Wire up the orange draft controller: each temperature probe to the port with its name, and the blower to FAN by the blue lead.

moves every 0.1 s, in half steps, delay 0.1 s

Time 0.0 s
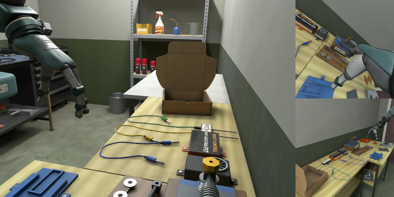C517 R457538362500600500588500453096t515488623i521606624m504606625e367433407

hold
Rm500498500
Ri498500500m500481499
Ri496500500m500456485
Ri495500500m501445462
Rm502459456
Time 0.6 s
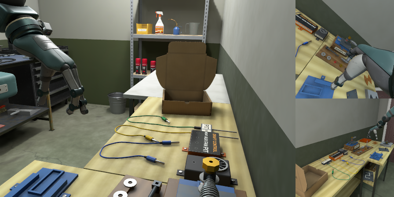C517 R457538362500600500588500453081t515488623i518606624m504561609e367433407

Ri498500500m502482469
Rm501496487
Rm500499493
Rt500501500i499499500m500500495
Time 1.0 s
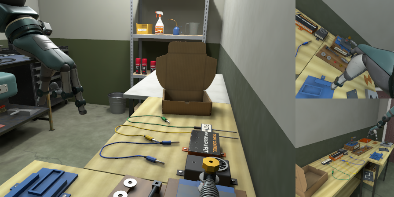C517 R457538362500600500588500453072t515488623i516605624m506544578e367433407

R503502504500498500500t500511501i499489501
R505504507497494501500t500514501
R513508513494488499500t500515501i500486501
R522512522491484500500t500513500i500487500
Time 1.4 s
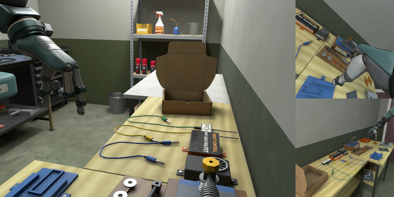C517 R458539364500600498590499457052t515501624i515593625m506544574e368433407

R531518531487476498500t500513500i501487500
R538522540485470499500t500513500i500489500
R540524545483468498500t500512500i500489500
R544524547481468497500t500503500i500495500
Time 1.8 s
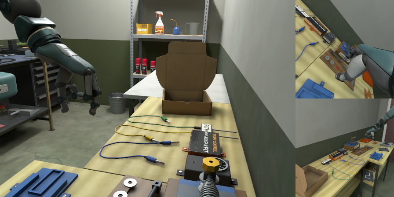C517 R466543371502599487597495477029t515517624i515577625m506544574e373435407

R544528547481468497500t501513498i502485498m500500497
R543530548481468497500t500502500i500497500m500499500
R541530548479468496500t500501500i500498500m500500501
R541532548479468496500i499505501
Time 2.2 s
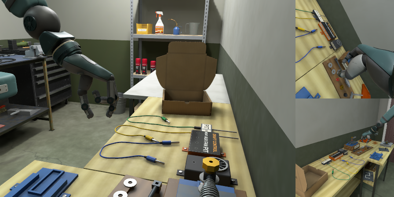C517 R475549380509596473600491502019t515522624i516570625m506543574e381439408

R540536545480470495500
R540540545479470494500
R538542544479470494500
R536544543478470495500
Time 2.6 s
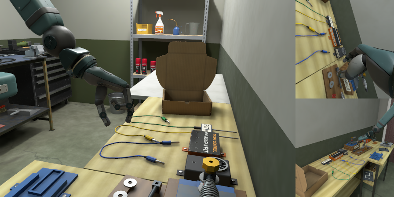C517 R484558389520590462596490526022t515521624i515573626m506544574e391444409

R535550542476470495500
R533554541477472493500
R531560536475472492500
R528564534475474492500
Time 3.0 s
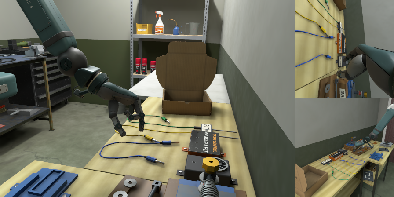C517 R492569397533581451587493548022t515521624i515573626m506544574e402453411

R523562530477476493500
R519554525479480492500
R512542520485486495500
R509528513490490497500
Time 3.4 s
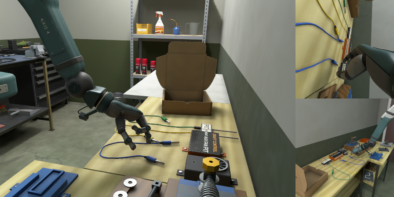C517 R497580401545571445579497561022t515521624i515573626m506544574e412463413

R505514507
hold
hold
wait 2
R504504497t500501500i500499500
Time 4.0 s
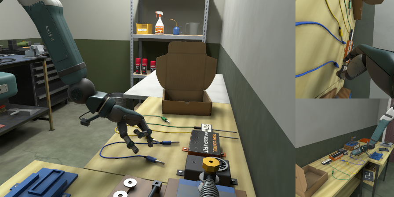C517 R498582402546570445578498563022t515521624i515573626m506544574e413464414

R508510497t500505499i500495499m500500499
R516518495t500503500i500496500m500499500
R519524494499500497500t500504499i500496499m500500499
R516526495t500500501i499500500m500500501
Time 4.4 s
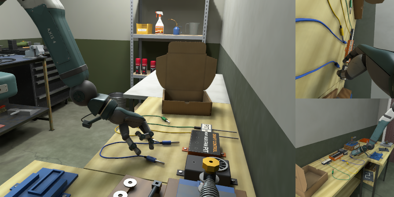C517 R500585402546570445578498563017t515524624i516569625m506543574e416469413

R508524497500500500500t500503500i500496499m500501500
R503518499t500498501i500502501m500500501
R500514500t500504499i500496499m500500499
R502508501t500499500i500501500m500500501
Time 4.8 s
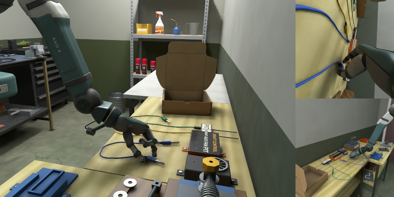C517 R502590401546569445578498562016t515525624i515568625m506544574e418472413

Ri500501500
Rm500500501
Rt502504501i500497501
hold
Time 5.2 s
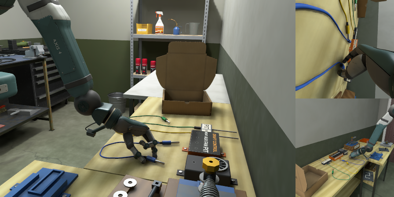C517 R502590401546569444578498563015t514526624i515568625m506543575e418472413

Rt501505500i500496500
Rt501507500i500493500
hold
Rt502506500i501493500
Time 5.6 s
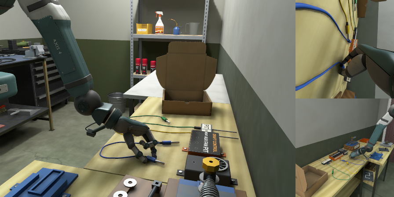C517 R502590401546569445578498563007t514531625i515563626m506543575e418472413

Rt501506499i501492499
Rt501506499i501491499
Rt501503499i501494498
Rt502507498i502490497m500500498
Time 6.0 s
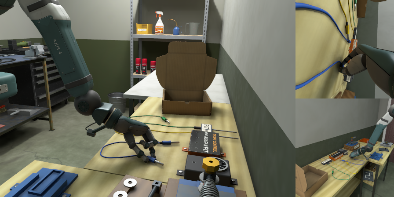C517 R502590401547569445578498563003t514534625i515560627m506543575e418472413

Rt502512496i503485495m500500497
Rt502514495i503485494m500500497
Ri503484495m500500497
Rm500500497
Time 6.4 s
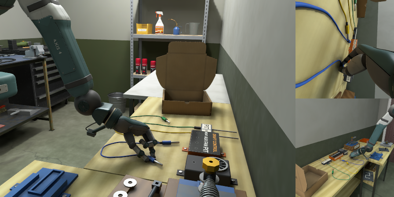C517 R502590401547569445578498563001t515536624i516559626m506544571e418472413

Rt501512496m500500497
Ri502484494m500500497
hold
Rm500500497
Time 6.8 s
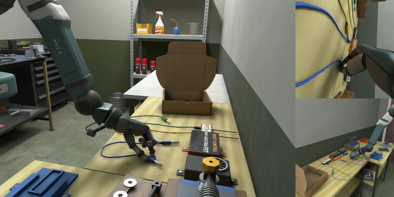C517 R502590401547569445578498563001t515536624i516559626m506544568e418473413

R498498499504502502500
R499494497507506499500m500500497
R502482496513510497500t501511497i502487495m500500497
R504470496517512497500t500507498i501491497
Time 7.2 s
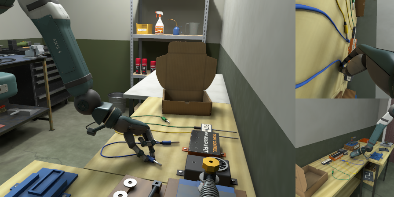C517 R502589401545572447580494559001t515535624i516559626m507544565e417471413

R506462496524518497500t500506499i501493498m500501499
R506458496530520495500t501504499
R507458495530522495500t501503499i500498499
R508460493531522496500t500500501i500500501m500499511
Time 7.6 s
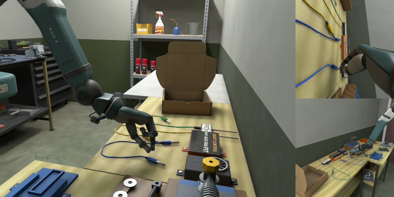C517 R503580400540580456587480544000t515540623i517553624m507545563e414465412

R512462490532522494500t500500501
R513462488530522493500t500501501i500499501
R514464489530522495500t500503500i500497500
R514468489530520495500t500501499i500498499
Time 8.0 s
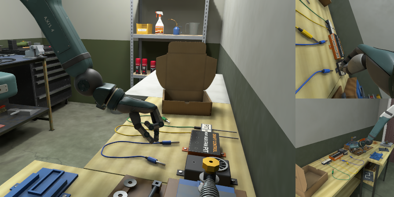C517 R506572399538588469592469523000t515540624i516553626m507544574e410461411

R511480492518512496500t501507498i501492498m500500498
Rt501504499i501496499m500500497
Rm500500497
R500500500500500500500m500500497
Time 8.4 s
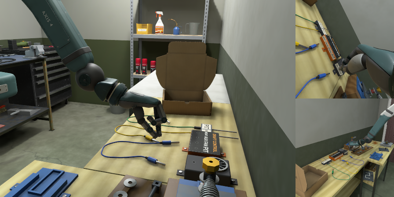C517 R507570398538589474593465515000t515540624i517550625m507544572e410461410

R497502501497498501500t501502499i500501500m500500499
R497504501496496500500t500493500i498512501m500500501
R494508504490494502500t500483500i499516501m500500504
R490514506483490503500t500483500i498521500
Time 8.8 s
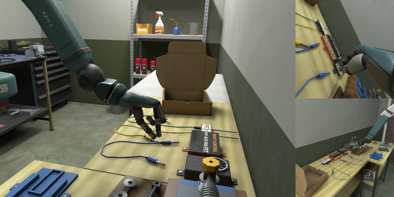C517 R507571398538588472592467519003t515533625i516558626m507544572e410461410

R487518507479484503500i499514499
R482524509474482503500
R479526510471480503500
R482528509469480504500
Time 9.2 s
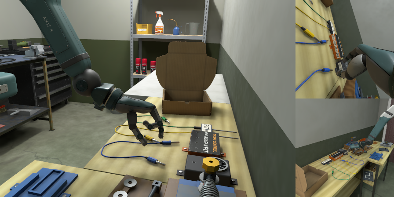C517 R503575400540583461589474537022t515521624i515572625m507544574e411462412

R482528509469480504500
R480528508470480503500
R482522509474482503500
R485520508479484503500
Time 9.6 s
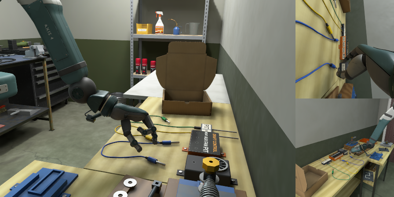C517 R500581401545574450583486554022t515521624i515572625m507544574e413465413

R489516504484488501500
R495510502488492501500
R497504501
hold
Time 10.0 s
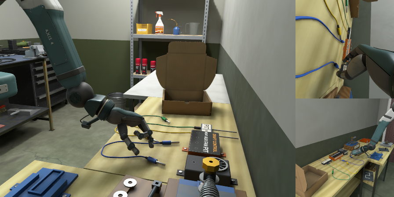C517 R498583402548569446579492560022t515521624i515572625m507544574e414466413

hold
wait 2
R505504498t500502500
R512508495t500506499i500496499m500500499
R519518494t500503500i500497500m499500500
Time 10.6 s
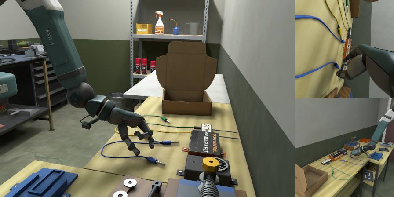C517 R499584401548569446580492560020t515523624i515571625m507544574e415467413

R521524493500502500500t500504500i500497500
R516526495t500500501i500499501m500500501
R508524497t500504499i500497499m501500500
R503522499t500499500i500499500m500500501
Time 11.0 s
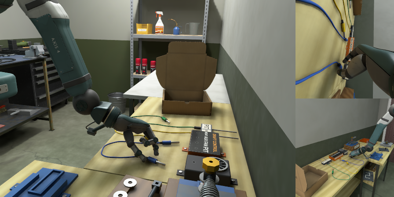C517 R503589400547569446580492560015t515526624i515569625m506544574e418473412

R502516501
R499512502i500501501
Rt503497501
Rt505496501
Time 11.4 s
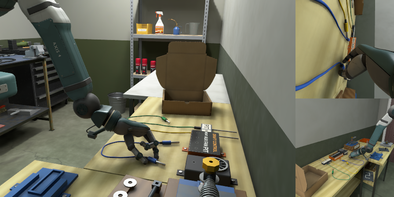C517 R503590400548569445580492560014t511527623i515569626m506543575e419474412

R502508501
Rt507495502
R501504503t507495502
R499500502t506502501i500494499
Rt504505500
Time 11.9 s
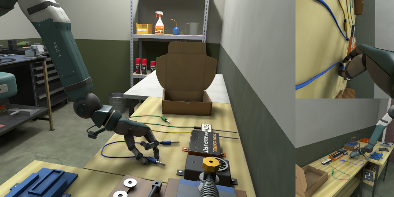C517 R503590400548569445580492560014t513526624i515568626m506543575e419474412

Rt503506500i500494500
Rt502506500i500496500
Rt502505500i500496500
Rt502506500i500495500
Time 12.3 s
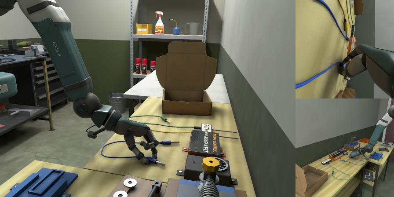C517 R503590400547569445580492560006t512531625i516561625m506543575e419474412

Rt502506500i500496500
R501502503t503507500i500499500
Rt503506498i501496498m500500499
Rt504510497i502490497m500500497
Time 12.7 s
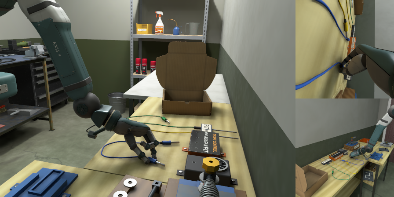C517 R503590400548569446580492560003t512534625i516560626m506544575e419474412

Rt504513495i502486495
Rm500500497
Rt503513496m500500497
Ri502487496m500500497
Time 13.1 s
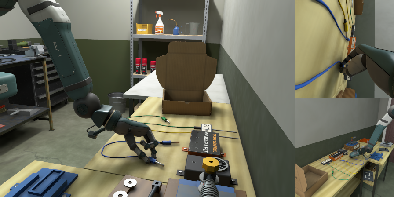C517 R503590400548569446580492560001t513535624i516558625m506544571e419474412

Rm500500497
hold
R500498500503502499500m500500497
R500492500507504499500
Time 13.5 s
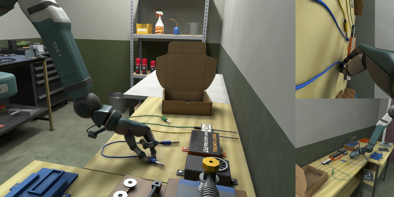C517 R503590400547570446580491559001t513535624i516558626m506544568e419474412

R503484499512508499500t503512497i502489496m500500497
R504474496519512498500t502508498i501493498m500500497
R505466494523516498500t502506498i501494498
R507460495528518498500
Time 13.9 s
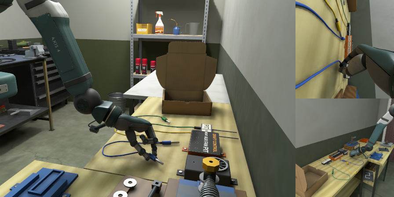C517 R504585400544576451585484550002t514534625i516559626m506544564e416470412

R507460495530520497500t501506498
R507460495530520497500m500500501
R508462493530520497500
R509464491531522496500
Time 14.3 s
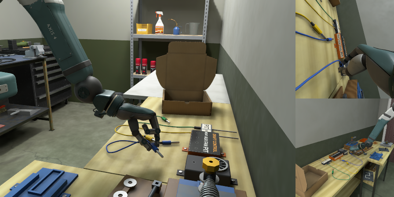C517 R505577399539585464591472532002t514534624i516558626m506544565e412464411

R512466490531522496500
R514466489529520497500
R517470488529520497500
R517472488530522497500t499507498
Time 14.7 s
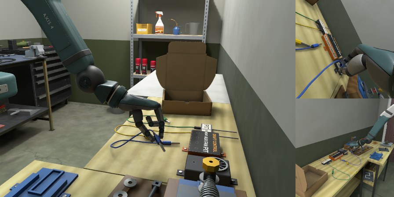C517 R508570398536591478593465510002t514534624i516558626m506544565e410461410

R518474487530522495500
R521474486530522495500
R522478484529522497500
R523480485529520497500
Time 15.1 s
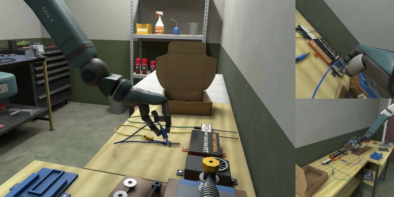C517 R513565395537593493592463486002t513534624i516559626m506544565e409460408

R524484483530520495500
R527484482530522495500
R528484480530522495500
R527484482530522495500
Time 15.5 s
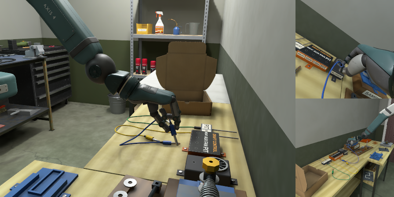C517 R519561392540591508586465463002t513534624i516559626m506544565e410462407

R527488482528520494500
R527490482528520494500
R527492482530522493500
R525494481530522493500
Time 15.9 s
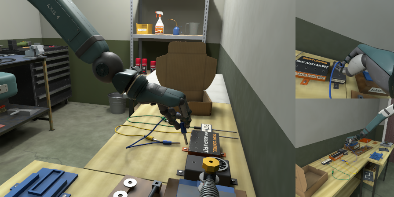C517 R525559389546586521577472443002t513534624i516559626m506544565e412465405

R525502481528520494500
R524506483528520494500
R521514486525518495500
R514516489521514495500
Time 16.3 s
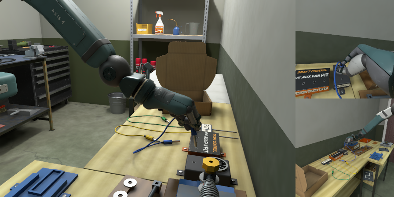C517 R530560386554578531567483428002t513534624i516559626m506544565e415469403

R508516493513510496500
R505510494508506497500
R502506496
hold
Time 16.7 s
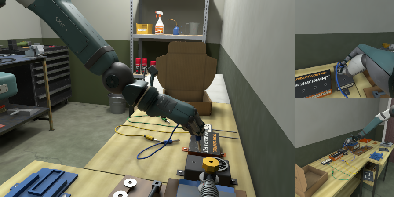C517 R532562385557575534563487423002t513534624i516559626m506544565e416472402

hold
hold
Rt501506499i501493498
hold
hold
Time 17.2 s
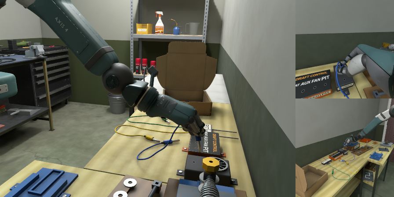C517 R532562385557575534563487423002t512534624i516558626m506544565e416472402

hold
R500500500504502502500
R499502497507504504500
R498506495512508506500
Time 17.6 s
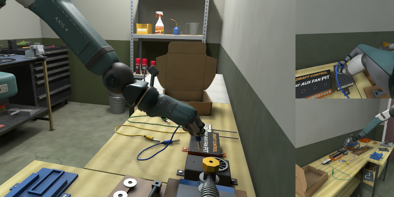C517 R532562385556575535562490422002t512534625i516558626m506544565e416472402

R497508492518512509500
R497510492521514511500
R496510491525518513500
R496510489524518514500
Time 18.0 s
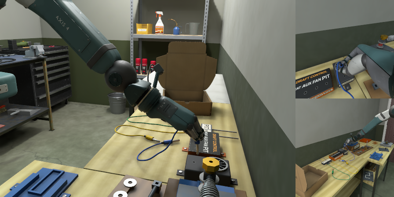C517 R531565384555573541553508416002t512534625i516558626m506544565e417473402

R496510491521516513500
R496510494513512509500
R498510495509508505500
R499514497505504503500
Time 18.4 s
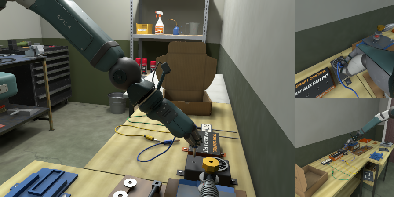C517 R531567383554572544544521413002t512534625i516558626m506544565e417474401

R500516500
R500516500500500500500
R500512500
R498506499
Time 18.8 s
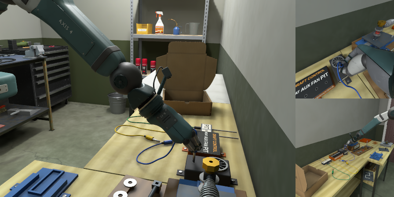C517 R531570383554572545543522413002t512534625i516558626m506544565e418476401

R500502500
hold
hold
hold
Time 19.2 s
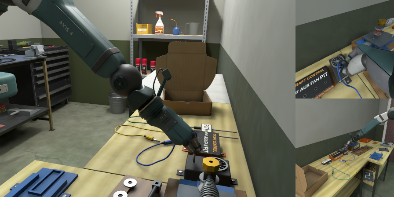C517 R531570383554572545543522413002t512534625i516558626m506544565e418477401

R498506499t502510497i502489496
R498514499t503515495i503485494
R500518500i503485494m500501499
R500518500499498502500i502485494m500501498
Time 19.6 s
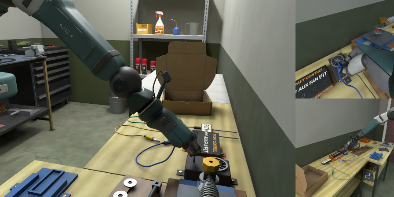C517 R531573382554572545543522413001t513535624i517558625m506544565e419478400

R500514500496494504500t502515495
R501510498492490507500t503518494i502482493
R503504499489486512500t503515495i502486494
R504502500486480515500t503517495i503484494
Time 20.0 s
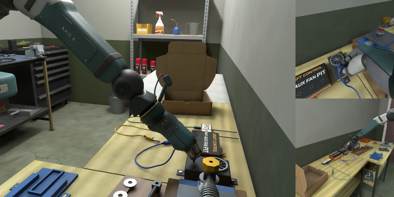C517 R531574382547577544548519415002t513534624i516557625m506545563e420480400

R504502500484476519500t503520493i503481492
R504502500484474519500t504524491i504479491
R504502502484474519500t504527489i505476489
R505502503484472519500t505530487i506474487
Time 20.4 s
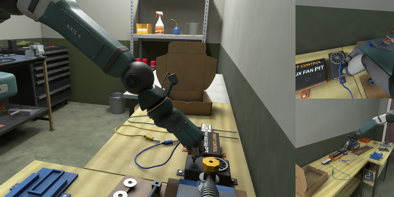C517 R531575382528587540561516422001t512534624i516556625m506545563e421483400

R506504501484472519500t505533485i506471485
R505504503487472518500t509528487i506472485
R504502509487472518500t509519491i505477487
R504502509487470518500
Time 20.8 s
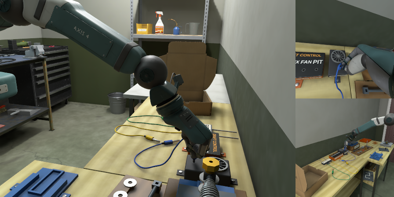C517 R531575381508594534574518435000t509548620i517551623m506545563e423490399

R504502509489472517500t506494505i499507503m500498511
R504504511491476513500t507495505
R502510510493482510500t507501501i501497499m500499508
R500514504496490507500t508513493i503481491m500501499
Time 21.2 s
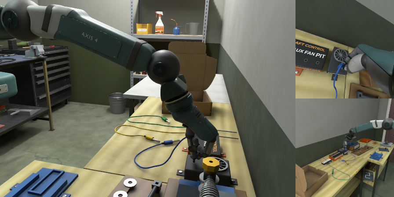C517 R531576382493596527582521447000t509547623i516556626m506543573e426499400

R501520503498494504500t509523487i505471484m500500497
R500522504m500500497
R497522505m500500497
R497520505m500500497
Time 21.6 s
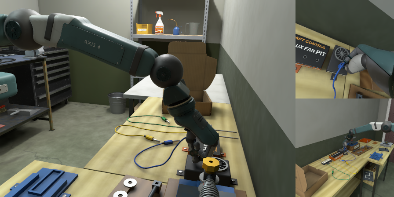C517 R532579381491596526583522449000t509551620i518552624m506544570e426503399

Rm500500497
R499506506t507492505i498508503m500500505
Rt507498502i499499500m500499504
Rt509510496i502488494m500500501
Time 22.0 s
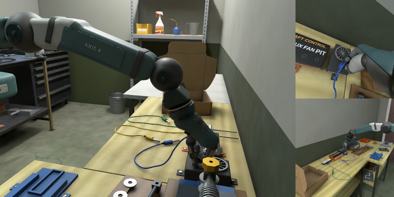C517 R532580382491596526583522449000t508548621i517551624m506543572e426504399

R498508504t507495503i499507502m500500502
R497504505498496499500t506490504i497508502
R496498507495492497500t505484504i495512503
R496496503490484497500t506482502i498512502
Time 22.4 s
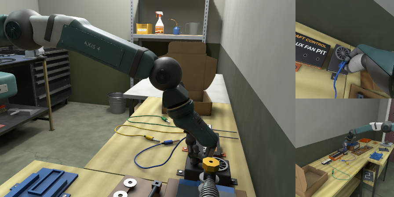C517 R531580382491597524585520451000t510542624i517555624m506543574e426501400

R497494501487476495500t506486501i498510501
R496488503483472494500t503491500i498509501
R496480503483470494500t501497500
R499472502481470493500i500501500
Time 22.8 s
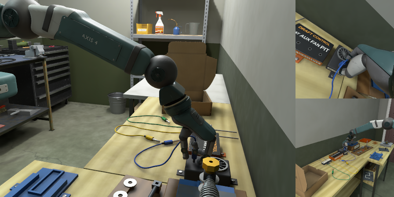C517 R530577382491599511594512467012t516528624i515566626m506544574e425494401

R502470501481470493500i500499500
R504472506480470495500t499501500
R504476511480470495500
R504482513479470494500
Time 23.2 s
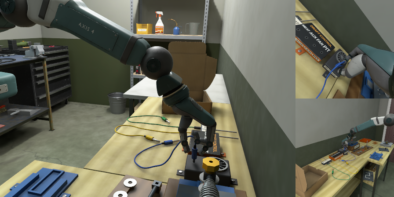C517 R531571382496600494599504488011t515529624i515565626m506544574e423487402

R503490513480474495500t500505500i501494500
R501496507487482495500
R501500503492490498500t500505500i500494500
Rt500505500i500494500
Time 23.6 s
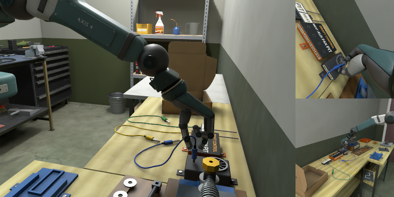C517 R532570383500599483600500503003t515533624i516559626m506544574e422484403

Rt500504500i501494500
Rt500505500i501493500
Rt500505500i501495499
Rt500503498
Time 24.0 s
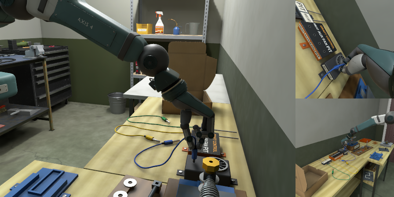C517 R532570383500598483600500503000t515537625i516554626m506544574e422485404

R500506500t501506498i501494498m500500497
R500514500i501493498
R500520500i501493498m500500497
R497528501t501507498i501492498m500500497
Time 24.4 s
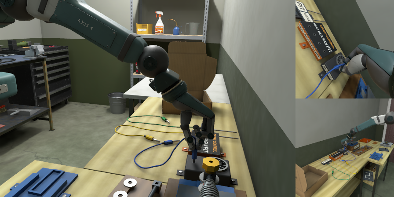C517 R532571383501598483600499503000t514537625i517553626m506544571e423485403

R497534501t501508498m500500497
R497538501t502509498i501491497m500500497
R499532502t502510498m500500497
R496534503t503509498m500500497
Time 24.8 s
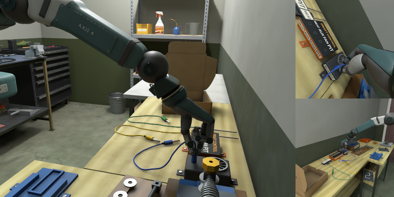C517 R532574383502598482600499503000t512537625i517551626m506544567e423487403

R496536503m500501498
Rt504509498
hold
hold
R494514504
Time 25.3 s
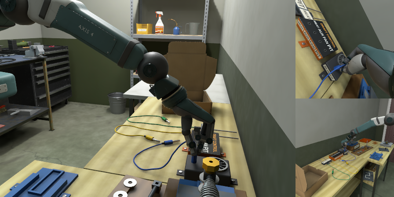C517 R533574383502598482600498503000t510539624i517550625m506545565e424488403

R492498503t506507498i501494498
R494496504t505502499i500498499m500499502
Rt505493500i499508500m500499505
R496498503t504487501i498516501m500499508
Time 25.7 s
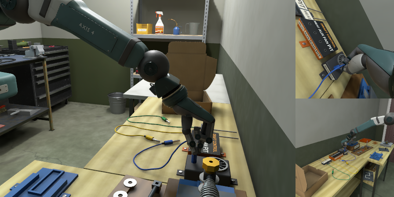C517 R532573383501598483600500503000t510541623i516553626m506544566e423486403

Rt505487501i499513499m500500506
Rt502491500m500500502
Rt501496500i500502499m500500502
Rt500499500
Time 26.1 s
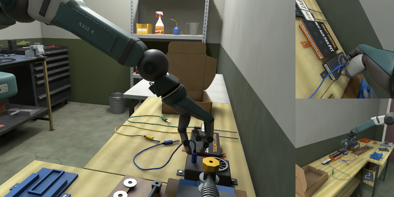C517 R532573384500598483600500503012t515527624i515566625m507543573e423486404

Rt500494500i500506500
R500492504
R499480511500498500500i500505500
R498462521
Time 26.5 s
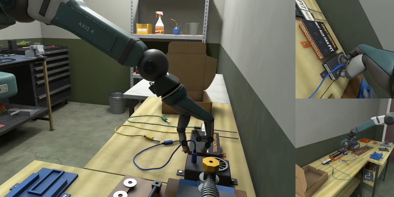C517 R532572384501599483600500504020t515522624i515571625m507543575e423485404

R497448528500496500500
R495436531500494500500
R492430534
R483438538507506495500
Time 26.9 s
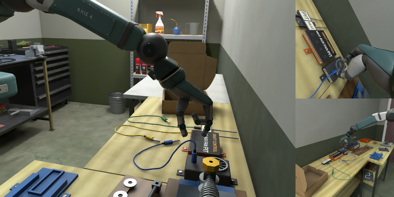C517 R531560390501598483600500507021t515521624i515572625m507543575e419476407

R476454544514514489500
R471480539520520488500
R473504531522524487500
R474518529525524486500
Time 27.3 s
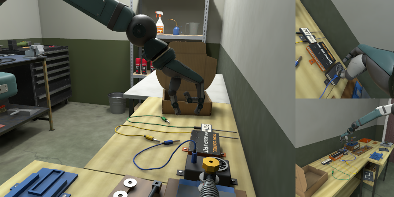C517 R526552399508599493600492495021t515521624i515572625m507543575e413465410

R474520529525524486500
R472520528526524484500
R472522528526522484500
R473522527526522484500
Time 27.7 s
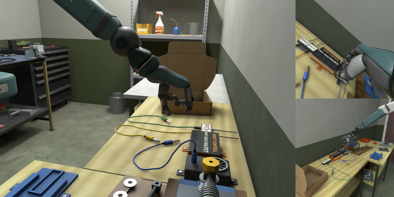C517 R521557406520597510595483474021t515521624i515572625m507543575e409460412

R474524525527522487500
R476526526527520487500
R478528525528520485500
R478530522530520486500
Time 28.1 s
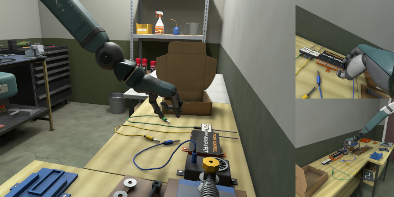C517 R516562412533591525588480456021t515521624i515572625m507543575e409459414

R478532520530518486500
R479534519530518486500
R482536518530518486500
R483538516530516486500
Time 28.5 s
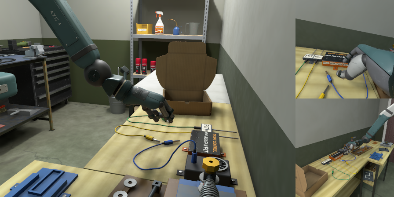C517 R512568417547579539578483440021t515521624i515572625m507543575e412463415

R483540516531516487500
R484540514532516485500
R487540513531514487500
R487538512526512488500
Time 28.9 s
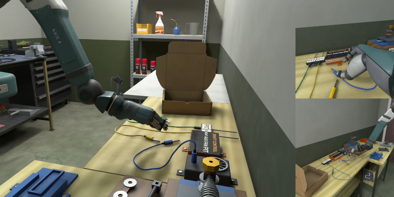C517 R509576420560563549569491428021t515521624i515572625m507543575e417471416

R491530509523508489500
R493520505517506493500
R496512504509504496500
R497506501
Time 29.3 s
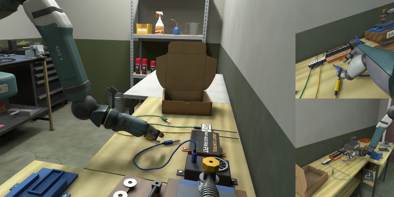C517 R507581422567551554564498423021t515521624i515572625m507543575e420476416

R500502500
R500500500500500500500
hold
hold
R509504500t500504500i500497500
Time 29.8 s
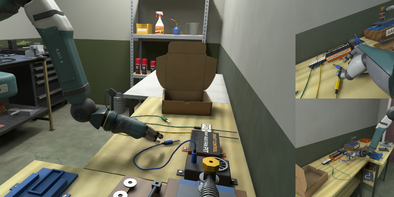C517 R507582422567550554563498423021t515521624i515572625m507543575e420477416

R521508502
R534514504i500497500
R540518505t500503500i500498500m500500499
R537522503500500500500t500501500
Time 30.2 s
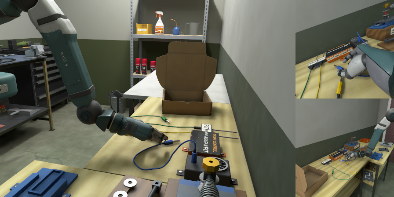C517 R514585423567550555564498423016t515525624i516569625m507543574e423481417

R526526502t500503500i500497500
R515524501500500500500t500499500i500501500
R504520500t500504499i500496499
R500512500t500499500i499500500m500500501
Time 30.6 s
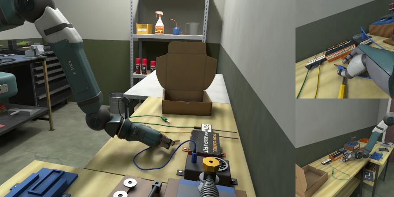C517 R517590424567550555564499423014t516527624i516567625m507543574e425487417

hold
Ri500502501
Rt499503501i500497501
Ri500496500
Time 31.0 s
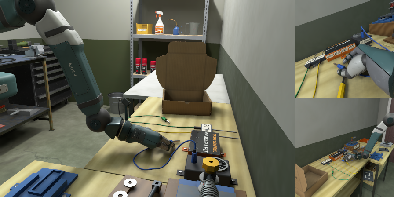C517 R518590424567550555564498423013t516527624i515568626m507543574e425488417

Rt499504500i500494500
Rt499506500i500493500
Rt499506500
Rt499505500i501494500
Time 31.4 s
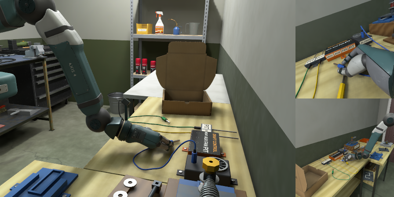C517 R517590424567550555564499423005t516532625i515560626m507543575e425488417

Rt499502499i500497499
Rt499506498i501492498m500500499
Rt500511496i502489496m500500497
Rt500509497i501492497
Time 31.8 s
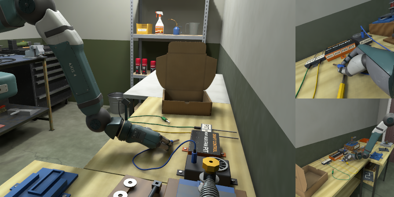C517 R517590424567550555564498423002t516533625i516558626m507543573e425488417

Rt500507498i501494498m500500497
Rt500506498m500500497
Rm500500497
Rm500500497
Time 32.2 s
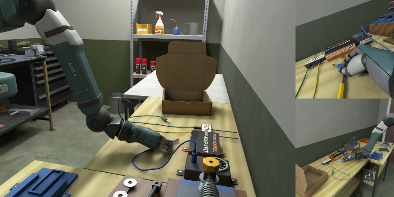C517 R517590424567550555564498423002t516534624i516558626m507544569e425488417

hold
Rm500500497
R501496498497498501500
R501490498492496503500
R501480498485494504500
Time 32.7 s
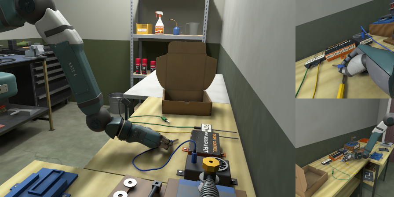C517 R518590424566552554565497424002t515534624i516558626m507544566e425487417

R502470501479490505500
R504462502474488507500
R504454500470486507500
R504452500469484509500
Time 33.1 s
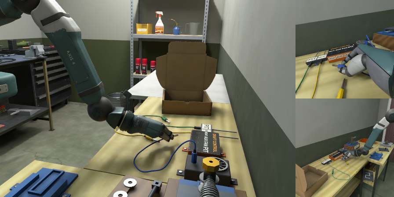C517 R518582423559565548572486432002t515534624i516558626m507544566e421478417

R504452500468482511500
R505454503468482511500
R505454503469482509500
R506454501469480509500
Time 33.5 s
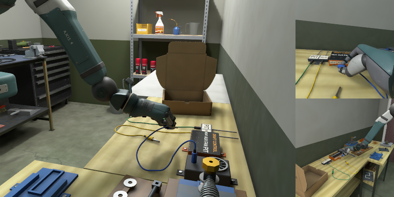C517 R519573423548579538581477446002t515534624i516558626m507544566e416469417

R506454501469480509500
R506456501469480509500t502506499m500501499
R509458500469480509500
R510460498470480510500
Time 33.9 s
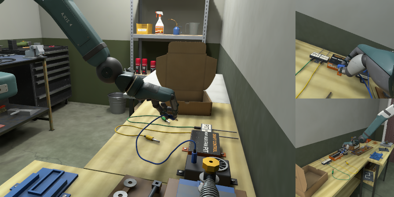C517 R520564422537590524590472466003t516534624i516558626m507544565e412463418

R513464497471480508500
R516468495470478507500
R519470494469478509500t499504499i501497499
R522474491470478510500t499504499i501496499m500500499
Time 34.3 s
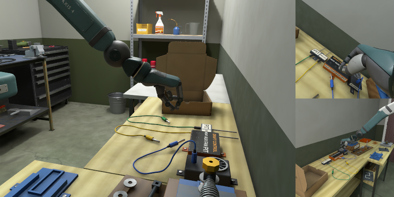C517 R523557421529595508595472488000t517539623i517552624m507545565e410461418

R523478489471478508500t498501501i500500502m499499509
R530482486471478508500
R532486485471478508500t499502501i500498500
R532494485471476508500
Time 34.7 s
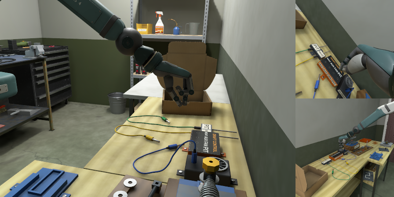C517 R529553417522597491597478509000t515539624i517553626m506543573e413464417

R524498488479482507500t500505499i501493498
Rt500504498m500500497
hold
Rt500504498m500500497
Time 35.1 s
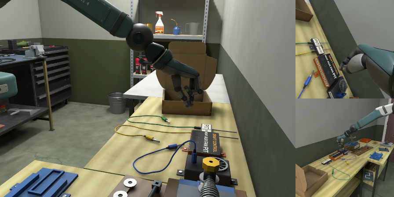C517 R532553416520596483597483519000t515539624i517550625m506544572e415467417

Rt500504499i500497499
R498504499503502499500t500497500i499506501m501500500
R494506499508508497500t500487500i498517501m500500503
R490510497513512496500t500482500i498520501m500500504
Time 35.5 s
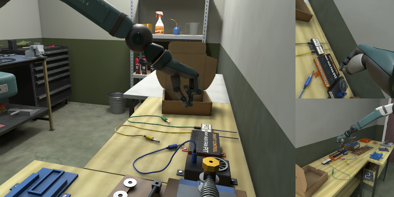C517 R531553416521597485597481516000t515536624i516555627m506544571e414466417

R487516498518516496500i499517499
R484520496523520494500t500492500
R481524497527524491500
R479524496528524489500
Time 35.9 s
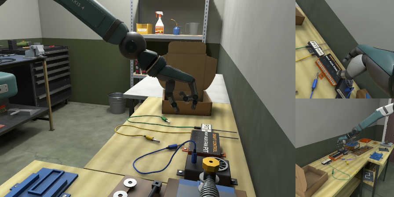C517 R528558416524597498597476498021t515521624i515572626m506544574e413465416

R479524496528524489500i500501500
R479526496529524492500
R479526496529522492500
R479526496530522490500
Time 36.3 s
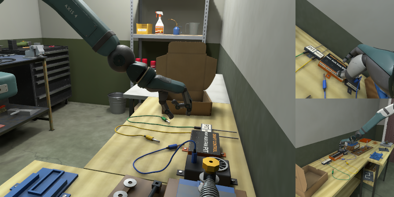C517 R524563416532594514593472475022t515521624i515572626m506544574e413464415

R479526496530522490500
R481526497530522490500
R481526497530520490500
R479528498530520490500
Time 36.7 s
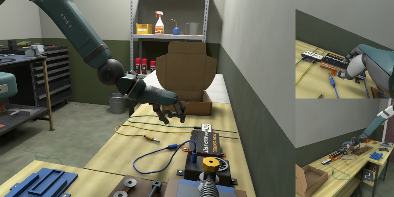C517 R520568416543586528585473454022t515521624i515572626m506544574e414466415

R479528498530520489500
R479528496530520489500
R479528496531518491500
R479528498531518491500
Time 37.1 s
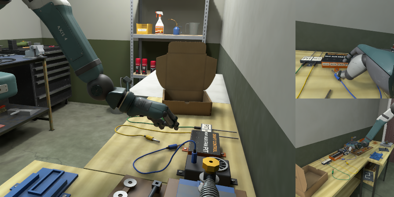C517 R516574416554574540575480437022t515521624i515572626m506544574e416469414

R479528498532518489500
R480528499532516489500
R480528499530514490500
R483524498527512491500
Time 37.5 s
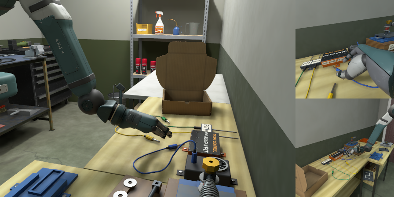C517 R512579416564559549565491424022t515521624i515572626m506544574e419474413

R487518498521510493500
R492512498513506496500
R494506499508504497500
hold
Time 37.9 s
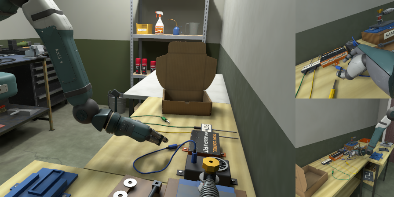C517 R510582416569550551560498420022t515521624i515572626m506544574e421477413

R500500500
hold
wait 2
R509504500t500502500i500498500
R519510503t500507499i500493499m500500499
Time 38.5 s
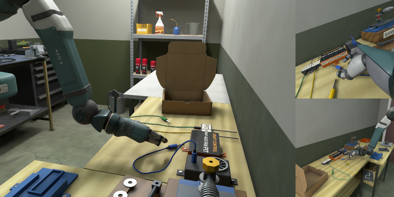C517 R510582416570550551560498420022t515521624i515572626m506544574e421478413

R531516505500498500500t500503499i500497499
R538520504t501507499i501493499m500500498
R532526503t500501500i500499500m500500501
R521528502t500505499i500494499m500500499
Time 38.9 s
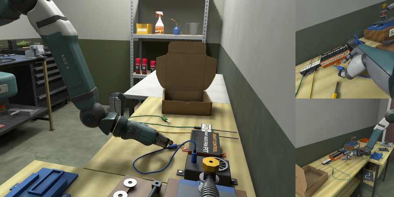C517 R517586417569550552561498421013t515527624i516566625m506544573e424485414

R512524499t500498501i499503501m500500501
R503520499
hold
R498504499t499498500
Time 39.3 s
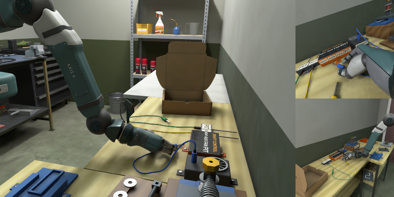C517 R519590417569550552561498421014t517527624i515568626m506543574e425489414

Rt499504500i500494500
hold
Ri500494500
R500504500t498504500i500493500
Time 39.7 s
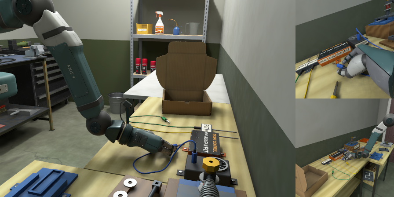C517 R519590417569550552561498421010t517529624i516564626m506543574e425489414

Rt498504500i500493500
Rt498504500i500492499
Rt499505500i501491499
Rt499503499i501494498
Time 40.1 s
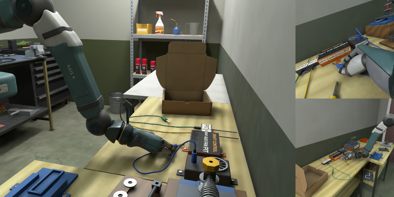C517 R519590417569550552561498421004t517532625i516559626m506543574e425489414

Rt499508497i502490496m500500499
Rt499513496i502487495m500500497
Rt499514495i502486495
Rm500500497
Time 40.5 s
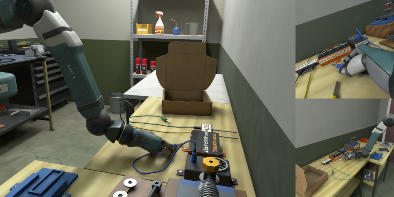C517 R519591417569550552561498421002t517533624i516557626m506544572e425489414

Rm500500497
Rm500500497
hold
R500502500m500500497
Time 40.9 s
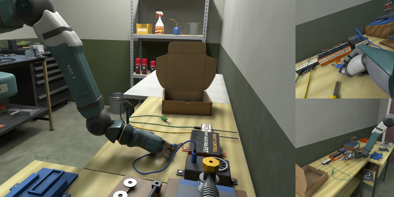C517 R519591417569550552561498421002t517533624i516556626m506544568e425489414

R500496500
R500488500
R500476500t500511497i502488496m500500497
R498468499t501507498i501492497
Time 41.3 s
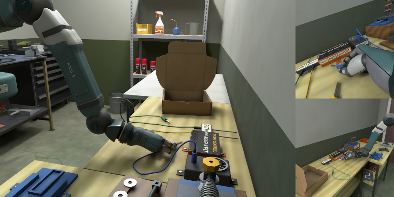C517 R519588417569550552561498421002t515533624i516557626m506544566e424486414

R500470500t501506499i501493498m500501498
R500480500t502506499
Rm500500501
Ri501493498
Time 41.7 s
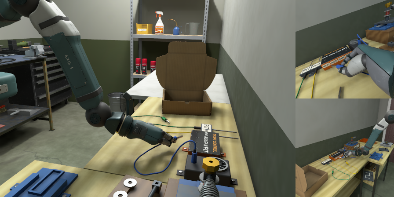C517 R519584417569550552561498421003t516533624i516557626m506545564e423483414

hold
R500498500
hold
R500496500497498501500t501505498i501494498m500500501
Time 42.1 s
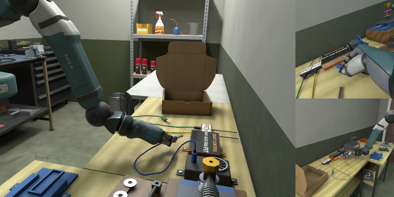C517 R519583417569550552561498421003t516533624i516557626m506544565e423482414

R502494501493496501500
R502488501487494503500t501505499i501495498m500500502
R502480501479492505500
R504474500473488509500t501505499
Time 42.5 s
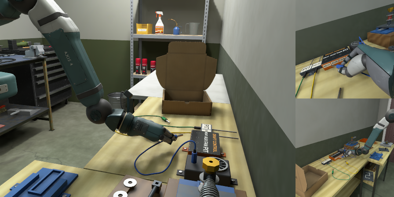C517 R519581417566557550565492424003t516532624i516557626m506544567e422480414

R504472500469486509500m500500501
R504470502469484509500
R505470503469484509500
R505470503468482511500
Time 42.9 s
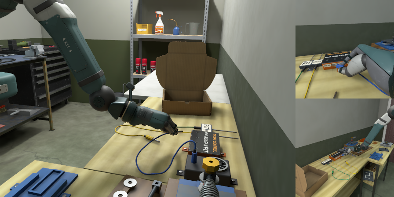C517 R520575417556572542574480435003t516532624i516557626m506544568e419473414

R505470503468482511500
R506470501469482509500
R508474502469482509500
R510476503469480509500
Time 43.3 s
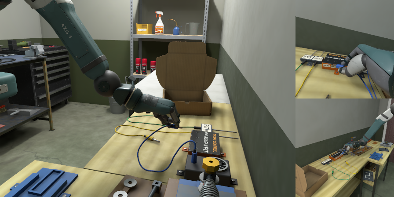C517 R521570416545584530583472452003t516532624i516557626m506544568e415468415

R511476501469480509500
R512478499470480510500
R513480500470480510500
R515482501471478508500
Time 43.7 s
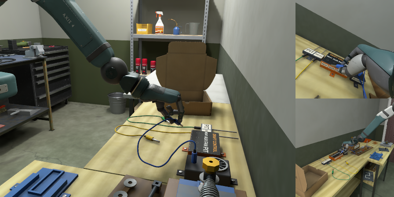C517 R523566416535592515591469473003t516532624i516557626m506544568e414466415

R516482499471478508500
R517484497471478508500
R520486497471478508500
R521488497471478508500
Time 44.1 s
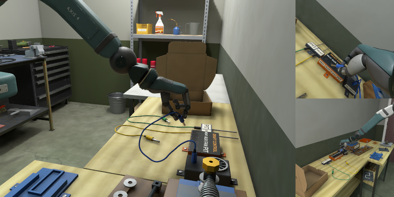C517 R527562415528596499596472495003t516532624i516557626m506544568e414466416

R521490497473478509500
R521492497473476509500
R521492497471476508500
R520496497473476509500
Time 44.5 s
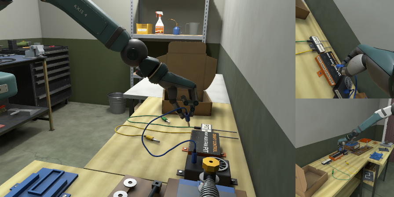C517 R532560414524596483596479518003t516532624i516557626m506544568e417470416

R520498497473476509500
R521500499474474507500
R519504498474474507500
R517510497474474507500
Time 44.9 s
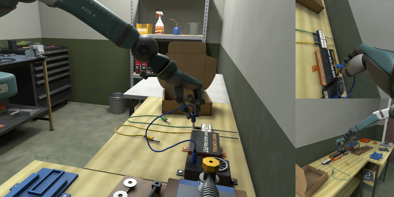C517 R536561412522592468592491539003t516532624i516557626m506544568e420475417

R514512498476474508500
R512516499479478507500
R509516500482482504500
R505512498487488503500
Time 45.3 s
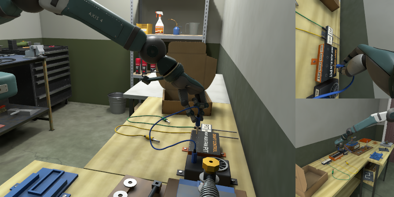C517 R539564412524587457584503554003t516532624i516557626m506544568e422481417

R503508499493492501500
hold
hold
hold
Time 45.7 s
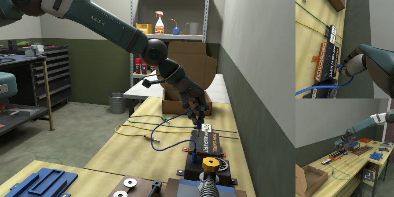C517 R539565412525586455582506557003t516532624i516557626m506544568e423482417

hold
hold
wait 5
R500504500497498501500
R499508502496496503500
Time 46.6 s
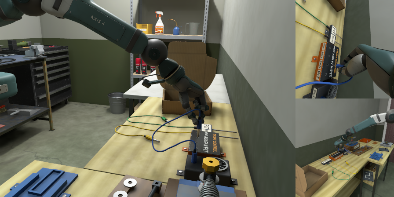C517 R539565412525586455582506557003t516532624i516557626m506544568e423482417

R499512502496496500500
R497516501496496500500
R498518499
R500516500
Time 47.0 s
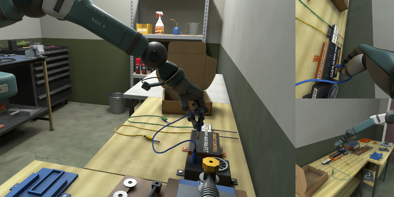C517 R539568412526585454580508560003t516532624i516557626m506544568e423483418

R500514500
R500510500
R500506500
hold
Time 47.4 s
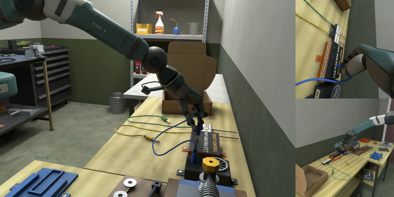C517 R539570412526585454580508560003t516532624i516557626m506544568e424485418

hold
hold
R498504499
R498508499
R500514500
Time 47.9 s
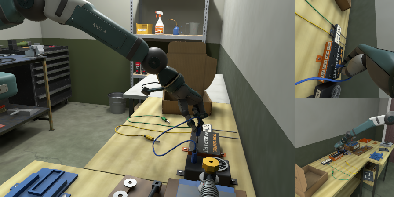C517 R539571412526585454580508560003t516532624i516557626m506544568e424485418

R500516500
R499516502
R500512500
R500506500
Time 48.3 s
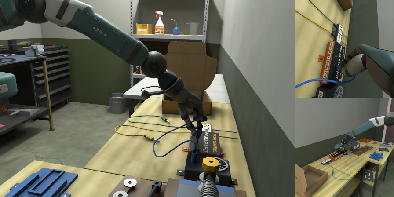C517 R539574412526585454580508560001t517534624i516556625m506544568e425487418

Rt500505499
Ri500496499
R501502498t500506498i500495499m500500499
Rt500505499i500496499
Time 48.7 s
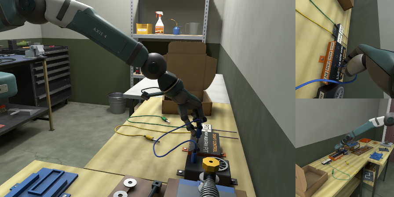C517 R539574412526585454580508560001t517534624i516556625m506544568e425487418

Rt500501500i500499500
Rt500498500i500501499m500500501
Rt500496500i500503500m500500501
Rt500495500i500505500
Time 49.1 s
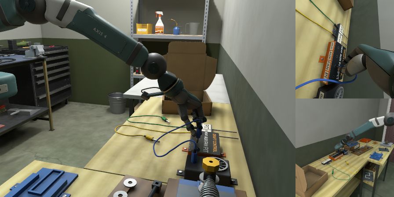C517 R539575412526585454580508560002t517533624i516556625m507544567e425487418

Rt499493500i499509500m500500502
Rt499496500m500499504
Rt498500500m500499505
hold
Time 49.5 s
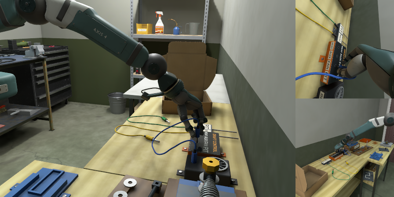C517 R539575412526585454580508560012t516527624i515565625m507544571e425487418

R500498500t499501500m500500502
R501496498503504499500m500500502
R502492496505508498500
R500490496508510497500
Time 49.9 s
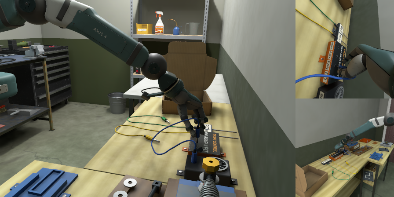C517 R539574412525585455581507558012t515528624i515566625m507543574e425487417

R500490496511512496500
R503490495510512498500
R502492496507508499500
R501496498504504497500
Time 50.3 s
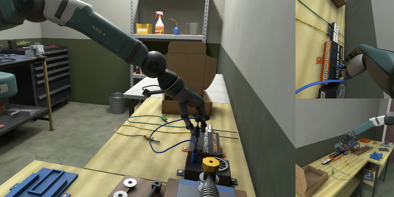C517 R539572411523588459586501552012t515528624i515566625m507543574e424486417

R500498500501502498500
hold
hold
Rt500504500i500496500
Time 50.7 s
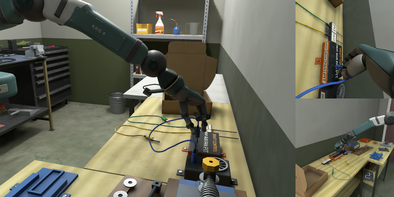C517 R539572411524588459586500551012t515528624i515566625m507543574e424485417

hold
Rt500504500i500496500
Rt500504500i501496500
Rt500504500i501496500
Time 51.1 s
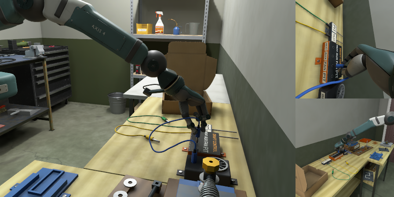C517 R539572411524588459586500551006t515532624i515562625m507543574e424485417

Rt500499500i501496500
Ri500495500
Rt500505499i500496499m500500499
Rt501512497i501492497m500500497
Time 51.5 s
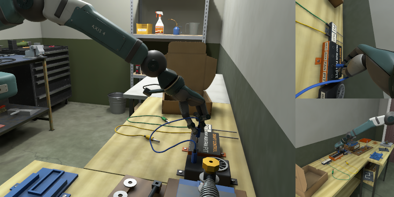C517 R539572411524588459586500551005t515531625i516558626m507543575e424485417

Rt501515496i502490496
Rm500500497
R498500499m500500497
R497500501i501489496m500500497
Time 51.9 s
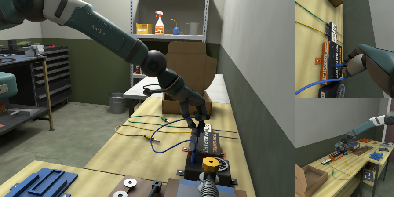C517 R539572411524588459586500551001t515534624i516558625m507543571e424485417

Rt501513496m500500497
Rm500500497
Ri502488496m500500497
Rt502514496m500500497
R500500500
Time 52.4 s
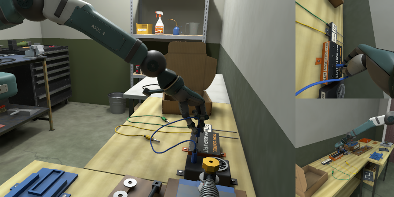C517 R539572411524588459586500551001t515534624i516558625m507544566e424485417

R500506500m500500497
R498510499
R498514499
R498516499m500501499
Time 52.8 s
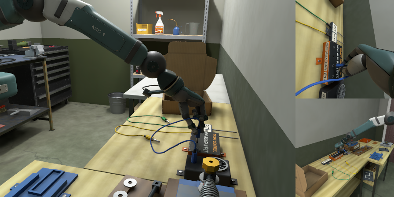C517 R539573411524588459586500551001t515535624i516558625m507544563e424486417

hold
hold
hold
hold
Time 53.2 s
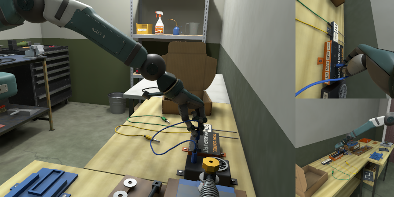C517 R539574411524588459586500551001t515535624i516558625m507545563e425486417

Rt502512496i502488496m500500501
Rt501505498i501495498m499499505
Rt501497500i500503500m499499510
Rt500495500i499505500m500500506
Rt500495500i499505500m500500503
Rt500496500m500500503
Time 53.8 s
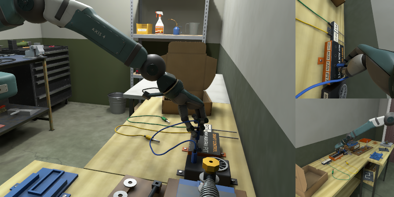C517 R539575411524588459586500551006t515532624i515562625m506544571e425486417

Rt500498500m500500502
Rm500500502
R500498500502502501500m500500502
R500494500504504502500t500501500
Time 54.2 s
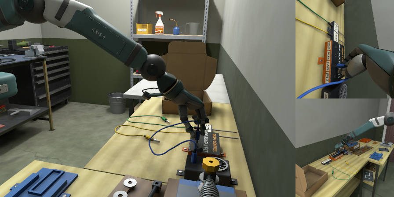C517 R539575411523588459586500551010t515529624i515564625m506544573e425486417

R500490500507508504500
R503486499511512505500
R503482499514516507500
R504480497519522507500
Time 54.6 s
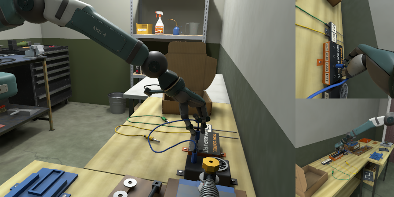C517 R539572411518592464590500544009t515530624i515564625m506543574e425487416

R502482496521524508500
R502490496521524508500
R502496496518522505500t500504500i500495500
R502500496516520504500
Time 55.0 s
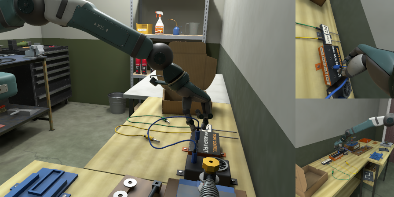C517 R539570411507597476596500528009t515530624i515564625m506543574e425489415

R502500496512516504500i501495500
R501500498507510504500t500504500i501494500
Ri501495500
Rt500503500i500494500
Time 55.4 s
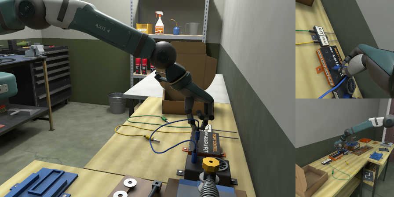C517 R539570411502598483598501518000t515535624i516557626m506543574e426491415

Rt500504500i500494500
Rt500502500i500499499
Rt500505499i501494498m500500499
Rt501510497i502489496m500500497
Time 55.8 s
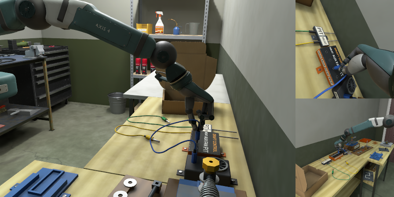C517 R539569411503598483598501518000t515536625i516554626m506543574e426490415

hold
Rm500500497
R498504499t501511498m500500497
R498510499t501512497m500500497
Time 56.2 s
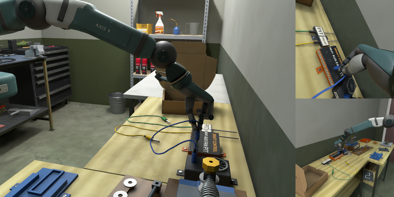C517 R539569411503598483598500518000t515535625i517551625m506544570e426490415

R498516499t501513497i501490497m500500497
R499522497t501514496m500500497
R499528497i502489496m500500497
R499532497i502489496m500500497
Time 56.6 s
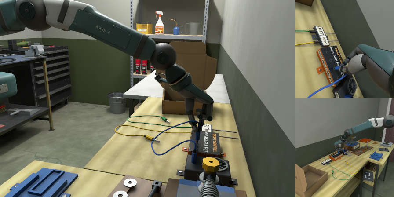C517 R539571411503598483598500518000t514536625i517551626m506544567e426491415

R499538497m500500497
R499544497
R498538495
R496536494m500501499
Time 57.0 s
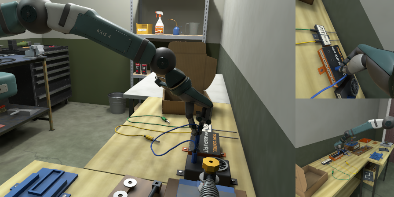C517 R539574412504598483598499518000t514536625i517551625m506544564e427493415

R498538495t502512497i501491497m500501500
hold
hold
Rm500500502
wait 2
R499524493
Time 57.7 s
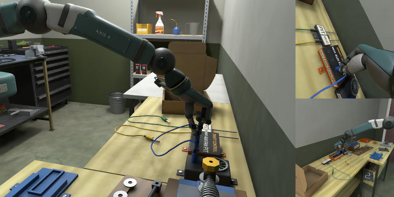C517 R539574412504598483598499518000t513536625i517550625m506545565e427494415

R499504493
R499496493t502510497i501494498m500500501
Rt502502498i500503500m500499504
Rt501494499i499512500m500500506
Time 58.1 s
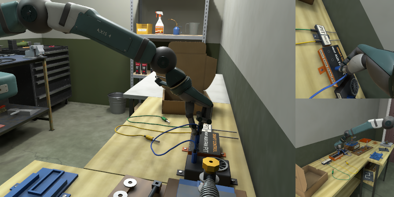C517 R539573411502598483598501518000t514536625i517551626m506544566e426493415

R499498493t500491499i498513500m500500506
Rt500491499i498517499m500500505
R500498500t500495500i499508499m500500502
R501498503i500502499m500500502
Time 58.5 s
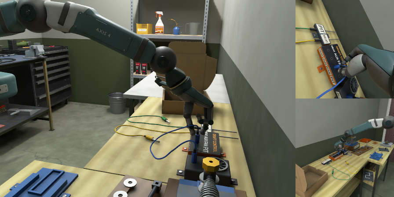C517 R539573410502598483598501518012t515528624i515567626m507544573e426492415

Rt500498500i500499500
R500496504t500494500i500505500
R498488508t500494500
R495472513501498498500
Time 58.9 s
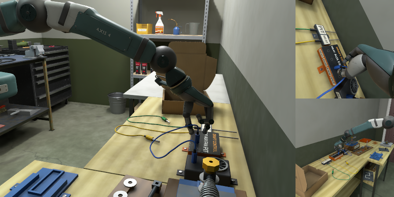C517 R539572411502599483598501518017t515524624i515569625m507544574e426491415

R495456520
R490444524500496500500
R485438526499496502500
R470438528496492498500
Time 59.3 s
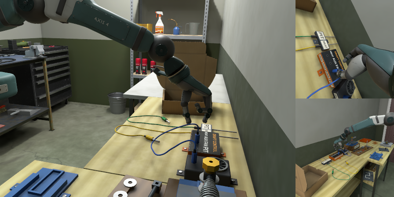C517 R538562416504598483598500520022t515522624i515572625m507544575e423482417

R450448528492486494500
R435472530489480490500
R430504532484476487500
R431526530482474487500
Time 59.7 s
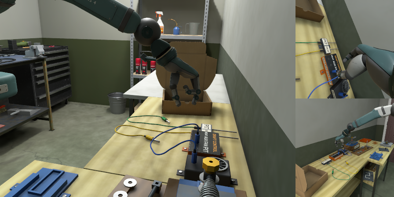C517 R527553422512597477595496532022t515521624i515572625m507544575e413464420

R429532529482474487500
R432536528480474486500
R437542527480474486500
R443550525480476486500
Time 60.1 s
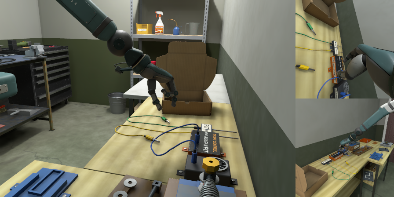C517 R512560428529590467586491551022t515521624i515572625m507544575e407457423

R445552524480476483500
R449558521480478483500
R455562518479478485500
R463560515480480486500
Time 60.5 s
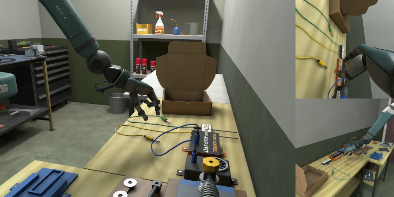C517 R502572432546580461574490566022t515521624i515572625m507544575e408459426

R471554512484484487500
R478542509489490490500
R487526504492494494500
R494512504496496496500
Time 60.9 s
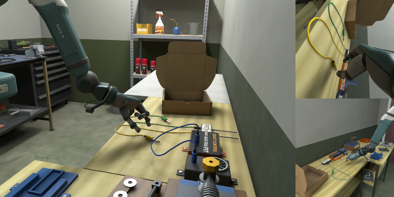C517 R496582434557571458566492575022t515521624i515572625m507544575e413464428

hold
R500502500
hold
hold
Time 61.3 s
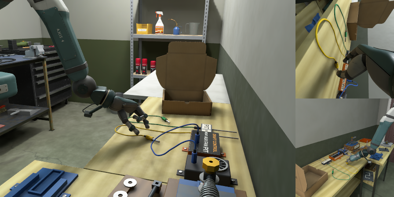C517 R496583434558569457565492576022t515521624i515572625m507544575e413465428

Rt500501500
R506502501t500504500i500496500
R513508500
R521516499t500501500i500501500
R522522500t500504499i500497499m500499499
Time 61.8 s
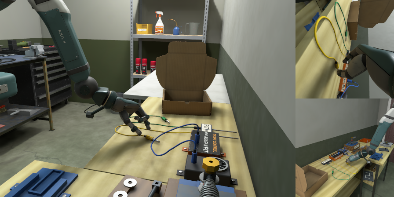C517 R499585434558569457565492576017t515525624i515570625m507544575e415468428

R518522500t500499500i500501500m500499500
R509522500t500503500i500496500m500500499
R504520500500500500500t500506499i501494499m500500497
R502516501t501509498i501491498
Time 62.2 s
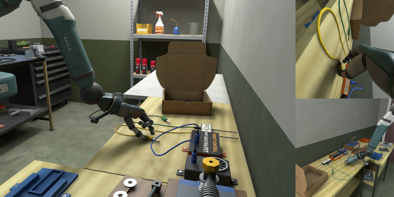C517 R501590434558569457565492575013t515528624i516567625m507544573e418472428

R500508500t500498501i500502501m500500501
Rt501495501
Rt502493502
R500504500t502500501i499496500
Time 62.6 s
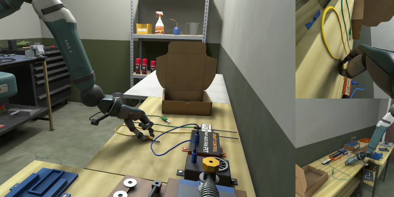C517 R501590434558569457565492576012t513529623i516568626m507543574e418473428

Rt502502501
Rt502504501i500494500
Rt502504500i500495500
Rt503505500i501495500
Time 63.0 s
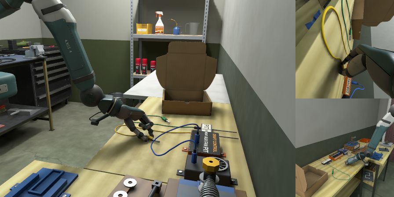C517 R501590434558569457565492576007t512531624i515562626m507544574e418473428

Rt503506500i501494500
Ri501494500
Rt503502499i500497499
Rt503506498i501494498m500500499
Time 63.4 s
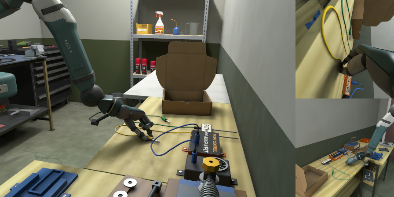C517 R501590434558569457565492575003t512533625i516559626m507544574e418473428

Rt504510497i502491496m500500497
Rt504512496i502490496
Ri502489496m500500497
Rt503511497m500500497
Rm500500497
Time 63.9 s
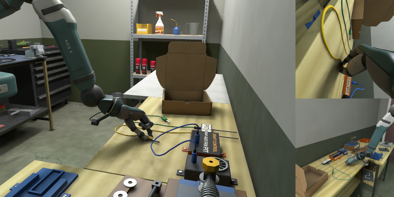C517 R502590434558569457565492575002t513534624i516558625m507544571e418473428

hold
Rm500500497
R500498500504502502500
R500490500508504502500
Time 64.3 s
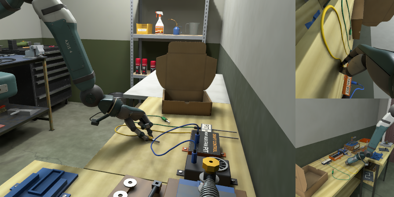C517 R502590434558570457566492575002t513534624i516558625m507544567e418473428

R503474499513508502500t502509497i501491497m500500497
R507460499517512502500t501506499i500494499
R511448496523516503500t501505499i500495499m500501499
R513442496527518505500m500500501
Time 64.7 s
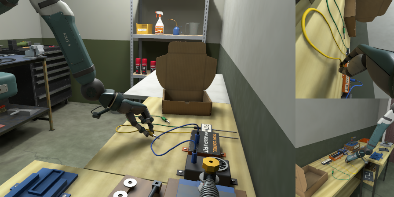C517 R503583434553576462572484567003t513534624i516558626m507544564e415467427

R518440496530520504500m500500502
R521442495530520504500
R523446494530522504500
R528450494530522504500
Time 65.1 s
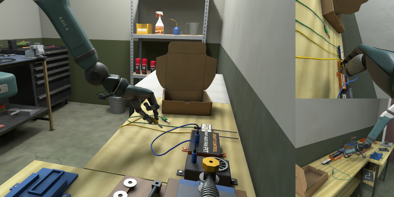C517 R507571434545585472582473551003t513534624i516558626m507544566e410460425

R532454494530520502500
R535458493530522502500
R540460491530522502500
R546466489528520503500
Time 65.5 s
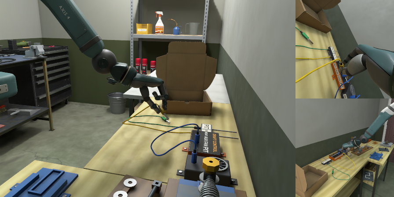C517 R514561433540591486589465529003t513534624i516558626m507544566e408458424

R549472491528520503500
R551476492529522501500
R550482489531522500500
R551488488529522501500
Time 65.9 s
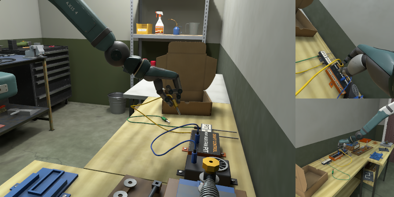C517 R525556432537593500593463507003t513534624i516558626m507544566e411462422

R553498489529520501500
R550506489529520501500
R545516491525518499500t500506498i501494498m500500501
R537520494521514499500
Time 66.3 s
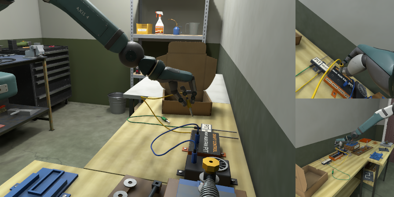C517 R536557430537592514592465485003t513533624i516558626m507544566e417470421

R525518495513510500500
R513510496507506499500
R506504496
hold
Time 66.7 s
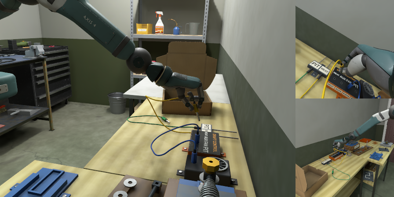C517 R540560430538591519592466478003t512533624i516558626m507544567e419475421

hold
hold
hold
hold
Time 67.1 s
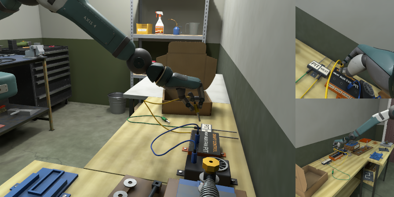C517 R540560429538591519592466478003t512533624i516558626m507544567e420475421

hold
hold
hold
hold
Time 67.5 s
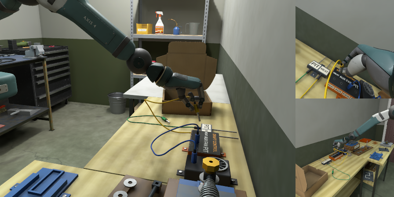C517 R540560429538591519592466478003t512533624i516558626m507544567e419475421

R500502500504502502500
R501502498506504501500
R502504496511508501500
R503506495517512502500
R503510495521514504500
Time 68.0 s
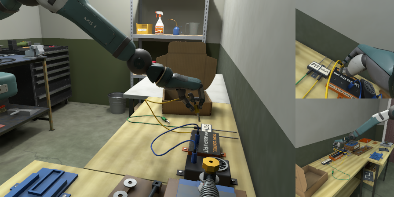C517 R540561429538590523591469472003t512533624i516558626m507544567e420476420

R504512493525518504500
R504512493527520505500
R504512493530520504500
R504512493528520503500
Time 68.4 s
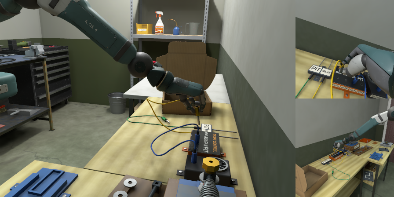C517 R541563428539585535587478455003t512533624i516558626m507544567e421478419

R505512491527520505500
R504512493527520505500
R504512493528520503500
R504512493523518503500
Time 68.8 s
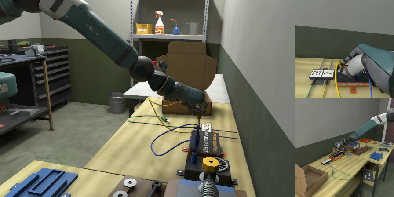C517 R542565427543578546579492439003t512533624i516558626m507544567e422480419

R501510494519514503500
R500510496513510502500
R501512498508506502500
R501514498
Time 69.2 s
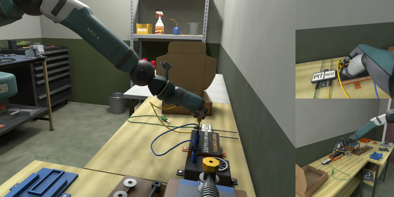C517 R543568427546572551573502431003t512533624i516558626m507544567e423482418

R501514498
R498514499
R498512499
hold
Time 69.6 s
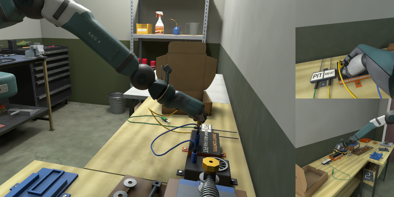C517 R543571427546572551572503431003t512533624i516558626m507544567e424484418

hold
hold
R500500500
hold
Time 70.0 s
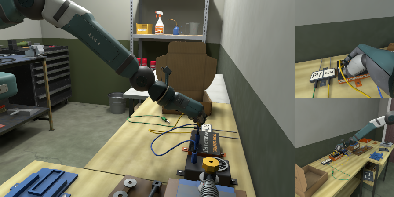C517 R543571427546572551572503431003t512533624i516558626m507544567e424484418

hold
hold
hold
R500504500
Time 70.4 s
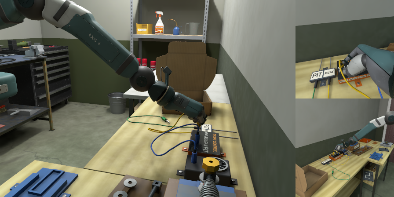C517 R543571427546572551572503431003t512533624i516558626m507544567e424484418

R502508501t502507499i501494498
R502512501m500500499
R500514500
R498516499t501507498
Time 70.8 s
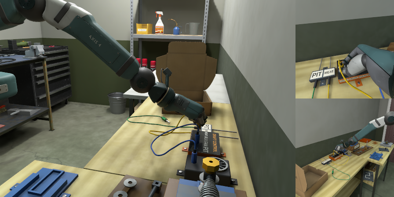C517 R543573427546572551572503431003t513533625i516558625m507544566e424486418

R498516499t500509498i501493498m500500499
R500512500t500510497i501491497m500500498
Rt500511497i502490497
Rt500512496i502489496m500501498
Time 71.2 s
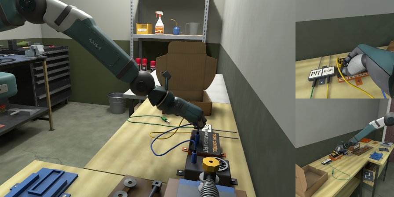C517 R543575427547572551572503431002t513534625i516557625m507544565e425487418

Rt501513496i502488496
Rt501514495i502487495
hold
Rt500510497i501490497
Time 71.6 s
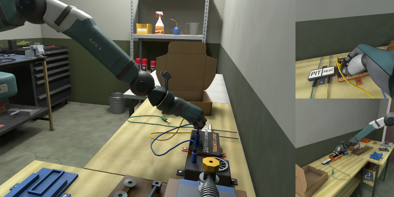C517 R543575427547572551572503431002t513535624i516557625m507545563e425487418

R502502501t500503499i500497499
R502500501t500499500i500501500
R502498501497498501500t500497500i500503500
R502494501495496502500t501495500i500505500
R504486502490492506500t501495500i499506500m500498503
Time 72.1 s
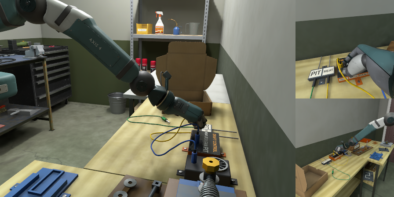C517 R543575427546573551573502432006t513532624i516559625m507545563e425487418

R504482502484488510500t502497500m500499503
R504478502479482514500m499499507
R504474504477480515500t501501500
R504474504477478515500
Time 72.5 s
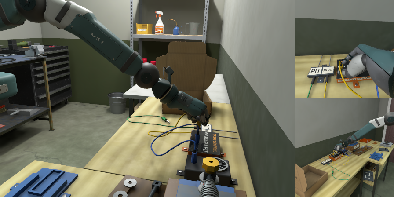C517 R543571427534582545580500440011t514528624i515565626m506544569e424486419

R504480504475476514500m500500502
R503488504476474512500m500500502
R503494504477474511500m500500502
R503496504477472511500m500500502
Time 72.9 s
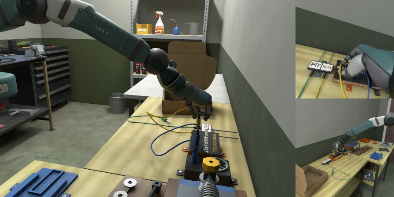C517 R544568427518592534590499455010t515529624i515565626m506543572e425488419

R503498504478472509500m500500502
R503498504480476508500
R501500503486480506500
R501498503489486504500
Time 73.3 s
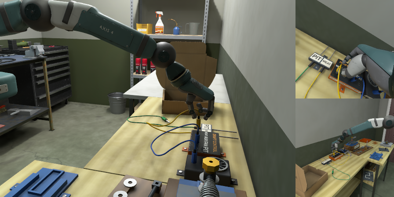C517 R544568428506598521596500474010t515529624i515565626m506543574e427493420

R500500500494492504500
R500500500
hold
hold
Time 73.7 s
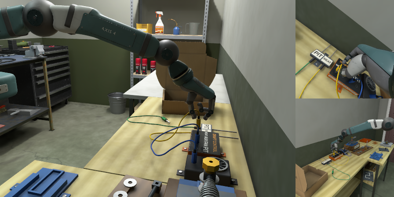C517 R544568428503598517598501479010t515529624i515565626m506543574e427495420

hold
hold
hold
hold
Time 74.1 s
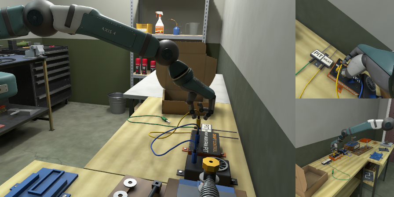C517 R544568428503598517598501479010t515529624i515565626m506543574e427495420

hold
hold
R501500503t500502500i500498500
R500502504500498500500t501506499i501494499m500500499
R500502504t500505500i500494500m500500501
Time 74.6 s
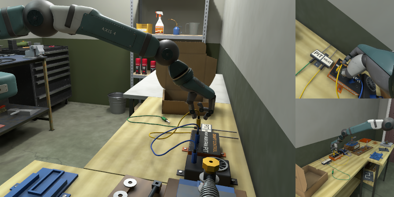C517 R544568428503598517598500479007t515531624i515563625m506543574e427495420

Rt500504500i500495500
Rt500503500i500496500
Rt500504500i500495500
Rt500504500i500495500
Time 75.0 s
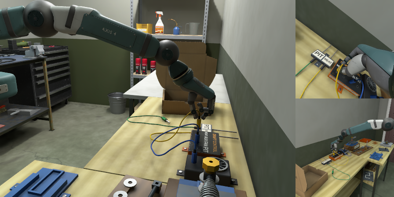C517 R544568429503598517598500479000t515536624i516557626m506543575e427496420

Rt500504500i501495500
Rt500501500i500497499
Rt501506498i501492497m500500498
Rt501510497i502490496m500500497
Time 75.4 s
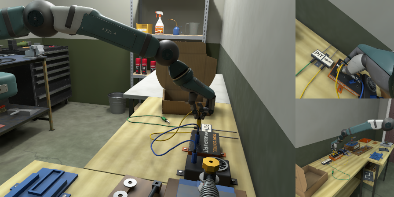C517 R544568428503598517598500479000t515536625i516554626m506543574e427496420

Rm500500497
R500500496m500500497
R499502493500502500500i501491497m500500497
Rm500500497
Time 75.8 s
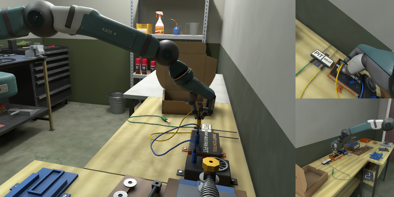C517 R544568428503598517598500479000t515537624i517554625m506543570e427496420

R499502497
Rm500500497
hold
Rm500500497
R500506500
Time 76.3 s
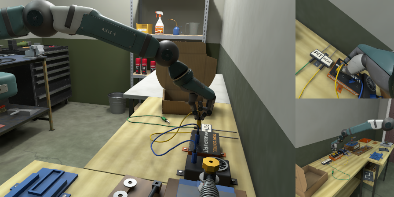C517 R544568427503598517598500478000t515537624i516554626m506543566e427495420

R500512500m500500497
R498520499
R501524498
R500524500m500501499
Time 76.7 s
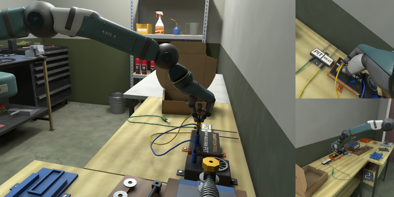C517 R544571427504598517598500478000t515537624i516554626m506544564e428497420

R498528499
R500530500500500500500
R500528500
R498532499
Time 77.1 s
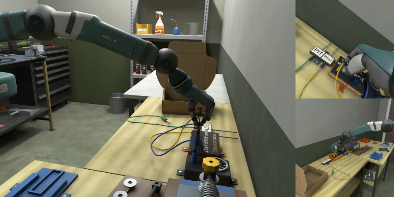C517 R544574427505598517598499478000t515537625i516553625m506544563e428499420

R500536500
R500536500t501508498i501493498m500500501
hold
hold
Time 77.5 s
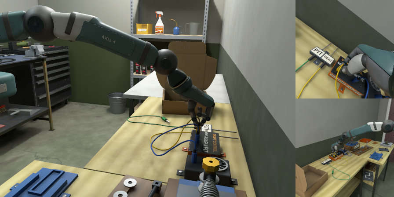C517 R544574427505598517598499478000t515536625i516553626m506544564e428499420

R498516499
R498498499m500500502
R500496500t500504499i500498499m500499503
Rt500497499i499506499m500500504
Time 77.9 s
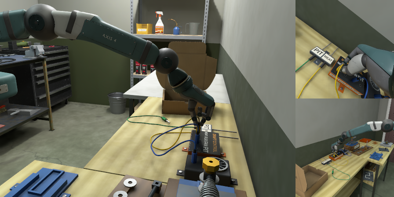C517 R544573427503598517598500478000t515536625i516554626m506544565e428498420

Rt500492500i499511500m500500508
Rt500491500i499512500m500500507
hold
Ri500503500
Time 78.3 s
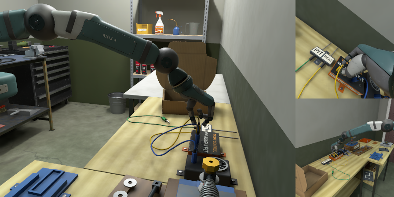C517 R544573427504598517598500478011t515528625i515565626m507544573e428498420

Rt501498500m500500501
R499498497t501495500i500504500
R498490495t501493500i500507500
R498480490500502500500t500493500
R496462482t500496500
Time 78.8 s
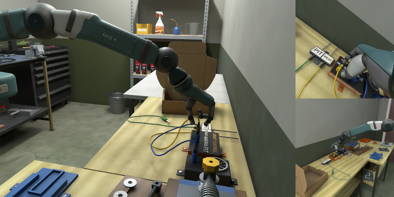C517 R544572427504598517598500478020t515523625i516571626m507544574e427496419

R493446479500502500500t500499500
R489434486500502500500
R487430500500500500500
R479442532494488499500
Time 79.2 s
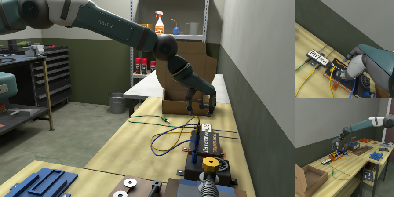C517 R542560423504598517597500477023t515521624i515573626m507544574e424486418

R469460561489476499500
R465486574486470497500
R464508576484468496500
R464520576485468495500
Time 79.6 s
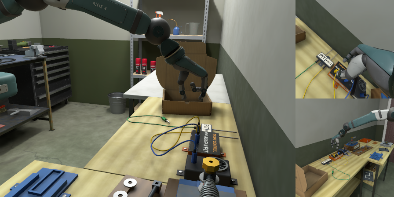C517 R535553436504600509600497495023t515521625i515573626m507544574e420475424

R465522574485468495500
R464522571483468494500
R464526571483468494500
R467530571483468494500
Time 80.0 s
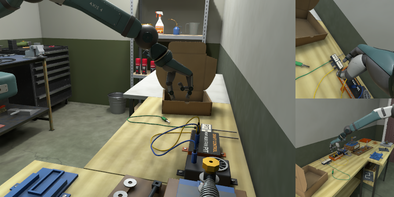C517 R528558451508600498598493520023t515521625i515573626m507544574e416471431

R467536571483468494500
R467540566483468494500
R468544564483468494500
R469550561484470492500
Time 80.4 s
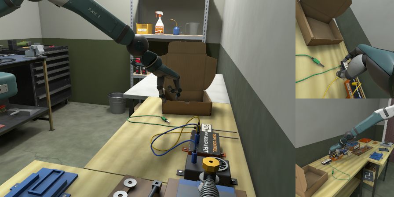C517 R521566465515598488590492544023t515521625i515573626m507544574e415471438

R470554554484470492500
R475550546487474491500
R481546537488480492500
R486532527491486495500
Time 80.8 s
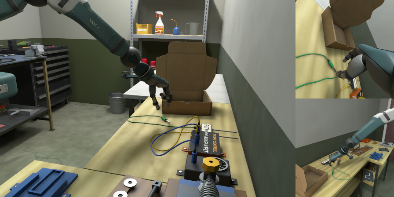C517 R516577475524595480578493562023t515521625i515573626m507544574e416475443

R492520516495492497500
R495510506498496499500
hold
R499498502
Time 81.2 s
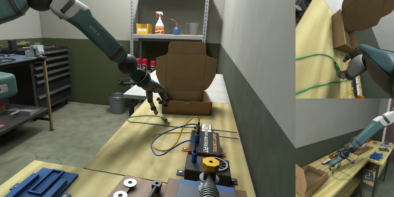C517 R514581478527594479574494567023t515521625i515573626m507544574e416477444

hold
hold
hold
R504504500t500503500i500498500
R509510500t500504499i500497499m500500498
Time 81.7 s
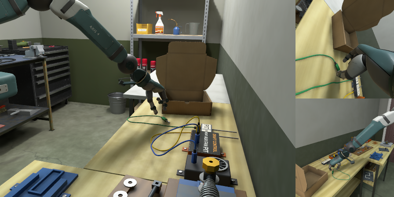C517 R514581478527594479574494567022t515521625i516573626m507544574e416477444

R515520501t500502500i500498500m500499500
R517528502t500502500i500498500m500500499
R514528503i500499500m500500501
R508524502501500498500t500502500i500498500m500500499
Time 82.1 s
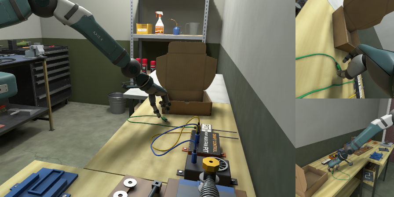C517 R518586479527594479574494567018t515524624i516570625m507544573e419483445

R502520501i500498500m500500501
R500514500t500502500i500498500m500500499
R500508500t499500500i499500500m500500501
hold
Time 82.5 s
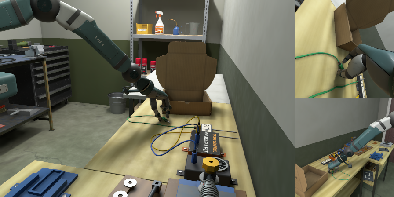C517 R518589479528594479574493567016t515525624i516568625m507544573e420485445

Rt500504500i500496500
Ri500495500
Rt501504500i500495500
Rt501505500i500495500
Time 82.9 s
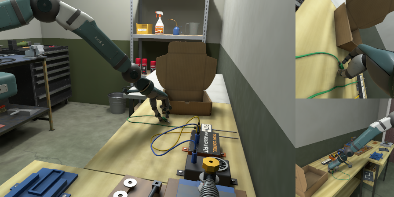C517 R518589479528594479574493567011t514527624i515564625m507543574e420485445

Rt501505500i500495500
Rt501505500i501495500
Rt501505500i501495500
Rt501506500i500495500
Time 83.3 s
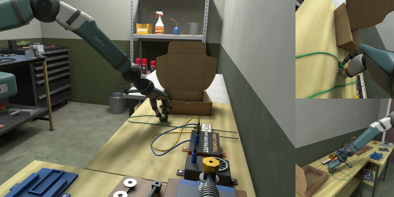C517 R518589479528594479574493567005t514531625i516559626m507543574e420485445

Rt501504500i500498500
Rt502504499i501497499m500500499
Rm500500498
Rm500500497
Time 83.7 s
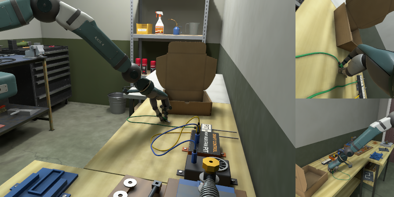C517 R518589479528594479574493567004t514532625i516558626m507544573e420485445

hold
hold
R500504500498498499500
R500504500496494496500
R499504497493490492500
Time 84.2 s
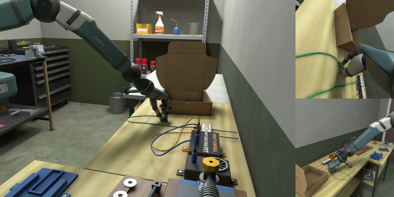C517 R518589479529593478573493568004t514532625i516558626m507544571e420485445

R497504496488484487500
R498504495484480483500
R498506495482478478500
R497506492481478475500
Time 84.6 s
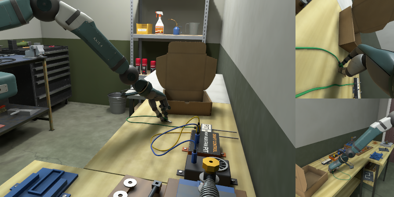C517 R519589478541587474564493577003t515533625i516558626m507544571e419484445

R497506492482480473500
R499506493486484475500
R499506493488488480500
R498506495491492487500
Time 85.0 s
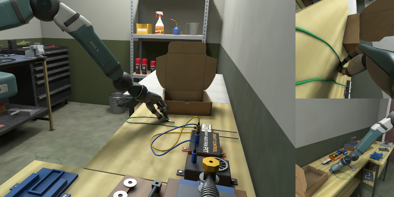C517 R519590476560574471552492585003t515533624i516558626m507544571e419485446

R500504496494494490500
R499504497
Rt500501500i500497499m500500499
hold
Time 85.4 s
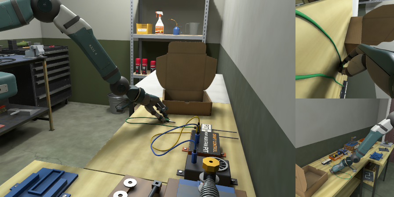C517 R519590476566569470548492587003t515533624i516559626m507544571e420485446

hold
R500504500t501505498i501493497
R500506500t501509497i502489496m500500497
Rt501510497
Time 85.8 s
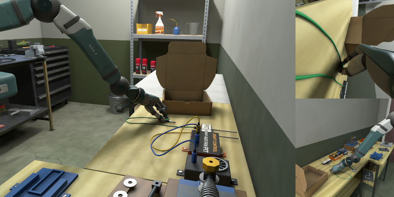C517 R519590476566569470548492587003t514533624i516557625m507544570e420486446

Rm500500497
Rm500500497
Rm500500497
hold
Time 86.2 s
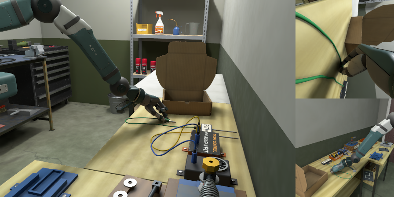C517 R519590476566569470548492587002t514534624i517557625m507544566e420486446

Rm500501498
hold
R499496497502502501500
R501484494506504501500
R504460488513508502500t503508498i501492497m500500499
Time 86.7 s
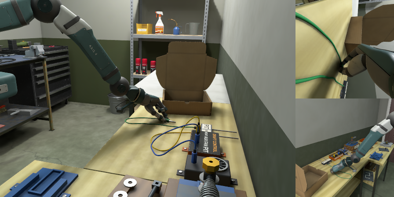C517 R519589475565570470549491587002t514534624i517557625m507545564e419484445

R504440484516512504500t502505499i500495499
R505426476521516504500t502504499i500496499m500500501
R509418469525520504500t501504499m500499502
R511420461527522505500m500499503
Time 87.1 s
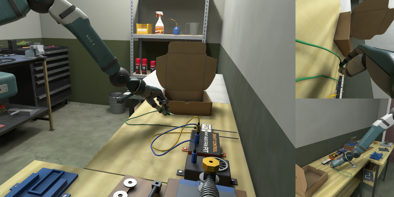C517 R520576471561575474558481579003t515533624i516557625m507545564e416474441

R512430454527524505500
R514438451527524505500
R515446445527524505500
R515454438526524502500
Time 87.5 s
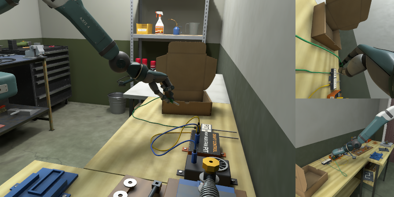C517 R522562462554582480572469562003t515533624i516557625m507544566e412465435

R515462434526524502500
R517470430526526502500
R517476426526526502500
R517484421525526499500
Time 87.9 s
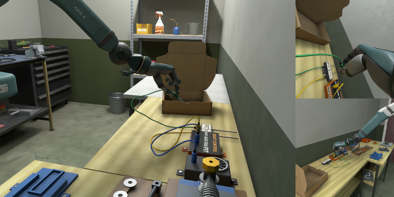C517 R526554448549586487582459540003t515533624i516557625m507544566e411462428

R518490420523526498500
R519494418523526498500
R519496418525526499500
R519500418526526497500
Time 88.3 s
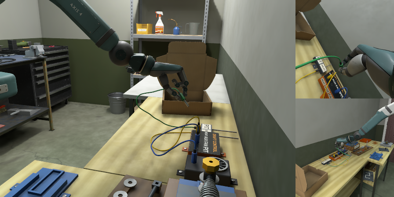C517 R530552431548588494587454516003t515533624i516557625m507544566e412463422

R517506417524524497500
R517514417524524497500
R516520419525524495500
R516526429521520495500
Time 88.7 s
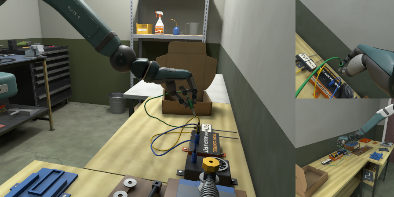C517 R534554414549587502587451490003t514533624i516557625m507544566e415467415

R511530443515516496500
R507524459511512496500
R504514475506506496500
R500508487503504499500
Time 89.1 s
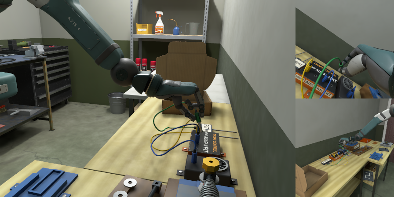C517 R536559404552585506583451475003t514533624i516557625m507544566e418472411

hold
hold
hold
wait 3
R500500500503502499500
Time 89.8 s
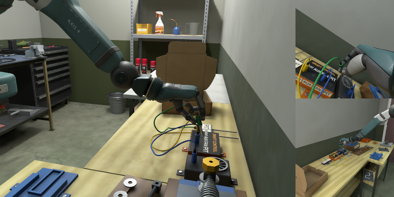C517 R536560403552585507583451474003t514533624i516557625m507544566e418472411

R501502498506504501500
R500506496513506502500
R500506496519510503500
R498508495525512504500
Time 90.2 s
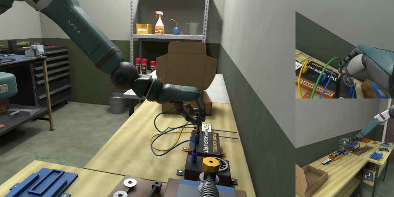C517 R536561402552585512582454466003t514533624i516557625m507544566e418473410

R498512495530516504500
R499514493532516503500t500504499
R499512493532518503500
R499512493532518503500
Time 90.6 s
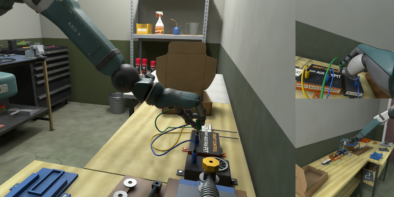C517 R536563402552581526578467447003t514533624i516557625m507544566e419474409

R497512492531518505500
R497512492531518505500
R497512492531518505500
R499512493528518503500
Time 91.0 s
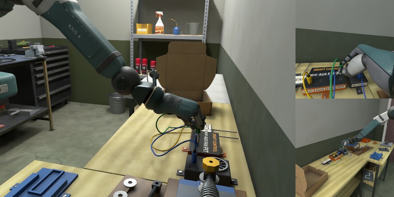C517 R536566401554575537570484431003t514533624i516557625m507544566e419476408

R498510495523514503500
R497510496517510502500
R499510497511508501500
R499514497
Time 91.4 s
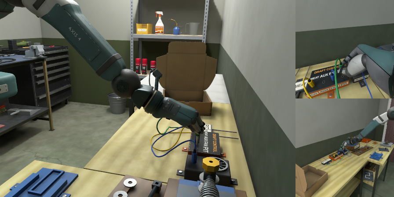C517 R536568400557571543564495423003t514533624i516557625m507544566e420477408

R500516500
R500516500500500500500
R500512500
R500506500
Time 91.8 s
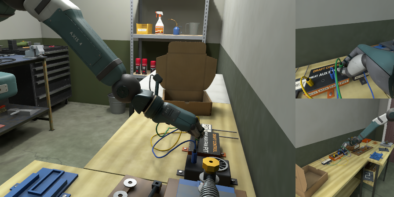C517 R536571400557571543564496423003t514533624i516557625m507544566e421479408

hold
hold
R500504500t501505499i501495499
R500508500i501494498
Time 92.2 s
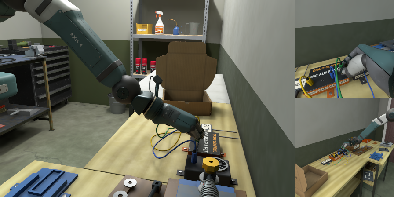C517 R536572400557570543564496423003t514533624i516557625m507544566e421480408

R500512500t501506499
R498514499m500501499
R498514499t500507498
R500514500i501494498
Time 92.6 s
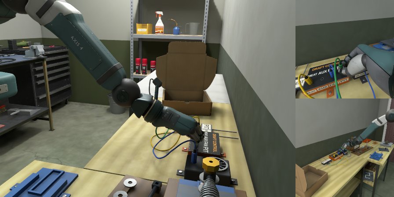C517 R536575400557570543564495423002t514534624i517556625m507545565e422481408

Rt500507498m500500499
Rt501507498i501493498m500500498
Rt502509497i501492497
Rt502510497i501491497
Rt502511497i501491497
Rt502507498i501495498m500500502
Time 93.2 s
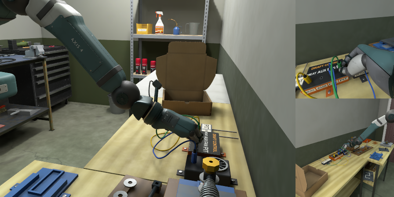C517 R536575400557570543564495423000t514535624i517555625m507545564e422482407

R502500501t502500500i500503500m500498504
R504496502499498502500t502495501i499509501m499499509
R504492502496496504500t501494501i498509501
R504486502492494512500t501495501i498507501
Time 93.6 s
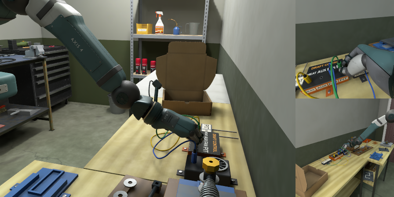C517 R536575400556571543564496424004t515533624i516560625m506543570e422481408

R505482503487490516500i499503500m500500502
R507476504485486521500t500499500i500501500m500500502
R507474504481482524500
R507476504479480523500t500501500i500499500
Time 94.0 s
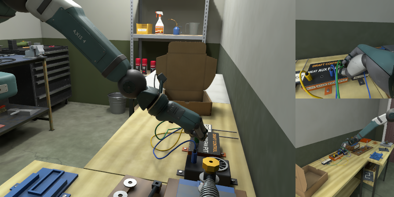C517 R537571401542582539571497430010t515529625i515564626m506544574e421479408

R507480504480478521500
R507488504479476519500
R504494504477474515500
R504498504478472513500
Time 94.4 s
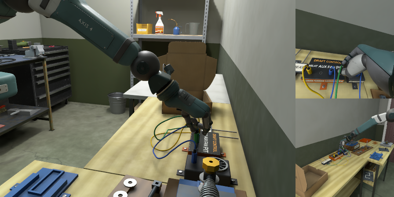C517 R537568401522592531583499444009t515530625i515564626m506544574e422481409

R504498504478472512500
R504498504482476509500
R503500504487480509500
R501500503490486506500
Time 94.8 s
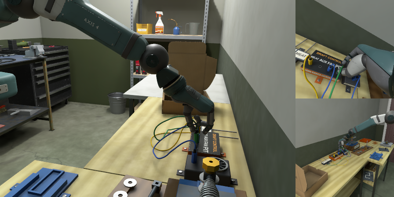C517 R537568402509598520592499461009t515530625i515564626m506544574e423485409

R501500503494492504500
hold
hold
hold
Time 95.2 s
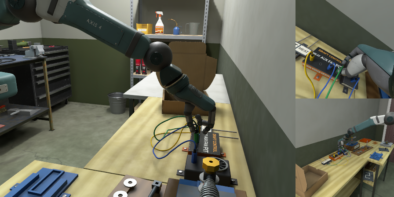C517 R538568402506598516594500466009t515530625i515564626m506544574e424486409

hold
R500500500500500500500t500502500i500498500
R498500499t500504499i500496499m500500499
R496500500t501508498i501493498m500500497
Rt500506500i501495500m500500501
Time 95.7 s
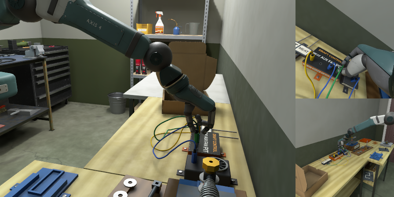C517 R537568402506598516594500466003t515534624i516560625m506544573e424485409

Rt500503500i500498501m500500501
Rt500502501i500499501
Rt499504500i500496500
Rt500504500i501495500
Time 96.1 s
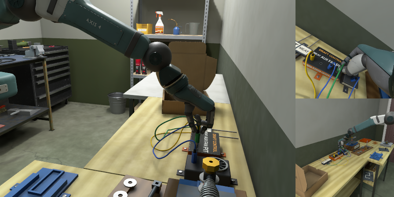C517 R537568402506598516594500466000t515537625i516557626m506543574e424485409

Rt500501500i500498500
Rt501506498i501494498m500500499
Rt501511497i502490497m500500497
Ri502490497
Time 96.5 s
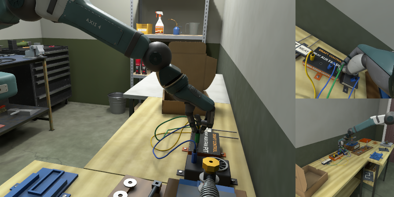C517 R537568402506598516594500466000t515538625i516555626m506544573e424485409

Rm500500497
R499500497m500500497
R501502494m500500497
hold
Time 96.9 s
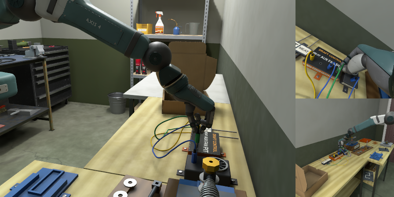C517 R537568401506598516594500466000t515539625i517555626m506544569e424485409

Rm500500497
hold
hold
R498508499m500500497
R496514498
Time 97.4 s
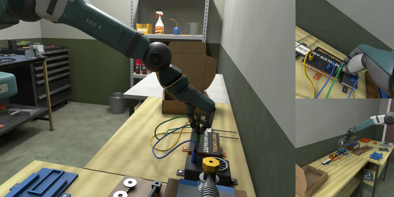C517 R537568401506598516594500466000t515539625i517555626m506544566e424486409

R498518499
R500524500m500501498
R500526500
R498530499
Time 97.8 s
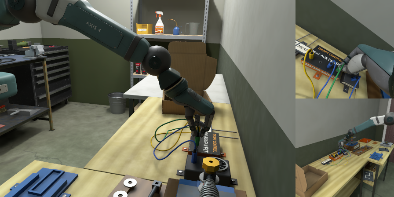C517 R537571401506598516594499466000t515539625i517555626m506544563e424487409

R498536499
R501530498
R498532499
R501538498
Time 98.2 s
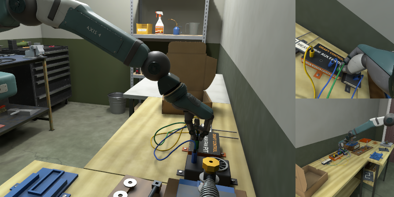C517 R537574401507598516594499466000t516538625i517554626m506545563e425489409

Rt500510497i500492497m500500501
R498538499
Rm500500502
hold
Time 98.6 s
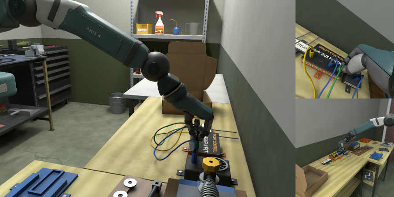C517 R537574401507598516594499466000t515538625i516554626m506545564e425489409

R499534497
R501516498
R501498498m500500501
R501496498t500505498i500497499m500499503
Rt500497499i499505500m500499504
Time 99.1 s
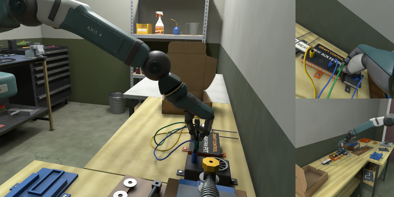C517 R537573401506599516594500466000t515537625i516554626m506545565e425488409

Rt500491499i499511500m500499508
R501498498t500490499i499511499
Ri499508500m500500505
Rt500497500
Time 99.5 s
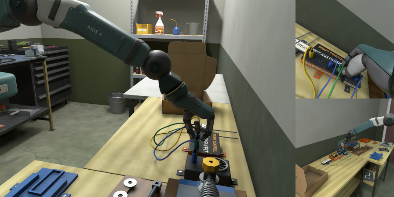C517 R537573401506598516594500466010t515529624i515564625m506543573e425488409

Ri500501500
Rt500495500i500506500
R498492495t500494500
R496482489500502500500
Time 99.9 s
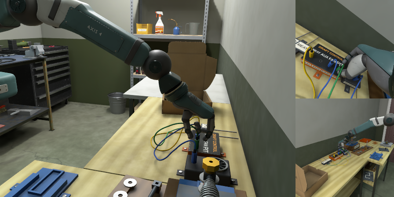C517 R537572401506599516594500466018t515524624i515570625m506544574e424487409

R493464483500504500500i500502500
R488450478500504500500t500495500i500505500
R482440478t500483500i500517500
R478434482500502500500t500472500i500527500
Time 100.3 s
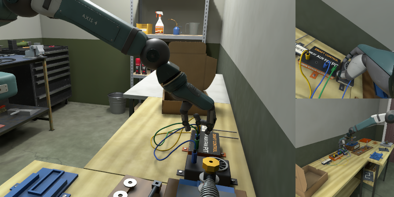C517 R535562397506598516593500464029t515516624i515578626m506544574e421480407

R461430494500502500500t500471499i500528498
R442432504
R427442508
R419456509
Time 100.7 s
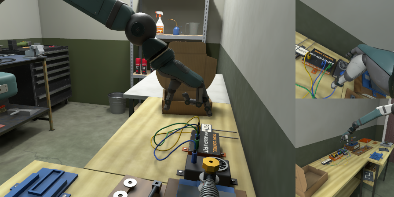C517 R523548397507598516593499463071t515488623i515605624m506544574e411463408

R424468509
R435478510
R454486506
R473492504
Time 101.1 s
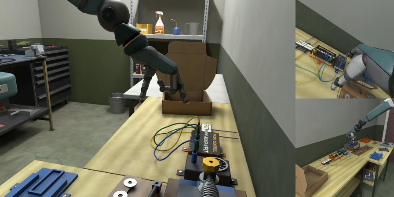C517 R509543398507598516593499463072t515488623i515606624m506544574e400451410

hold
R497500501
hold
hold
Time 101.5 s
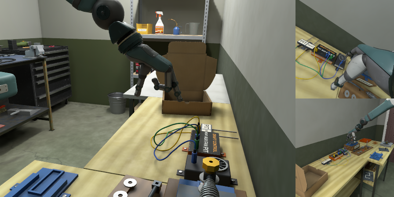C517 R508543399507599516593500463072t515488623i515606624m506544574e399450410

hold
hold
hold
hold
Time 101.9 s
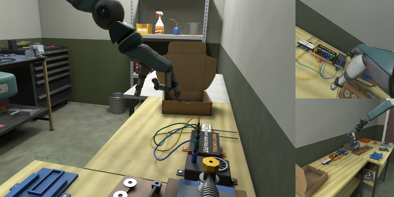C517 R508543399507599516593500463072t515488623i515606624m506544574e399450410

hold
hold
hold
hold
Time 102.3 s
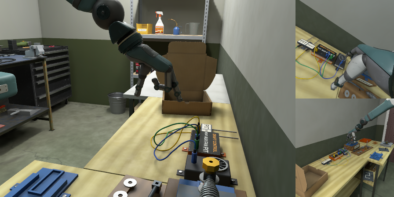C517 R508543399507599516593500463072t515488623i515606624m506544574e399450410

done
